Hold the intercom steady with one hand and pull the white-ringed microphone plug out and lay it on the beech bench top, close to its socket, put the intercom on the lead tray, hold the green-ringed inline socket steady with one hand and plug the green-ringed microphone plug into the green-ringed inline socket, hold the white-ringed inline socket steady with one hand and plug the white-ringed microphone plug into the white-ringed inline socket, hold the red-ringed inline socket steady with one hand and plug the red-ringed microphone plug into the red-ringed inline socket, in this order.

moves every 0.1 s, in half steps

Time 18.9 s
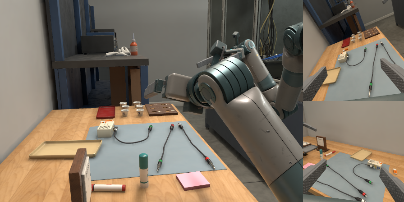C513 R563530550418524447448510585128e658583557 L513541421474530592595527518128e580581328

R502498499 L502498499
Le500506513
Le498516534
R503498496 Le498524552
Le499524554
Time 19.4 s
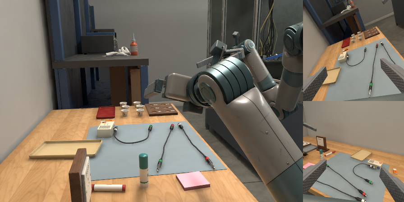C513 R563530550419524447448511585128e658583557 L512540421474530592595527518128e580583332

hold
hold
hold
hold
hold
R488500497498498496500 L503492505497504495460
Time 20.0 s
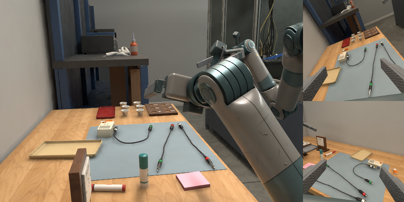C513 R563530549419524447448510585128e658583557 L513541421474530592595527518128e580585337

R469502495498496490500 L503484516494508487460
R435506489495492480500 L503472534484512476460
R402512484494490472500 L502464556475514465460
R370520477492490464500 L500456580464512457460e364380553
R349528471491492458500 L499454600452506454476e352354572
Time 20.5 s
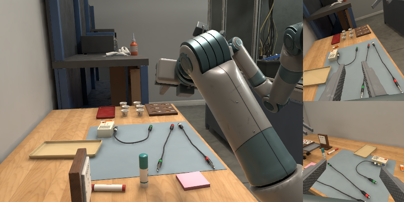C513 R552532548424531443446519582128e650575567 L513536427485541590598515510039e565573340

R338534466490496456500 L496458614443496458500e356328574
R337538464490500456500 L493468621435484466500e372318589
R343544461490506460500 L488484625434474482500e395324605
R347550461491510462500 L484500629433466498500e415326615
R357558464493516466500 L477518630437464516500e439348624
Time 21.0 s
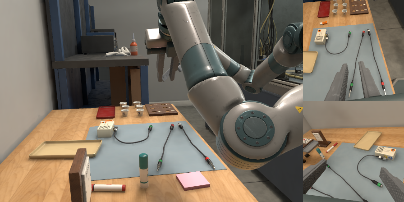C513 R520540541438548438452540578128e629554584 L510531451494575566599494515026e540539359

R364562469494520469500 L471532626442464532500e462378635
R372566472498522472500e387466496 L465546618447470547500
R375568475505522473500e373498469 L464556606450476559500
R377570474510522473500e358526443 L462564593453484569500
R374578471519522471500e347528428 L455574583458500575500
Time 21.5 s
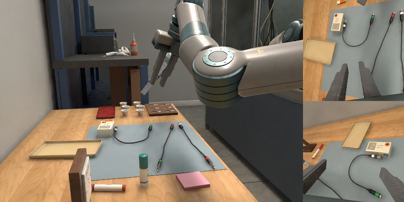C513 R491555535443561445474551582128e606548582 L503540477459588525589533532026e535520385

R367586467529524468500e335516416 L445586577461516580500
R364594469544524471500e333502408 L433594574465536576500e507490543
R363598472557524475500 L425600575467554566500e503490521
R374596477563518484500e357484404 L418594570470562554500
R390588483565514493500e382486410 L422588563474564543500
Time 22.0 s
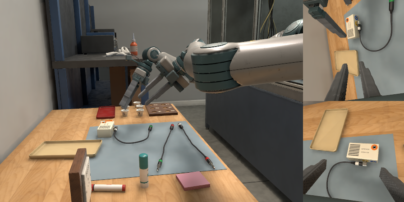C513 R467573530451581469494533594128e575549565 L491557491427566517567574506026e537517395

R416570491555508500500 L435570550484558536500
R440550495544504504500 L453554537492548530500
R465528496527502505500 L475536523497532521500
R482512495515500504500
L500508504501510506500
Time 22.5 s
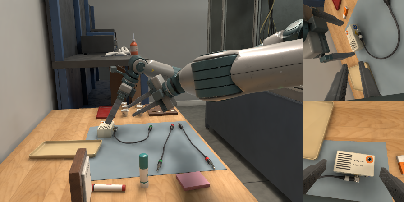C513 R452585529451587498499502600128e564548555 L479569500422551535547586479026e537522392

hold
hold
hold
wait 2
R504496498
R505494497 L505496497
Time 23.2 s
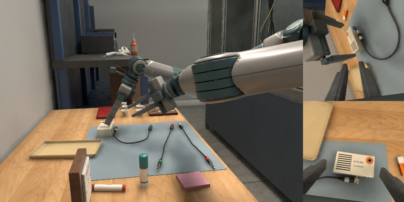C513 R451586529450587499499500600128e564548555 L479570500422550538545587478026e537522391

hold
L505496497
L504496498
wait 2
R498512501
R493528503
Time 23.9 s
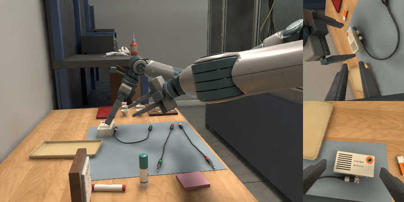C513 R452586529450587499499500600128e564548555 L479570500422550538545587478026e537522390

R484546503
R475554503
R476548500
R482536500
R490518498
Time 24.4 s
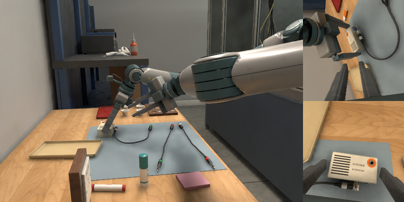C513 R447595530450587499499500600128e562551551 L479570500422550538545587478026e537522390

R497508499
hold
hold
hold
R501496497498502501460
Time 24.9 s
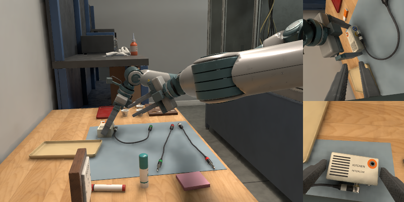C513 R447597530450587499499500600128e562551551 L479569500422550538545587478026e537522391

R501496497498502501460
R503496496500500500460
R503496496500500500490
R503496496500500500490
R504496498500500500490
hold
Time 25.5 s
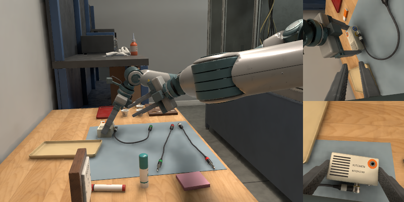C513 R447597530450587499499500600109e562551551 L479570500422550538545587478026e537522391

hold
R502496499
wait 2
R502482495499502498500 L496500502
R504466489497506493500 L491504504
R504446476492514484500 L480510509
R509434463488524470500 L471514514499500498500
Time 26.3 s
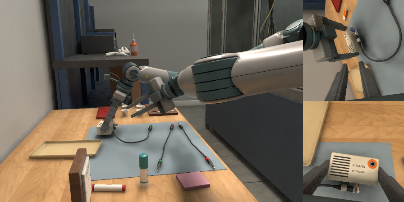C513 R447594528453588499502502600109e560549550 L478570501422550538545587478026e537523391

R511438448488534457500 L464520517
R514450436488542446500 L459522517
R516466431491544443500 L461524516
R517480432494544445500 L464522517
R517488441497538455500 L471518514
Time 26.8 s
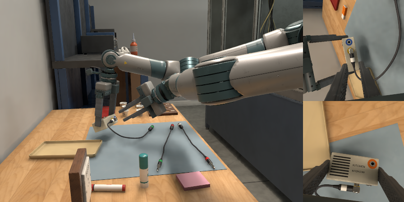C513 R449586516489599499533504594109e542534530 L469576505422551537546586478026e539525397

R516492455499530465500 L478512510
R513494472501518478500 L487506506
R510494484501510488500
hold
hold
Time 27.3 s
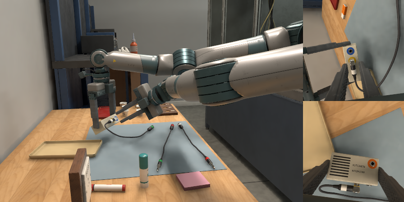C513 R450585512502600500543499590109e534525517 L466577507422551538546586478026e540526400

hold
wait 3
R507496497 L503496496
hold
hold
hold
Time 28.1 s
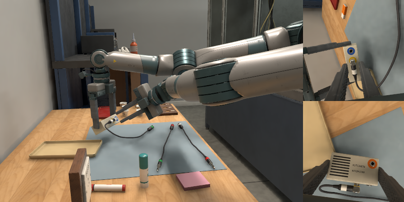C513 R450586512502600500543499590109e535525517 L466577506422551538546586478026e540526400

L496500500500498500500
L488504503
L479508508502498499500
L475510512
L472512511
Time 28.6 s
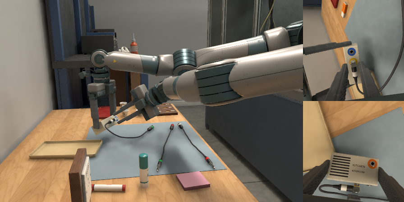C513 R450586512502600500543499590109e535525517 L463579508422551537546586479026e541527403

L476512509
L482510509502500499500
L487506506
hold
hold
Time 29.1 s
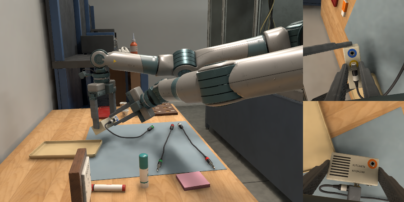C513 R450586512502600500543499590109e535525517 L459581510423551537547586479026e542528407

hold
hold
L504498498500500500474
hold
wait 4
L505494496
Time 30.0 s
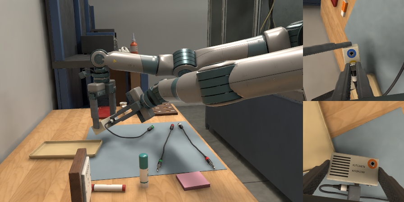C513 R450585512502600500543499590109e535525517 L459581510423551537547586479012e543528407

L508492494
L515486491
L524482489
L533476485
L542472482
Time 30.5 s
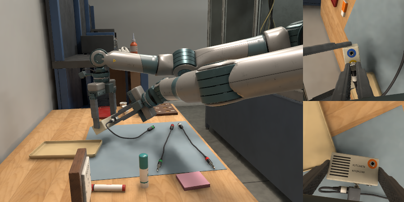C513 R451585511503600500543499590109e534525517 L461580508423552537547586479012e542527405

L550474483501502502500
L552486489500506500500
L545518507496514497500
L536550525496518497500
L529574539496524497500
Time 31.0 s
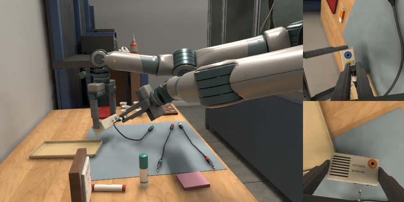C513 R450585511502600500543499590109e535525517 L469579508424552540546585477012e540527400

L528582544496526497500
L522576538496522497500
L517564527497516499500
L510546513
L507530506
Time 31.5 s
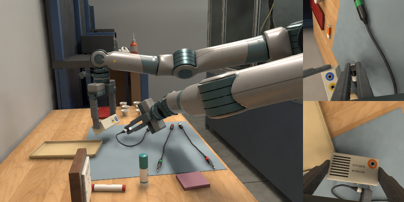C513 R450586512502600500543499590109e535525517 L473595516432554549544584468012e543535404

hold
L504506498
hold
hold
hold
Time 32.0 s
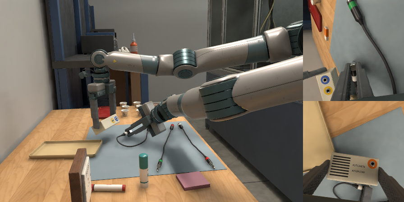C513 R450586512502600500543499590109e535525517 L473597516432554549544584468012e544536404

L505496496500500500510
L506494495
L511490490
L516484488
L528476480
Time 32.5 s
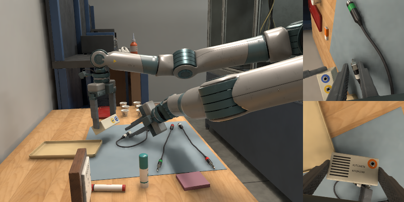C513 R450586512502600500543499590109e535525517 L474597515432554549544584468022e543536403

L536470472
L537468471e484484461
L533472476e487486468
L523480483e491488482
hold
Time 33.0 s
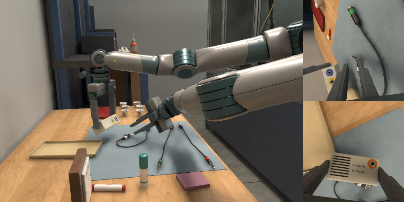C513 R450585511502600500543499590109e535525517 L480592511432554550543584468022e541533396

hold
hold
hold
R498494490500496504500 L508492483498498492518
R491494480501492511500 L514486465495496480500
R476496463502484519500 L524474433489492463500
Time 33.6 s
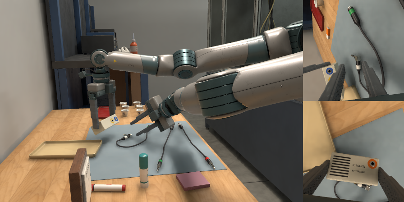C513 R450585511500600500542500591109e535526517 L481591508434557548547582467040e539531394

R462496447503478530500 L537466405485490450500
R451496434505472535500 L548462380484486443500
R445496426505468539500 L555466368484482443500
R443498425507468539500 L560476359488478451500
R444500427509468538500e507536481 L561486356491476458500e491462400
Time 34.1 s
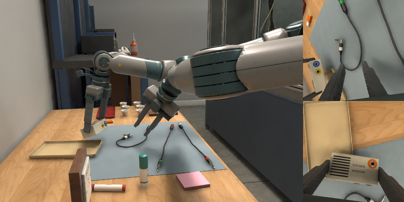C513 R440586499478597502524504597109e537533518 L490585486453581536575558468040e534517379

R448504432510472535500e508536479 L560492355494474463500e498474393
R453510438509474533500e508538479 L559496353494474463500e501482389
R458514444510478531500 L556498356496476462500e505486389
R464516453508480527500 L553498364495476461500
R473514462508486521500 L543498389495480467500
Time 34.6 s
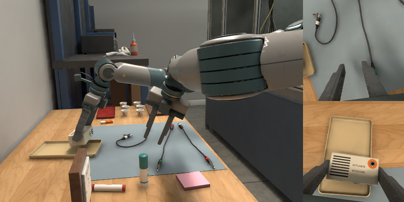C513 R430589487457590502506500600109e539540515 L500584458469591527591536480040e534513357

R480508472505490515500 L533498416496486473500
L521498450497492484500
R498500492503496505500 L512498474
hold
hold
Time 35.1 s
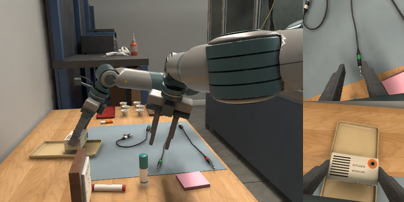C513 R427590483450587502501498600109e539542514 L504584448479595524596525486040e535512349

hold
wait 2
R502496499
R500496500
hold
hold
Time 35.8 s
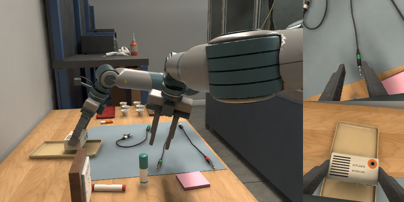C513 R427590484450587502501498600109e539542514 L505584448479595523596525486040e535512349

R502494499
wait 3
R504504500
R506514499
R506524499499502498500
R505526497
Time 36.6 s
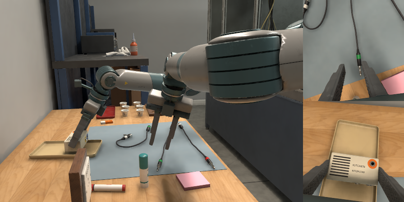C513 R427592484451587502501498600109e539543514 L505584448479595523596525486040e535512349

R504522498
R504516498
hold
R504502498
hold
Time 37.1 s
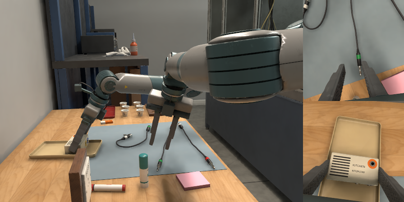C513 R427596484451587502502499600109e540544513 L505584448479595523596525486040e535512349

hold
R504502498500500500519
hold
hold
R502496499
R506490499
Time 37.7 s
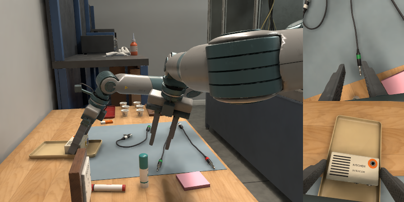C513 R427597484451587502502499600128e540545513 L505584448479595523596525486040e535512349

R511480499 L502500499501500497500
R522464501502498499500 L502502499500500496500
R536446501 L502506499501500493500
R553436510505490497500 L502506499500502491500
R571440529511478495500 L502508499500502491500
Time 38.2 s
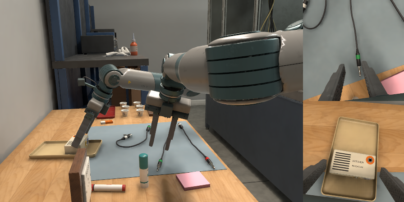C513 R432589484451587502500498600128e541544518 L504585448482596524597521486040e535513349

R587456554518460491500 L502508499500502491500
R601476578524444489500 L502510499499502489500
R612490597529432486500 L502510499499502489500
R618498606530424484500 L502510499501502488500
R622500608532422483500 L502510499502502490500
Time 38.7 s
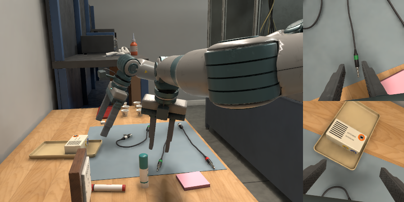C513 R448584497455590500470485594128e551543542 L504587448489597524598515484040e535514350

R622498608532420483500 L502510499502502490500
R624500608530420484500 L502508499500502491500
R621504607525418482500 L502508499499502489500
R617512604514418478500e583474591 L502510499499500489500
R611520600502420472500e573474576 L502510499501500488500
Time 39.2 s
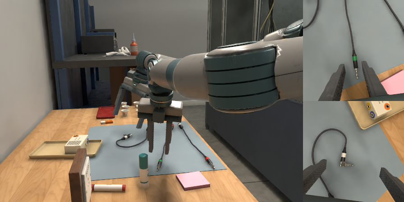C513 R472585518466594497424474560128e568537565 L504589448496597524598508483040e535516352

R606528594489422468500 L503510496501502488500
R599532588480426467500 L501510497502502490500
R584528575477436471500 L501508497500502491500
R567522557479450479500 L501506497
R545514539484466485500 L503504496500500496500
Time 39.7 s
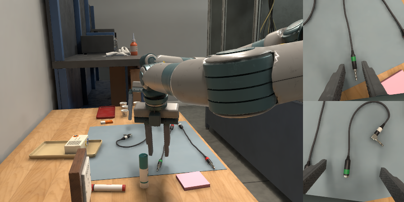C513 R492591537493597476401496512128e579534575 L504592448504597525598501482040e535519353

hold
R512500507
hold
L502498499
hold
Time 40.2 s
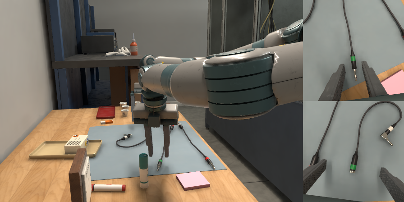C513 R495592540499596472400500504128e579534576 L504592448505597525598499482040e535519353

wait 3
R501498497
hold
hold
R502504495502502499460 L503506501500500500492
R501510493502504499460 L504516503
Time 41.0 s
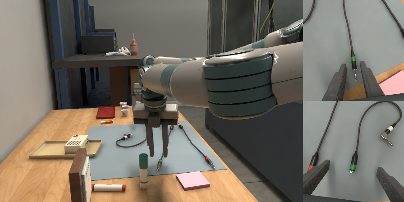C513 R495593540499596473400500505098e579534575 L504593448505597525598499482032e535519353

R500518491502508499460 L505528506501502502500
R499524489503510501460 L504536509
R500530487503510501460 L504536509
R502532486502508499484 L503532507
R500530487 L504524505
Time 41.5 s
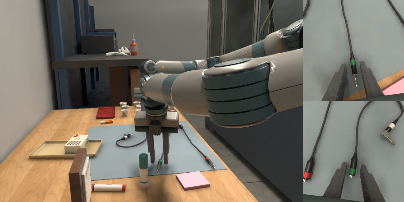C513 R494599538497596474401500511032e579536575 L505600450505597525598500481032e536523355

R500524491 L504516503
R501514493 L503508501
hold
L502500499
hold
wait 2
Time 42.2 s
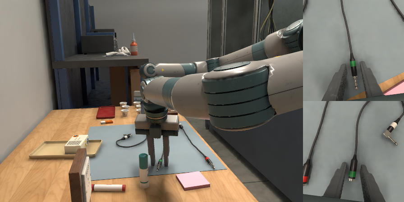C513 R494601537498597474401501511032e579538574 L505602450505597525598500481032e536525356

R502498499501500502468 L502498499502500499468
hold
hold
hold
hold
hold
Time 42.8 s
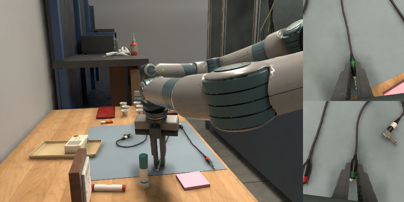C513 R494601537497597474401500511015e579538574 L505602450505597526598500481011e536525356

R502482490499504498500 L504482498501504502500
R501464479499510498500 L504464500502508504500
R499438450498524501500 L508442503505520506500
R497424419500538504500 L513428505509534509500
R496422385501554506500 L519430509513548514500
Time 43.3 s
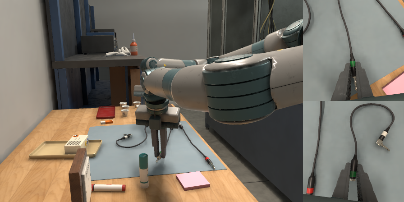C513 R494593529493597475403499525015e579536574 L506593451505596528595504470011e536521354

R495430359499564507500 L523438511515558517500
R494446341494570505500 L524454513517564518500
R492462333485574501500 L525468515520568519500
R492476327476576496500 L526482517521570521500
R491486325469576490500 L526488517522572523500
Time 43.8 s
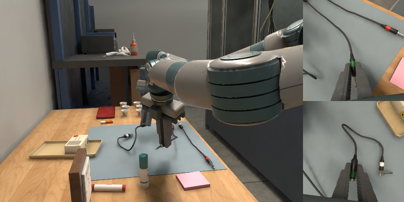C513 R492584497480595475427502568015e571540567 L510586454506593537571522433011e536520350

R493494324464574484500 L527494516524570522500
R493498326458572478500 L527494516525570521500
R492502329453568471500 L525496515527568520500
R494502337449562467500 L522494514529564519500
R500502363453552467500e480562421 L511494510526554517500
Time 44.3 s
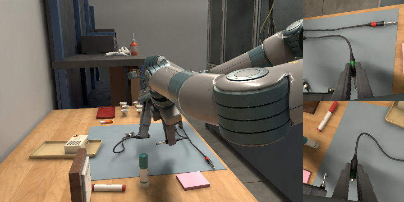C513 R490585464481588457468536588015e561551550 L515585458514586549530543415011e538526346

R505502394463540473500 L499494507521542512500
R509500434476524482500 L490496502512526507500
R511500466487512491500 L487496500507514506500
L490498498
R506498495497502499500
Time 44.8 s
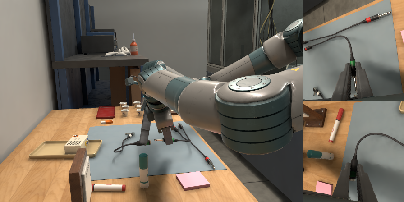C513 R491585453483584448485550585015e561558543 L513584458517583553514551415011e539529346

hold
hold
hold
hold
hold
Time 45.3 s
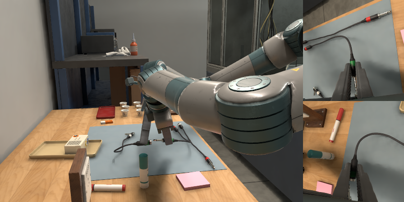C513 R491585453483583448485550585015e561558543 L513585458517583553514551415011e539529346

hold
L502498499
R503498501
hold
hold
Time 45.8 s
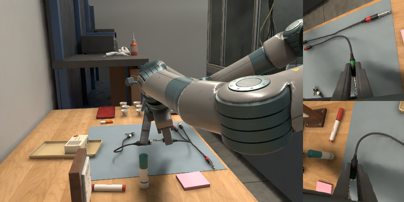C513 R491585453483584448485550585015e561558543 L513585458517583553514551415011e539529346

hold
hold
R503496496500498504500 L502498499503502492500
R503494496499496512500 L500500500504504485500
R503494496497496512500 L493500499504506480500
R503496496497496512500 L488500499503504483500
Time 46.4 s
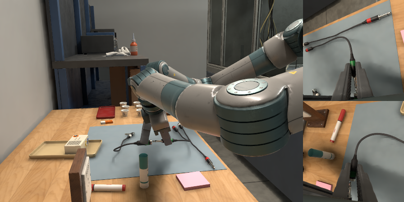C513 R491585453480582447482550584015e562559544 L512585458525581554516551416011e539531348

R501496497 L488500497
L487498495
hold
hold
hold
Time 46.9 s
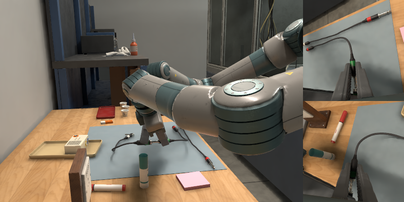C513 R491585453479581446480550584015e563559545 L510585458528580554518551416011e539531351

hold
L489498496
L479498492
L469496490
L464496488500500500500
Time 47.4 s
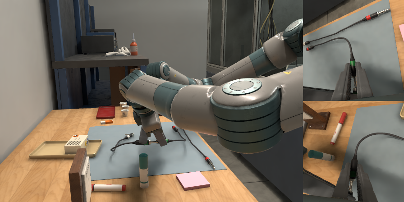C513 R490585453477581446480550584015e563559545 L508585458529579554517551416011e538531352

L458496486
L453496485
L453496485
L453496485
L465496486
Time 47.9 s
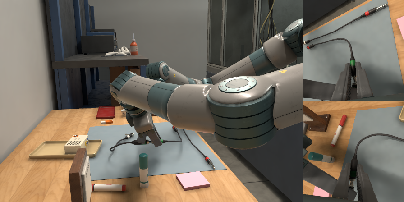C513 R489584453476580446480551584015e563559544 L504585457531579554515552416011e538531355

L472496487
L489496490
L506498493
L511498495
L510498498
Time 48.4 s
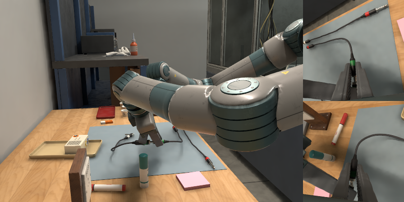C513 R490584453477580445479551583015e563559545 L505585457530579554516552416011e538531354

hold
hold
hold
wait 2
L503496496
L508498498
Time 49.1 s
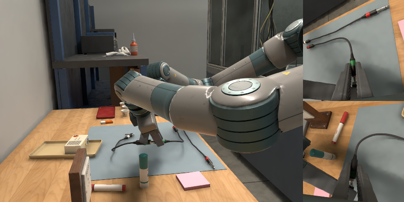C513 R491584453478581445479551583015e563559545 L506585457529579554517552416011e538531353

L518498500
L528498502
L538498506
L543496506
L538496506
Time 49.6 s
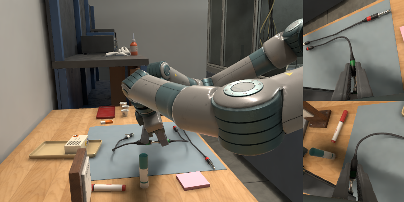C513 R492585453479581446479551584015e563559545 L510585458527580554517551416011e539532351

L528496502
L516498501
hold
hold
hold
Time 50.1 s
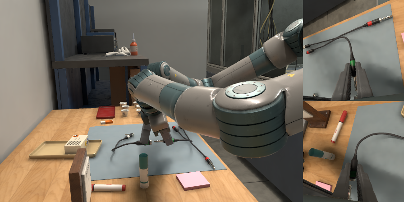C513 R491585453479581446480550584015e563559545 L513585459528580554517551416011e539532349

hold
hold
hold
L499498498501500497500
R504496498501498497500 L495498498503500496500
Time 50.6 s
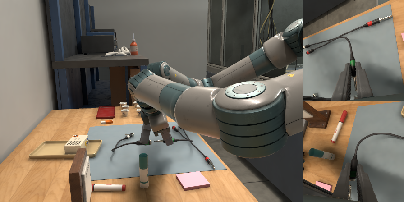C513 R491585453479581446480550584015e563559545 L513585459528579554517551416011e539532350

L489498496502502495500
R501498497501498497500 L484498494
R501498497 L483498492
L484498494
hold
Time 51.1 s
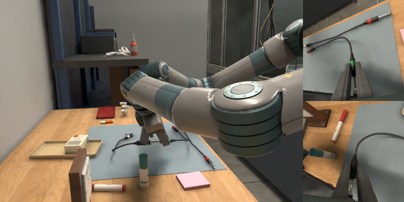C513 R491585453480582446480550584015e562559544 L510585458531578554518551416011e539532352

L494498496
R504496498
hold
hold
hold
hold
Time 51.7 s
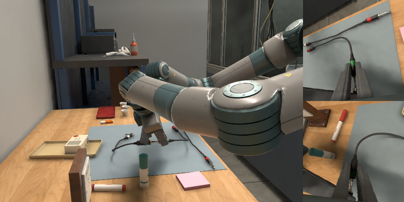C513 R491585453480582446479550584015e562559544 L509585458530578554518551416011e539532352

L491498495
L477498493
L466498489
L459498488
L459498488
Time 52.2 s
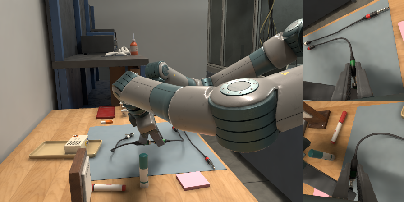C513 R490585453479582446480550584015e562559544 L505585457532578554517551416011e538532354

L457498485
L457496485
L457496485
L462496485
L472496487
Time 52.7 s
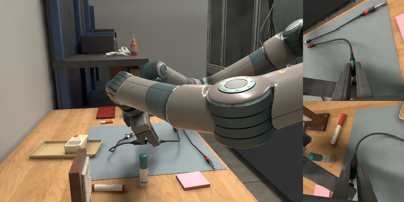C513 R489584453479581446481551584015e562558543 L502585457532578554515553416011e538531356

L494498492
L514498498e499494489
L520498500
L518498500
hold
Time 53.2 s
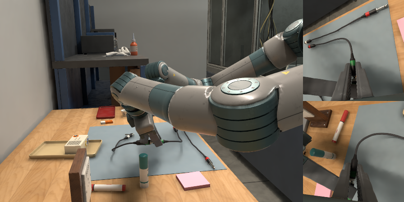C513 R491584453481581445479552583015e563559544 L504585457530578555517553417011e538531353

hold
hold
hold
hold
hold
hold
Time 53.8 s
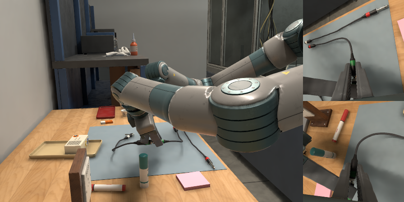C513 R492585453481581445479552583015e563559545 L505585457530578555517553417011e538531353

L509498500
L514498502
L524498504
L534498506
L544500508
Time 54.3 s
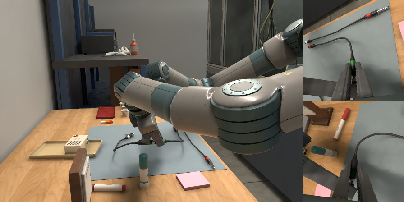C513 R493584453482581444478552582015e563559545 L506585457529578556518553417011e538532352

L550500512
L551500514
L548500513
hold
hold
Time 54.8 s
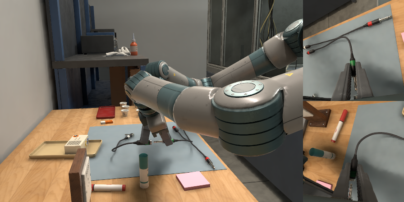C513 R491585453480582446479550584015e562559544 L513585459530579554518551416011e539532350

L504496498502500499500
hold
hold
L504498498
hold
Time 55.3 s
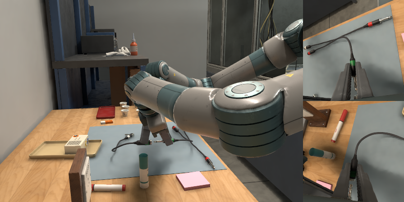C513 R491585453480582446479550584015e562559544 L513585459531578554518551416011e539532350

R502498499501500497500 L501498497
L496496497
R502498499500498496500 L491496495499502498500
L486496493
R502498499501498497500 L484496494
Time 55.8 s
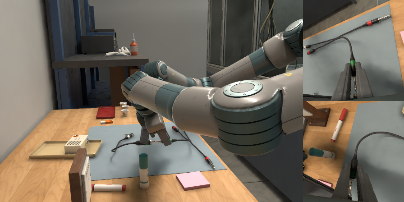C513 R491585453483582446480551584015e562558544 L511585458532578554518551416011e539532351

L484496494
L487496495
hold
hold
L501498497
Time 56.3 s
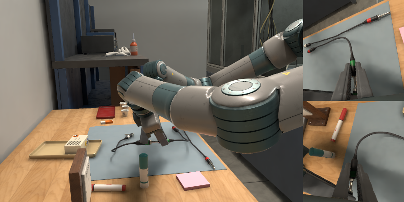C513 R491585453483583446480550584015e561558544 L509585458532578554518551416011e538532352

hold
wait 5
L488496493
L473496490
L461496487
L456496486
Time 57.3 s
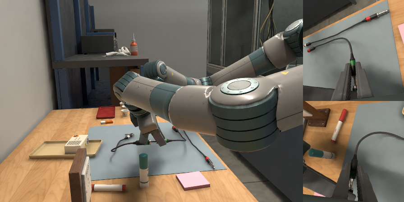C513 R490585453482582446480550584015e561558543 L507585457533578554517551416011e538531354

L450496484
L450496484501496502500
L449496482
L451496481
L459496484
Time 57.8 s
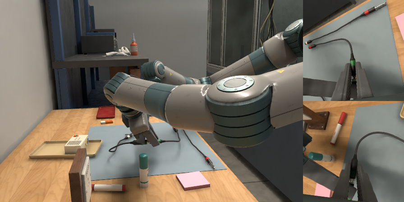C513 R489584453482582446482552584015e561558543 L502585456534577555515553416011e537531357

R525500497 L471496485
L498498492
L522498499
L527498501
L524498500
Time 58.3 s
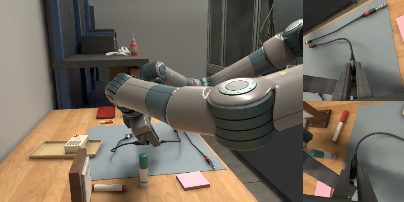C513 R491585453483581444479552583015e562559544 L503585456533577555517553417011e538532355

L516498501
hold
hold
hold
L504498498500500500500
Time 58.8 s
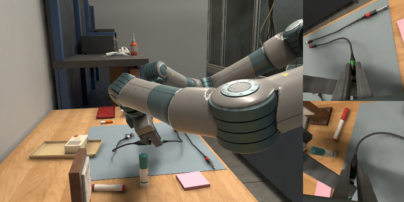C513 R492585453484582444479552583015e562559544 L504585456532577556518553417011e538532354

hold
hold
hold
L504498498500500500500
hold
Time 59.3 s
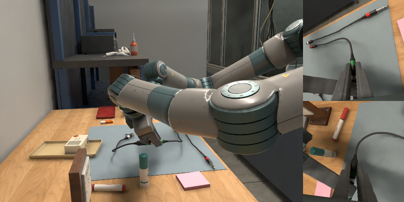C513 R492585453484582445479551583015e562558544 L504585456532576557518554418011e538533354

hold
hold
L504498498498500501529
hold
hold
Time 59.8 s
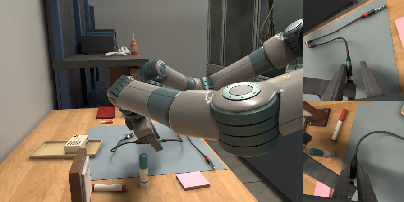C513 R491584454483582446480551584015e562558544 L504586455532576556518554418033e539533353

hold
hold
R502508490505498502500 L503486505498500501500
R496510491510494506500 L503476501492500502500
R484516494519484511500 L503464492486494504500
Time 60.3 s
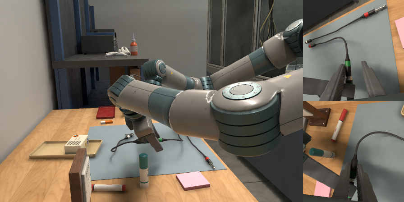C513 R491584454483582446479551584015e561557544 L504586455532576556519553417038e539533352

R471524500528474518500 L504452485480486505500
R460536508540466523500 L509446481473472508500
R453540509545460525500 L511450481467458514500
R451522512542458524500 L516474477463442515500
R450520515543456522500 L518480478465430514500
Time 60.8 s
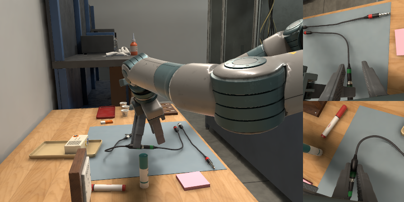C513 R483589455482591462454527585015e554552538 L505578451516587546535538415040e537521347

R451522514542456520500 L522482481470424512500
R454524515541458516500 L522482481476420511500
R463530511533464513500 L522484481481416511500
R473534508524474509500 L523484483486416513500
R485536505514484507500 L523484483492416515500
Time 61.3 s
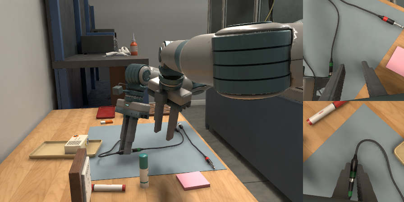C513 R474595458480596480431501573015e547546531 L508575448487594530574529439040e536508345

R493534503 L523484483496418515500
R498530501 L519484484499430516500
R502520499 L515488489501446513500
R502512499 L510492493502464510500
hold
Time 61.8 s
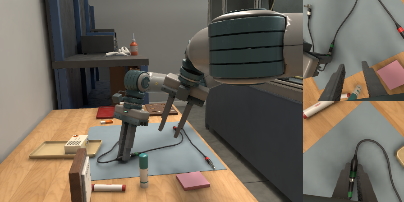C513 R473600458479596483429497570015e547547529 L512573445467593518590537476040e535505348

hold
hold
L504498498
hold
hold
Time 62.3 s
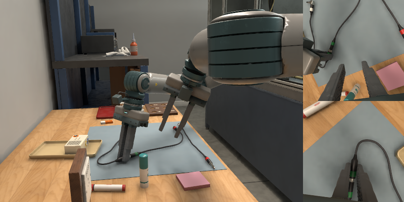C513 R473601458479596483429498570015e547547529 L512573445465592517590538480040e535505349

hold
R502498499500500500500
hold
hold
hold
hold
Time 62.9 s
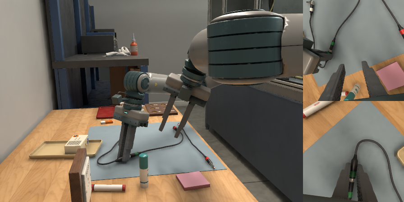C513 R473601458480596483429498570015e547547529 L512573445465592517590538480040e535505349

L502498499
hold
R502498499
R502498499500500500525
hold
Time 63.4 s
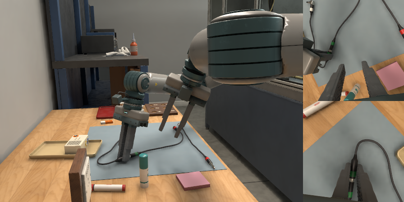C513 R473601458480596483429498570017e547547529 L512573445465592517590538480040e535505349

hold
hold
hold
R505488502
R509478505498500501500
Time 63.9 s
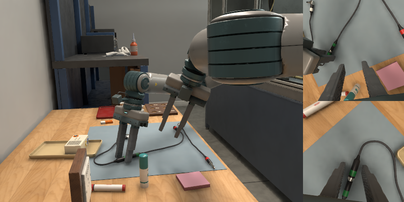C513 R473601458480596483429498570040e547547529 L512573445465592517590538480040e535505349

R515456513
R519436522498498501500
R519428546500496504500
R519430573504496509500
R515446608509496515500
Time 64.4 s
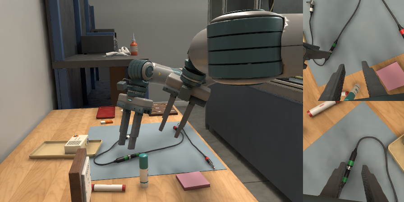C513 R476590465478596482428496569040e549543537 L512573445465592518590538480040e535505349

R513458631511494519500
R512474647509494515500
R510486652507492510500
R511500654504492503500
R511510650496490497500
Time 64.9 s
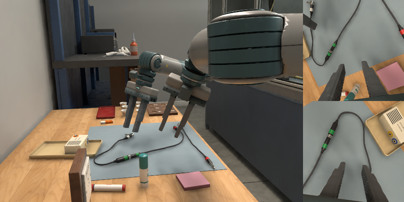C513 R478585493469594486426486566040e561538558 L512573445465592517590538480040e535505349

R510522643488488493500
R509530633480488490500
R506530608479490488500
R504522580482492491500
R503514545489494494500
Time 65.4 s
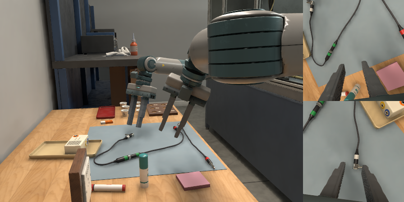C513 R479590516476594475421497561040e572536569 L512573445465592517590538480040e535505348

hold
hold
R503498501
hold
hold
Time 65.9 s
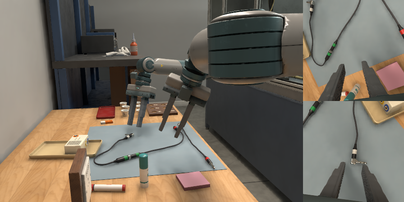C513 R479591521479593471420500559040e573536570 L512573445465592517590538480040e535505348

R494504487500500500492
R485510474
R473522457500498500500
R468532451
R472538456
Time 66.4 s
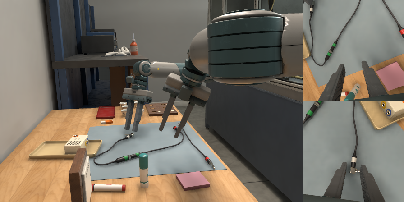C513 R476595516479593470419501559032e569538566 L512573445465592517590538480040e535505348

R481536469
R490528483
R497518488
R499510494
hold
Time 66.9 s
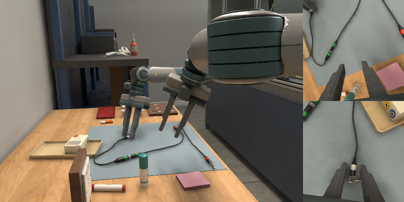C513 R473600512479593470419501559032e567541562 L512573445465592517590538480040e535505349

hold
hold
hold
R502498499500500500468
hold
hold
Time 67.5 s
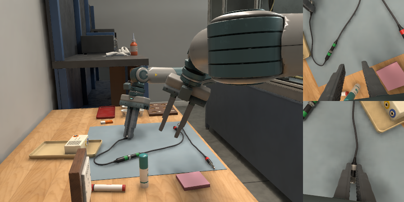C513 R473601512479593470419500559011e567541562 L512573445465592517590538480040e535505349

hold
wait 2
R506484495502506499500
R510468489504514498500
R518448478505534497500
R527438468509554496500
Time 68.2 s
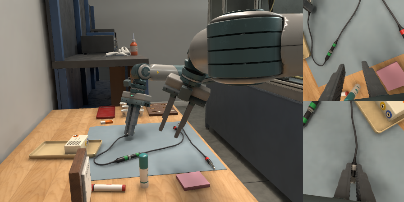C513 R474596510477594475426500567011e567540563 L512573445465592517590538480040e535505349

R535442457509572496500
R541454452509586496500
R546470447505594497500
R548484447502598499500
R548498447499598503500
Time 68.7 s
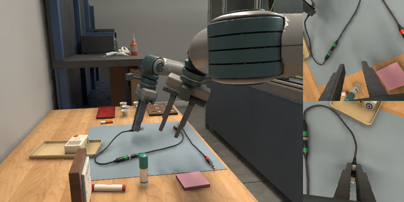C513 R483589501470595495477498597011e565540561 L512573445465592517590538480040e535505349

R548510447498598505500
R544524448498594510500
R541536452498584510500
R533546462500566509500e487538458
R523548474501544506500e490524469
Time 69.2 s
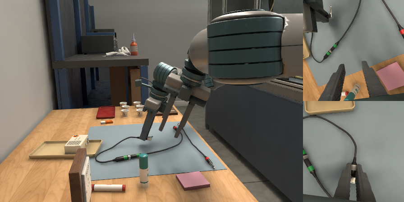C513 R490596492467594512533499594011e561550551 L512573445465592517590538480040e535505349

R514540487500524504500
R507528492
hold
R503506496500502500500
hold
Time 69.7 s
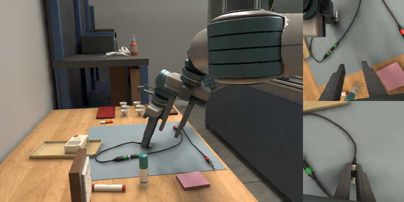C513 R491601491467593515540499592011e561552549 L512573445465592517590538480040e535505349

hold
hold
R502498499500500500500
hold
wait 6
R502498499500500500529
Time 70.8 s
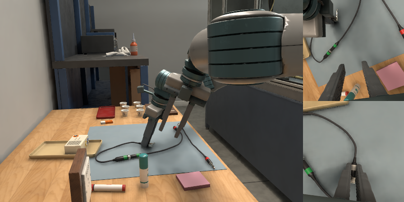C513 R491601491467593515540499592014e561552549 L512573445465592517590538480040e535505349

hold
hold
hold
R503496496
R506488495 L501498497502496499500
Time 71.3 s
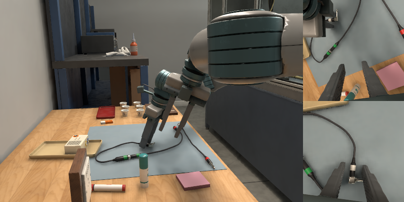C513 R491601491468593515540499592040e561552549 L512573445465592517590538480040e535505349

R510476493499500503500 L501498497504490498500
R519454493499498503500e490468511 L501498497507480497500
R529436495502494499500e485450520 L501498497511470495500
R538430506507480497500e490442531 L499498498515464495500
R546436523514462493500 L499498498517460494500
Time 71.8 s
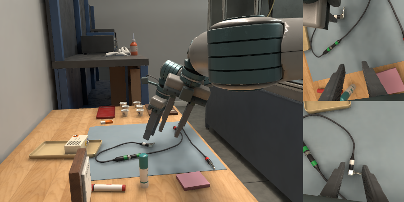C513 R495592490466593515537499593040e560546552 L512573445465592517593536494040e535507349

R553452542522444490500 L498498496519458493500
R556464558527430487500 L499498498519456493500
R557474566530422484500 L500498500518456491500
R557480570534418482500 L502498499518456491500
R557486570536418478500 L502498499518456491500
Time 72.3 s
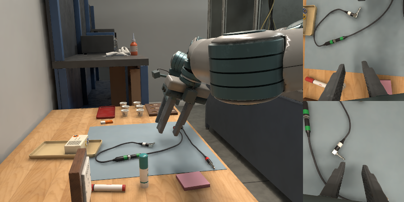C513 R506585503467593517485478596040e566535565 L511573445465592519591529530040e536512348

R557492570538418478500 L503500496518456491500
R557496568539420475500 L501500497518456491500
R557498570538420473500 L501498497516456492500
R557498570539422471500 L502498499516456492500
R557500568538422469500 L502498499516456492500
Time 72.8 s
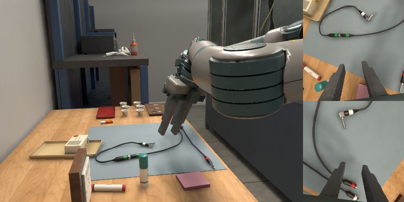C513 R517584517472593524433463565040e575527575 L511573445465592519579518559040e536517348

R555506565541426465500 L504498498518456491500
R552512564544428462500 L503498496518456491500
R551520562548434455500 L501498497518456491500
R550524558549438453500e482484491 L501498497518456491500
R546526556547442449500e469468486 L502500499515456491500
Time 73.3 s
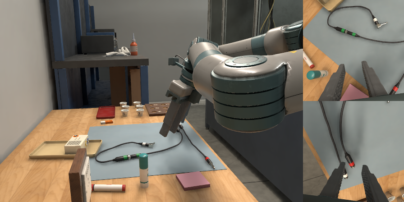C513 R526588528481590539406472519040e577523577 L511573445465592519560507580040e537522348

R543526553545446450500e461452483 L502498499515460491500
R537520545537456456500e460450481 L502498499513466494500
R530514535526468466500e467456482 L503498496509474496500
R519506522517482479500
L502498499504492498500
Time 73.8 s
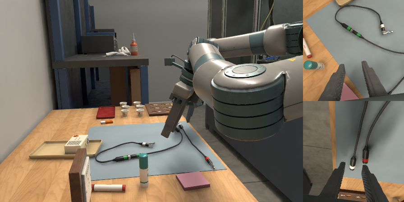C513 R533592537491582556401499486040e571515575 L511573445465592519541497591040e537525349

L502498499
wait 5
R501498497
hold
hold
R500508504500500500492
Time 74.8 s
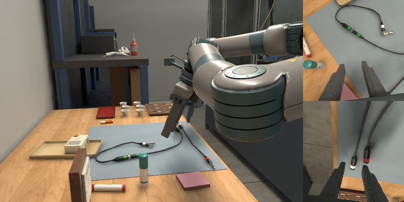C513 R533592538492582557401500486040e571514574 L511573445465592519540496592040e537525349

R499518512
R498530519
R498536523
R499532521500498500500
R499524516
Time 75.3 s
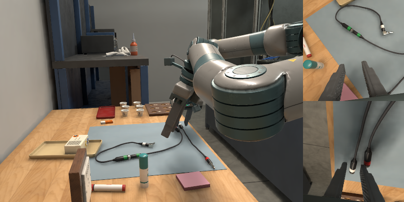C513 R532597541492582557401500486032e573516575 L511573445465592519540496592040e537525349

hold
hold
hold
R500516509501502497469
hold
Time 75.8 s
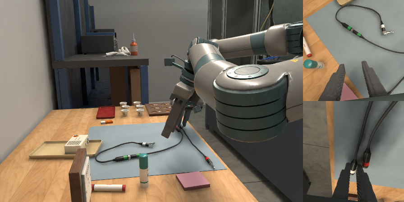C513 R532598541491582557401499485013e573516576 L511573445465592519540496592040e537526349

hold
hold
hold
hold
hold
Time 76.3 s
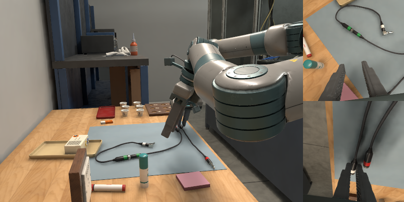C513 R532598542492582557401500486012e573516576 L511573445465592519540496592040e537526349

hold
hold
hold
hold
Re495490498
Re489480494
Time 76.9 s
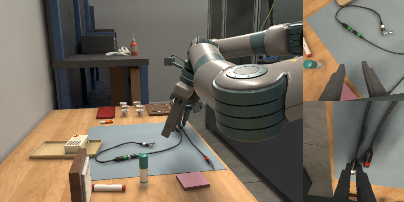C513 R532598542492582557401500486012e573516576 L511573445465592519540496592040e537525349

Re486474493
R499504503e486472493 L499500503e498494501
R498490501497498499500 L499502507
R490474487495492498500 L496506520
R474460464489482496500 L496510533501500502500
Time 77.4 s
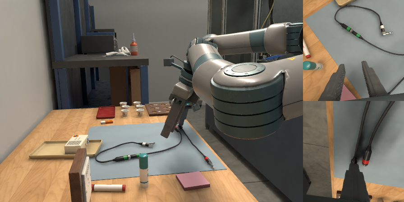C513 R532597541492582556401500485000e571510575 L511573446465592519540496592040e537525350

R450448437483472497500 L494512545504498503500
R456454439485476496500 L498506534
R472470460490484498500
R490488483 L501500506
hold
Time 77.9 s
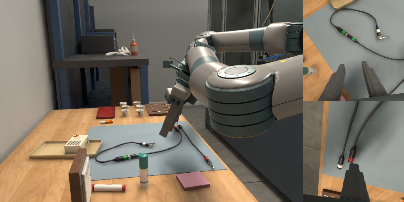C513 R525590533487587548404501472000e569506573 L510575452464591520539496592040e536526355

hold
hold
hold
R510500506503504501524
R518504516505508502500
R530512530510514502500
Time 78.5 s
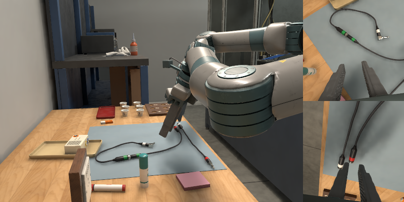C513 R525590534487586549404501473024e569506574 L510575452464591520539496592040e537526355

R536516538512516503500
R537516540512516503500
R531512534511514504500
R521506521
hold
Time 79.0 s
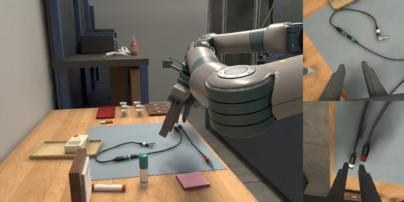C513 R531593541490582556402500482024e572509576 L510575452464591520539496592040e537526355

hold
hold
hold
R503506505502502499500
R501512513
R500522520
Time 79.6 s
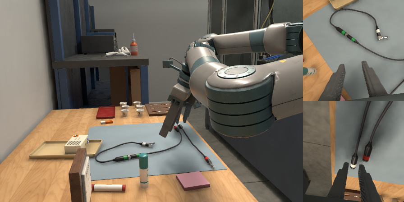C513 R532594542491582557401500484024e572510576 L510575452464591520539496592040e537526355

R499526522
R502526514
R506522504
R509516496
R509510491
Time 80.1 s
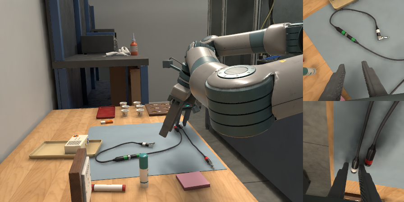C513 R532600545491582557401501484024e573512576 L510575452464591520539496592040e537526355

hold
hold
R503498496
hold
hold
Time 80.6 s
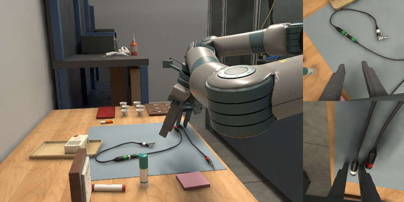C513 R533600544491582557401501484024e573512576 L510575452464591520539496592040e537526355

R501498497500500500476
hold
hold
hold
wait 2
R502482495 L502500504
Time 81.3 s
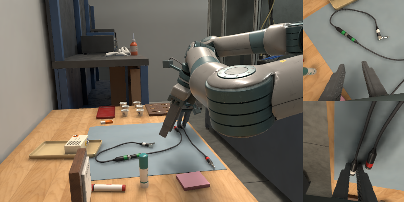C513 R533600544491582557401501484015e573512576 L510575452464591520539496592040e537526355

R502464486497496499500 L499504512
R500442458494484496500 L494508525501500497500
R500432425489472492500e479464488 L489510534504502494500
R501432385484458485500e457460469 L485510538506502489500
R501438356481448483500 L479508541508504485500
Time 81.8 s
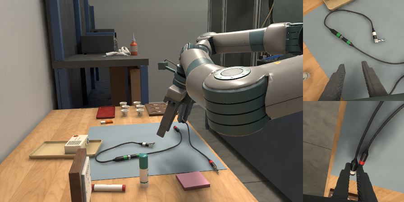C513 R532590531486586550405504468015e570507575 L508577458468592521540493592040e536527359

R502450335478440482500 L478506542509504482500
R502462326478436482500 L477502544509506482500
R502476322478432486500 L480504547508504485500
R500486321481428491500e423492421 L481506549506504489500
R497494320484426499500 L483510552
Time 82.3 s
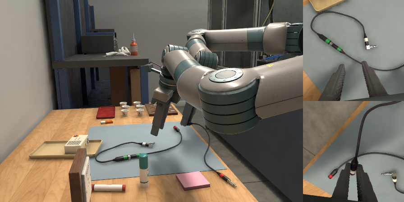C513 R532584497477593529430505429015e556503562 L503579467479594527541484590040e536529366

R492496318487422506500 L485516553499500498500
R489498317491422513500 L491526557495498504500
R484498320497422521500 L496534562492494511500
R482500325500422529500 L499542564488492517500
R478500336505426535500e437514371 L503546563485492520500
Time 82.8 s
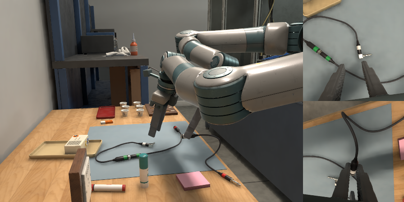C513 R528584462456590509476498403015e541505539 L501585480474594522539490591040e537529381

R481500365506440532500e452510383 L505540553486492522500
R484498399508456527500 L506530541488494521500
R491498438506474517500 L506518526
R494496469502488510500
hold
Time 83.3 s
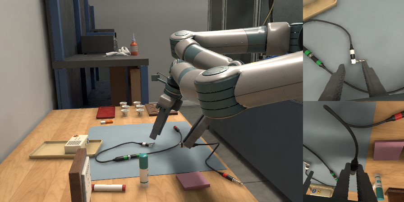C513 R526584446443582500501500400015e533507522 L501591486464592514537500593040e539530393

L502500499
hold
hold
hold
hold
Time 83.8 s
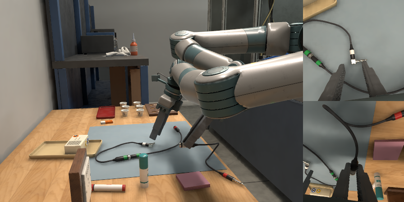C513 R525584446442582499501500400015e533507521 L501591487464592514537500593040e539530393

L490504502500498500492
L475514507
L459526512501500502500
L450536517
L458538513
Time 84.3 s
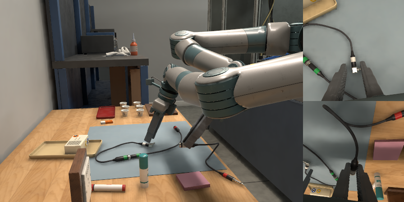C513 R525584446442582500501500400015e533507521 L495596489464592514536500593032e540531396

L469536510501500502500
L483528506
L490518502
L496510500
hold
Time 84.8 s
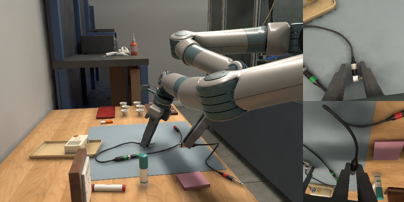C513 R525584446442582499501500400015e533507521 L491601490463592514536500593032e541534399

hold
hold
hold
L504498498500500500468
hold
hold
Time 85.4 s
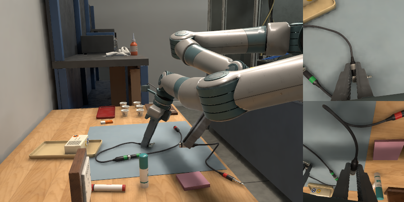C513 R525584446442582499501500400015e533507521 L491601490463592514536500593011e541534399

hold
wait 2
R499500498 L499482494500504500500
R495500498500498500500 L494466487500510500500
R481500498 L486440471501524497500
R468500497499498498500 L478424453499540494500
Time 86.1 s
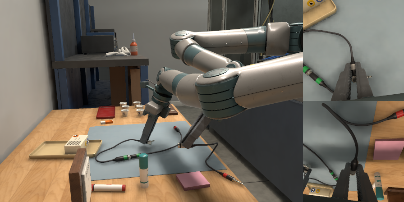C513 R524584446443582499502500400015e534506522 L490595488465592517543500590011e540532396

R452500496496498497500 L466420432501558493500
R440498495 L460430415501572493500
R432498497496498497500 L456450406504580494500
R429498496 L454468402505584496500
R428498496 L451482401507584497500
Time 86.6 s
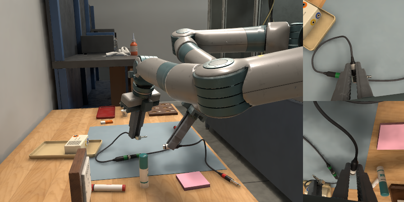C513 R511585446444583497503498400015e535504527 L482585471482593531581496558011e535525377

R429498496496500502500 L452488403514584496500
R432498497497500504500 L457492408520580495500
R437498497498500505500 L464494413523576493500
R445498497 L480494430524562495500
R454496497 L495494447521546497500
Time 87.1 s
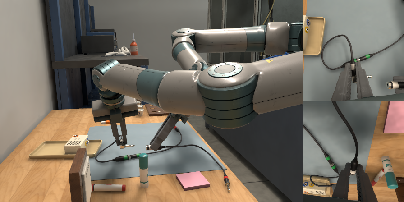C513 R498585445443582496503497400015e536504529 L474584454506588547599488510011e535526367

R469496499 L510496469513528499500
R481496498 L516496483506514499500
hold
hold
hold
hold
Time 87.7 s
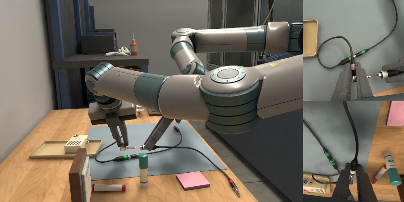C513 R494585445443582496503497400015e536504528 L475584451511586550599487501011e536528364

hold
hold
L504498500
R503498501
L503498501
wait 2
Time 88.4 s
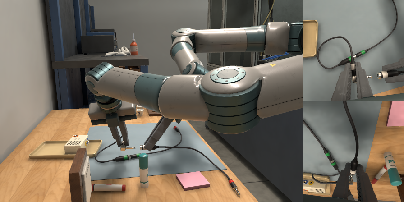C513 R494585445443582496503497400015e536504529 L476584452511586550599487501011e536528365

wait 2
R504498498501500502500 L506496499501500497500
L511496499501502493500
R504500498500498504500 L515496499501502488500
L518496500500502487500
R502500499 L522496499499502489500
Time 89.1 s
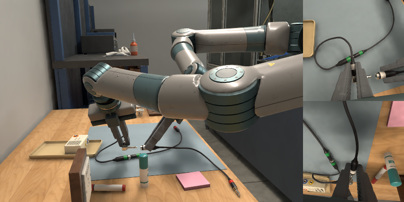C513 R495585445442581496503497400015e536504529 L477583452514585551599483500011e536527367

R502498499501498502500e499496498 L524496500
R502498499 L523498498500500496500
L522498499
hold
L513498499
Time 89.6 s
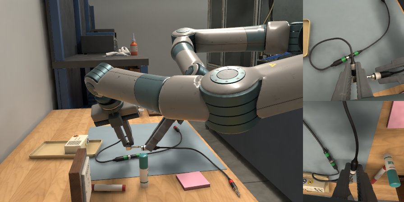C513 R495585445441581495505497400015e536504529 L480583452517585550598480500011e536528365

L511498499
R496498500
hold
hold
L502498499
L493498499
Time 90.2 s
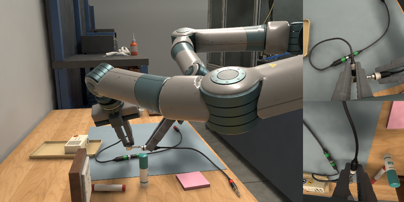C513 R495585445442581495505497400015e536504528 L480583452518584550598480500011e536528365

L487496500
L482496500
L487496500
hold
L498498496
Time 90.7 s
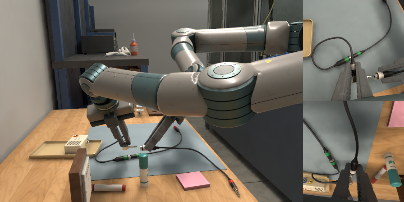C513 R495585445441581495504497400015e536504528 L477583452519584550598479500011e535526369

hold
hold
hold
R502496499499502498500 L506498499501500506500
R502494499499502494500 L509500500501500511500
L515500499500498513500
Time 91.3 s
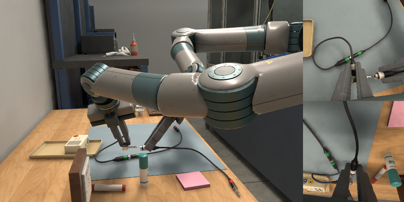C513 R495585445442581495504497400015e536503528 L477583452516585550598481500011e536527367

R502494499501502493500 L522500499501498511500
L523498498
L522498499
hold
L510498498
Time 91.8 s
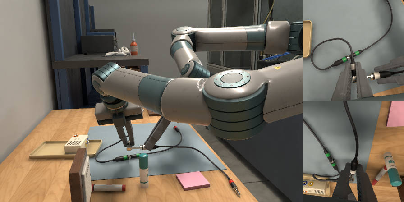C513 R495585445445583496503497400015e536502528 L481584452512585551599486501011e537529361

L506498499
hold
hold
L517498499
L533498500
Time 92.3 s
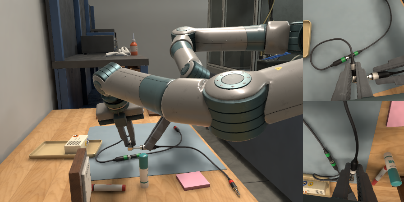C513 R495585445445583496503497400015e536502528 L482584452511585551599486501011e537529360

L544498499
L554496501
L559498503
L554498501
L552498502
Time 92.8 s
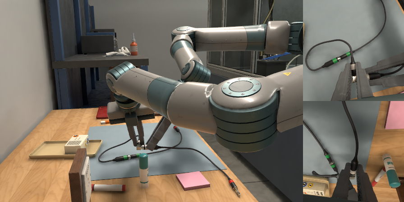C513 R496585445446584496503497400015e536502528 L489583452509586551599489501011e538531353

L543498502
L538498502499502494500
L529500502
L504502503
L478502501
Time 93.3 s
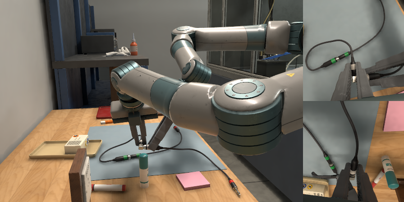C513 R497585445447585496503497400015e536502528 L490583451508586551600490501011e538532351

L472502502
L476502500
R497496499500500504500
hold
hold
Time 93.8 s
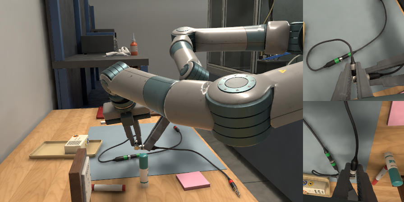C513 R494585445444583496503497400015e536503528 L486583452513586550599485500011e537530357

hold
hold
L502498499500500500500
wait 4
L502498499500500500500
hold
hold
hold
L502498499500500500529
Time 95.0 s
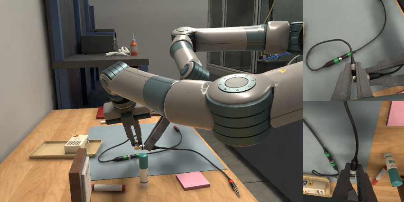C513 R494585445444583496503497400015e536503528 L487583452513586550599485500011e537530357

hold
hold
hold
R494498501 L509496500
R486504498 L505490496500500500500
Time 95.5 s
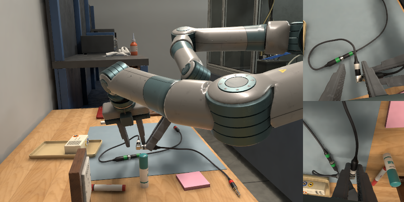C513 R495585445445583496503497400015e536502528 L486583452512586550599486501039e537530357

R476512496 L498482490501500502500
R456526490504500503500 L492466477496498506500
R439544487505500502500 L486450465492494511500
R433564489505500502500 L480434452482488517500
R437572492 L470430441473480526500
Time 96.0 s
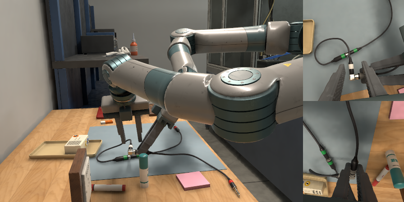C513 R487590443444583498503500400015e534505524 L482578447503588547600494505040e537526352

R467558491501498502500 L453442434463472535500
R485546496 L446444433463468539500
R496532497 L451450439468472535500
R499520498 L462460452475478527500
L477474469
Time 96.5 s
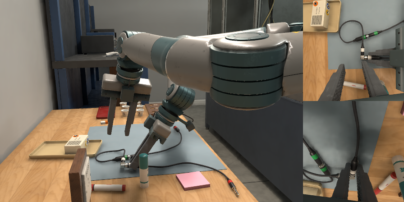C513 R483599442444583498503500400015e534512521 L474569436477594525596518521040e536512347

R502506499 L491486485493494508500
L497494495
hold
hold
R503498501500500500525
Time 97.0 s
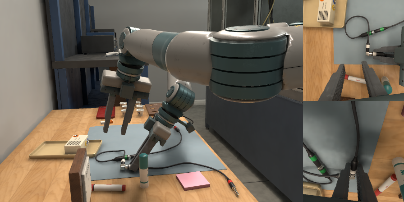C513 R483600442444583498503500400015e534512521 L471567433472594520594524524040e535510347

hold
hold
hold
R504496498 L504498498
R508488498 L514502496499500503500
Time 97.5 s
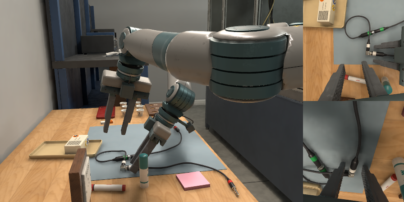C513 R483600442444583498503500400040e534512521 L471567433472594520594524524040e535510347

R516476501 L530506493
R532456507 L555514485500504504500
R548438517497502499500 L576520478500508509500
R561430544493512494500 L594528469501512511500
R567434577486522489500 L603530465501514513500
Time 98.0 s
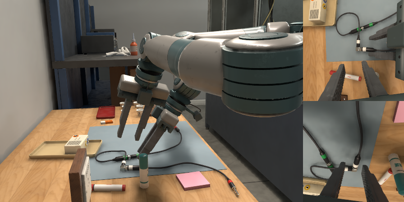C513 R489592445444583498502498400040e535507526 L482570430468592521594528521040e538513339

R572448610479536483500 L609534464502514510500
R572458634475546479500e568478636 L612534465501514506500
R573472649474556477500e578482638 L616536465501512502500
R571480656476562478500 L619536466499512498500
R571488656481566483500 L622538469500510496500
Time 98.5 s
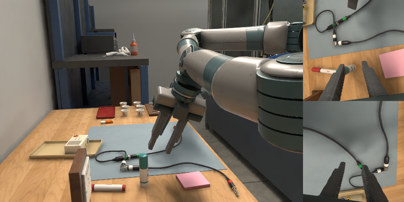C513 R503584470455589499471484406040e548503551 L504577423465591525594533512040e545519324

R571494656484568485500 L625536470499508494500
R571500655490572487500 L629536473499506487500
R569506656494574487500 L629536473497506484500
R568516654502576486500e573502565 L631538474498506477500e521522475
R566526650509578482500 L632540475499506470500e520520477
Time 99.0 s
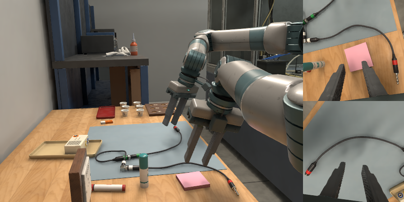C513 R517584504467594514425483436040e566504571 L531585417475593525597524507040e550525316

R564534645517578481500 L633540477499504465500
R559540636524576480500 L628536480498504463500
R548536612525564484500 L607530483498502468500
R537528584522548490500 L581522488499502474500
R524514551515530495500 L549512492
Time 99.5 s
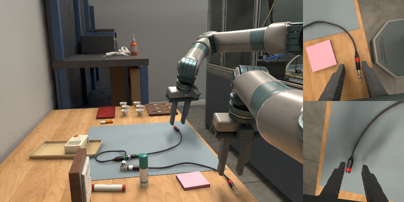C513 R526591526488593535404498471040e571506576 L551591414495597525600504505040e553530313

L527506496500500491500
hold
R504500503502502499500
hold
R502498499
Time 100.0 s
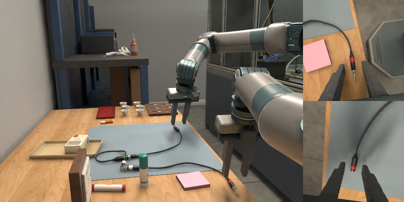C513 R528592529491592539402500478040e571507575 L555592414498597525600500505040e554531312

R502498499500500500492 L502500499500500500492
R499508503 L500510500
R496520506502500499500 L499524503
R497534512 L496538506502502499500
R495540513 L497548508
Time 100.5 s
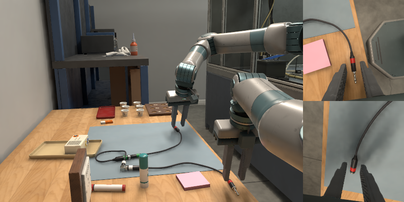C513 R527596531492591540402501478032e571508575 L554596415499597525600500505032e554533313

R495536513 L497544508
R498528510 L501532506
L500518504
R502506504
hold
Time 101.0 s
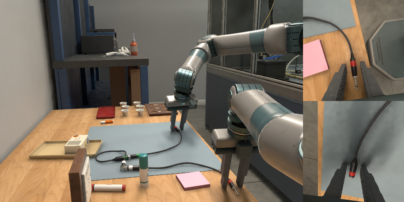C513 R526600532492591540402501478032e572511575 L554602416499597526600500504032e556537314

hold
hold
R502498499500500500468 L502498499501500502468
hold
hold
L504498498500500500500
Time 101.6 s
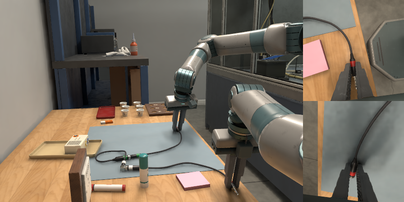C513 R526601533492591540402501478015e572511575 L554602416499597526600500504011e556538314

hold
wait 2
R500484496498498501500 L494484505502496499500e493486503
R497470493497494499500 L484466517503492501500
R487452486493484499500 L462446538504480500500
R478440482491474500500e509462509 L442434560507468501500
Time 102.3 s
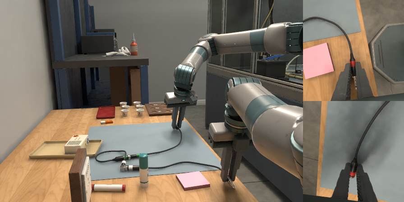C513 R525596531490592537404501473015e573509576 L550597419497596527599500511011e554535315

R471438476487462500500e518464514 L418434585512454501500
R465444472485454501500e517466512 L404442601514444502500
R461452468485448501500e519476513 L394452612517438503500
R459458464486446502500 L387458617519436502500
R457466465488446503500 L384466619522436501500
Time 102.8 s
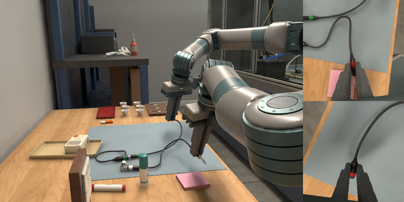C513 R518586526480595523417496444015e576503579 L530587440486593533588497547011e545534332

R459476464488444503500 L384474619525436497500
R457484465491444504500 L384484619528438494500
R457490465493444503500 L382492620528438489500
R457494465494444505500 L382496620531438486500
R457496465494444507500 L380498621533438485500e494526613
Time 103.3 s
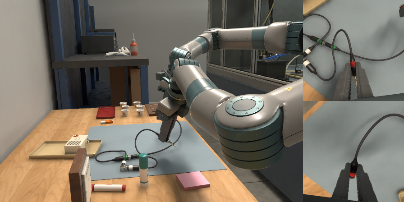C513 R509584519472596508445491417015e578502580 L506584464477588541560480578011e540539353

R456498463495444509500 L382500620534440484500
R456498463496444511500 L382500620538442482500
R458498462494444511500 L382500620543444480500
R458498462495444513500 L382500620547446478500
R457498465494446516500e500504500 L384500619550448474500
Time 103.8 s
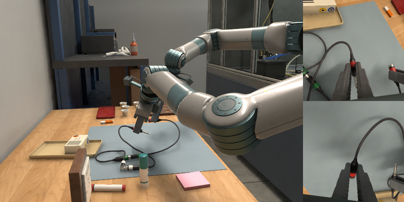C513 R500584512465594493481485403015e577503580 L482584489472580554522451584011e541543376

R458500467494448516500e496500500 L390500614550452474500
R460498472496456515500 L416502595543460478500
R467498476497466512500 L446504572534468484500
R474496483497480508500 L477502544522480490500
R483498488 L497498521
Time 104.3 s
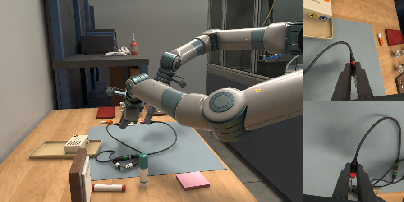C513 R493585508461590481507482402015e577503579 L469585505469570565496431572011e545544396

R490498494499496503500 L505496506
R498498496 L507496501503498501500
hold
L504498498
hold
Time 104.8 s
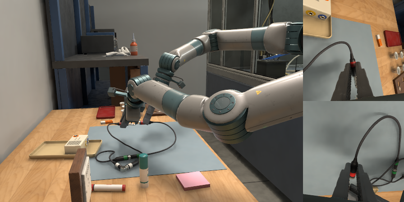C513 R491585507461590480509482402015e576503579 L469585506468568566494429570011e545545396

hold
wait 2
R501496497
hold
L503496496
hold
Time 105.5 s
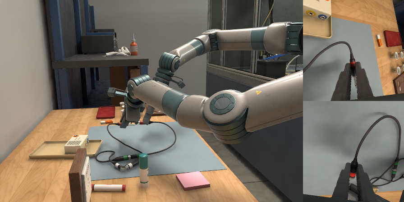C513 R491585507461590480509482402015e576503579 L469585506468568566494429570011e545546396

hold
R502500499501496502500 L502496495499504494500
R503502501500492504500 L504494494501508488500
R502504504500488504500 L506492493501512484500
R502502504500488504500 L506490495503512483500
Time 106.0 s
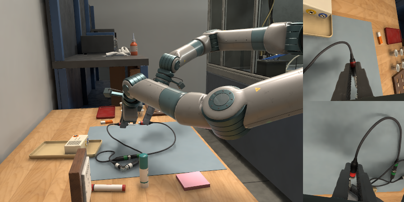C513 R491585508460589478513482402015e577504579 L469585505475570567493429570011e545543397

R501500502
L505494496501504493500
L505496496
hold
hold
hold
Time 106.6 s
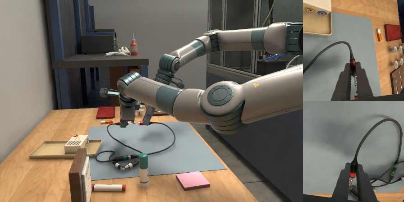C513 R491586508460589477516482403015e578504580 L470584505480570568491429570011e544541399

L506498499502502499500
R504496498500498500500 L511498499501502497500
L518500500502502495500
R502494499501498497500 L522498501
R501496497 L524498500
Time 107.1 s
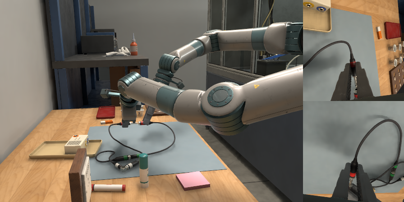C513 R491585508460589477517482403015e578504580 L471584506482570569491429570011e544541399

R501496497 L524498500
R503498496500500500500
hold
hold
hold
hold
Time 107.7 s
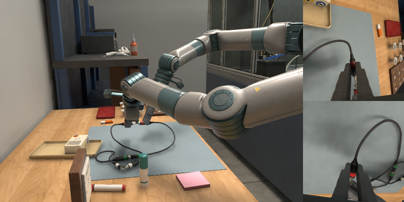C513 R491585508461589477517482403015e578504580 L474584506483570569490429570011e544543397

L518496500
L532496503
L544496504
R499496498 L551496505501502497500
L552496507
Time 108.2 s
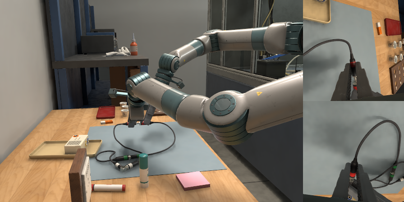C513 R492585508462589477517482403015e578504580 L477584506481570568490429570011e545546394

L553498508
L554496512
L544496508
L540496510
L533496509
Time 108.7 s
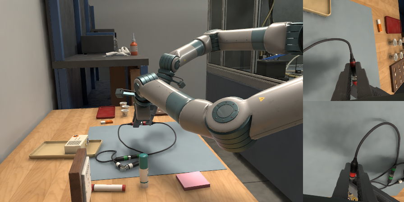C513 R494586508464590477517482403015e578503580 L482585506479570568490429570011e546549392

L509496505
L485494501
L478494499
L481496498
L489496496
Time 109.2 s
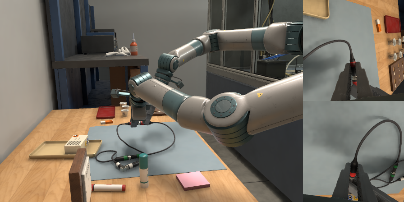C513 R491585508462590477516482403015e577504580 L480585507483570569490429570011e545546394

hold
hold
hold
L504498498500500500500
hold
hold
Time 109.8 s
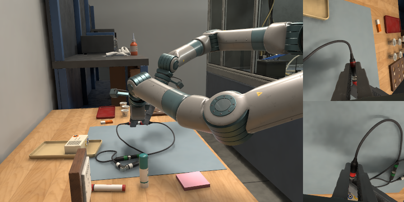C513 R491585508461589477516482403015e577504580 L479584507483570569491429570011e545546395

hold
L501496497
L504496498
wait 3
L502498499500500500529
hold
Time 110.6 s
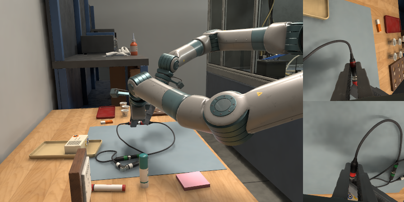C513 R491585508461589477516482403015e577504580 L480584507483570569491429570026e545546394

hold
L503498496
R502498499 L502496495
R504506498507500501500 L500490487
R504518498514500502500 L498480477500498500500
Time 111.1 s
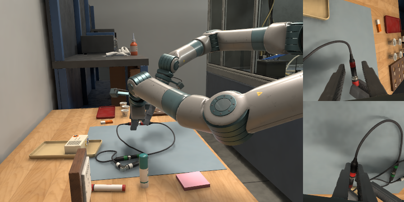C513 R491586508461589478517483403015e577504580 L479584507483571569491429570040e545546394

R504538498523500502500 L495460461492496502500
R504552498528500502500 L491438444483494506500
R504556500525500501500 L484418428468490513500
R504554498518500500500 L477402418456488519500
R504544500 L470396417450486521500
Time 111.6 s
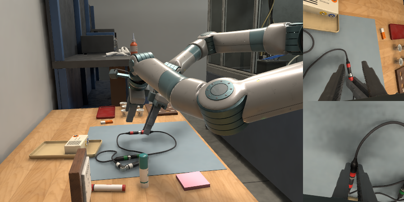C513 R491596508460591492517499401015e571507575 L476571494474580555491442581040e540537388

R504534498 L469396420451486519500
R504522500 L473414433459488517500
R502512499 L481434449470492512500
R501506497 L489460468
hold
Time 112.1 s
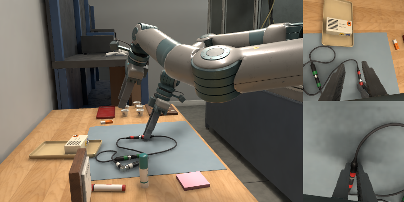C513 R492601508460591493517500401015e570509574 L471557484464587534490460591040e536519388

hold
hold
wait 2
L503498496
R504498498501500502525
hold
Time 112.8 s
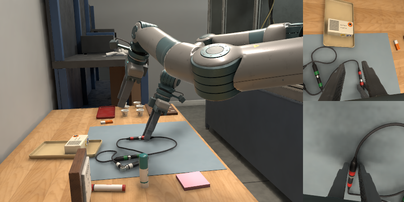C513 R492601508460591493517500401038e570509574 L471556483464587533490461592040e535518388

hold
hold
R504492500
R507482501
R514462502
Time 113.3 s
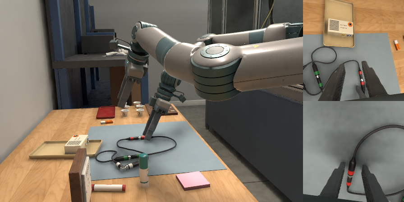C513 R492600508460591493517500401040e570509574 L471557483464587533490461592040e535518388

R522440505502500499500
R527418516504500498500e522458518
R530402530508502498500
R528392544511502499500
R525388557515504499500
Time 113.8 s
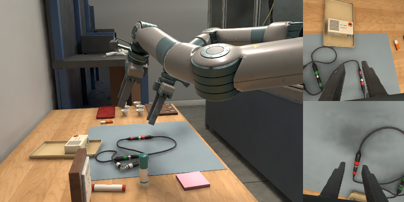C513 R497583514460592497516504401040e576502579 L471556483464587533490461592040e535519388

R520398557515504499500
R516416548513504500500
R511444532509502500500
R506468517
hold
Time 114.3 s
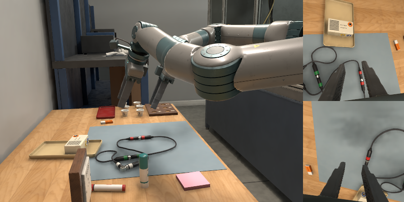C513 R499570522460591504515511402040e582496582 L471556483464587533490461592040e535519388

hold
hold
hold
hold
hold
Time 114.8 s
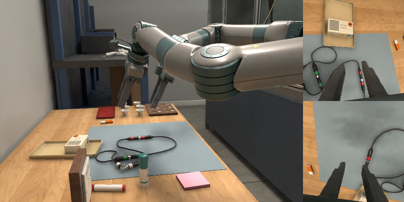C513 R499569522460591504514511402040e582496582 L471556483464587533490461592040e535519388

hold
hold
hold
hold
hold
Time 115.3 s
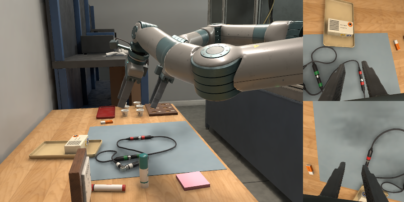C513 R499569522460591504514511402040e582496582 L471556483464587533490461592040e535519388

done
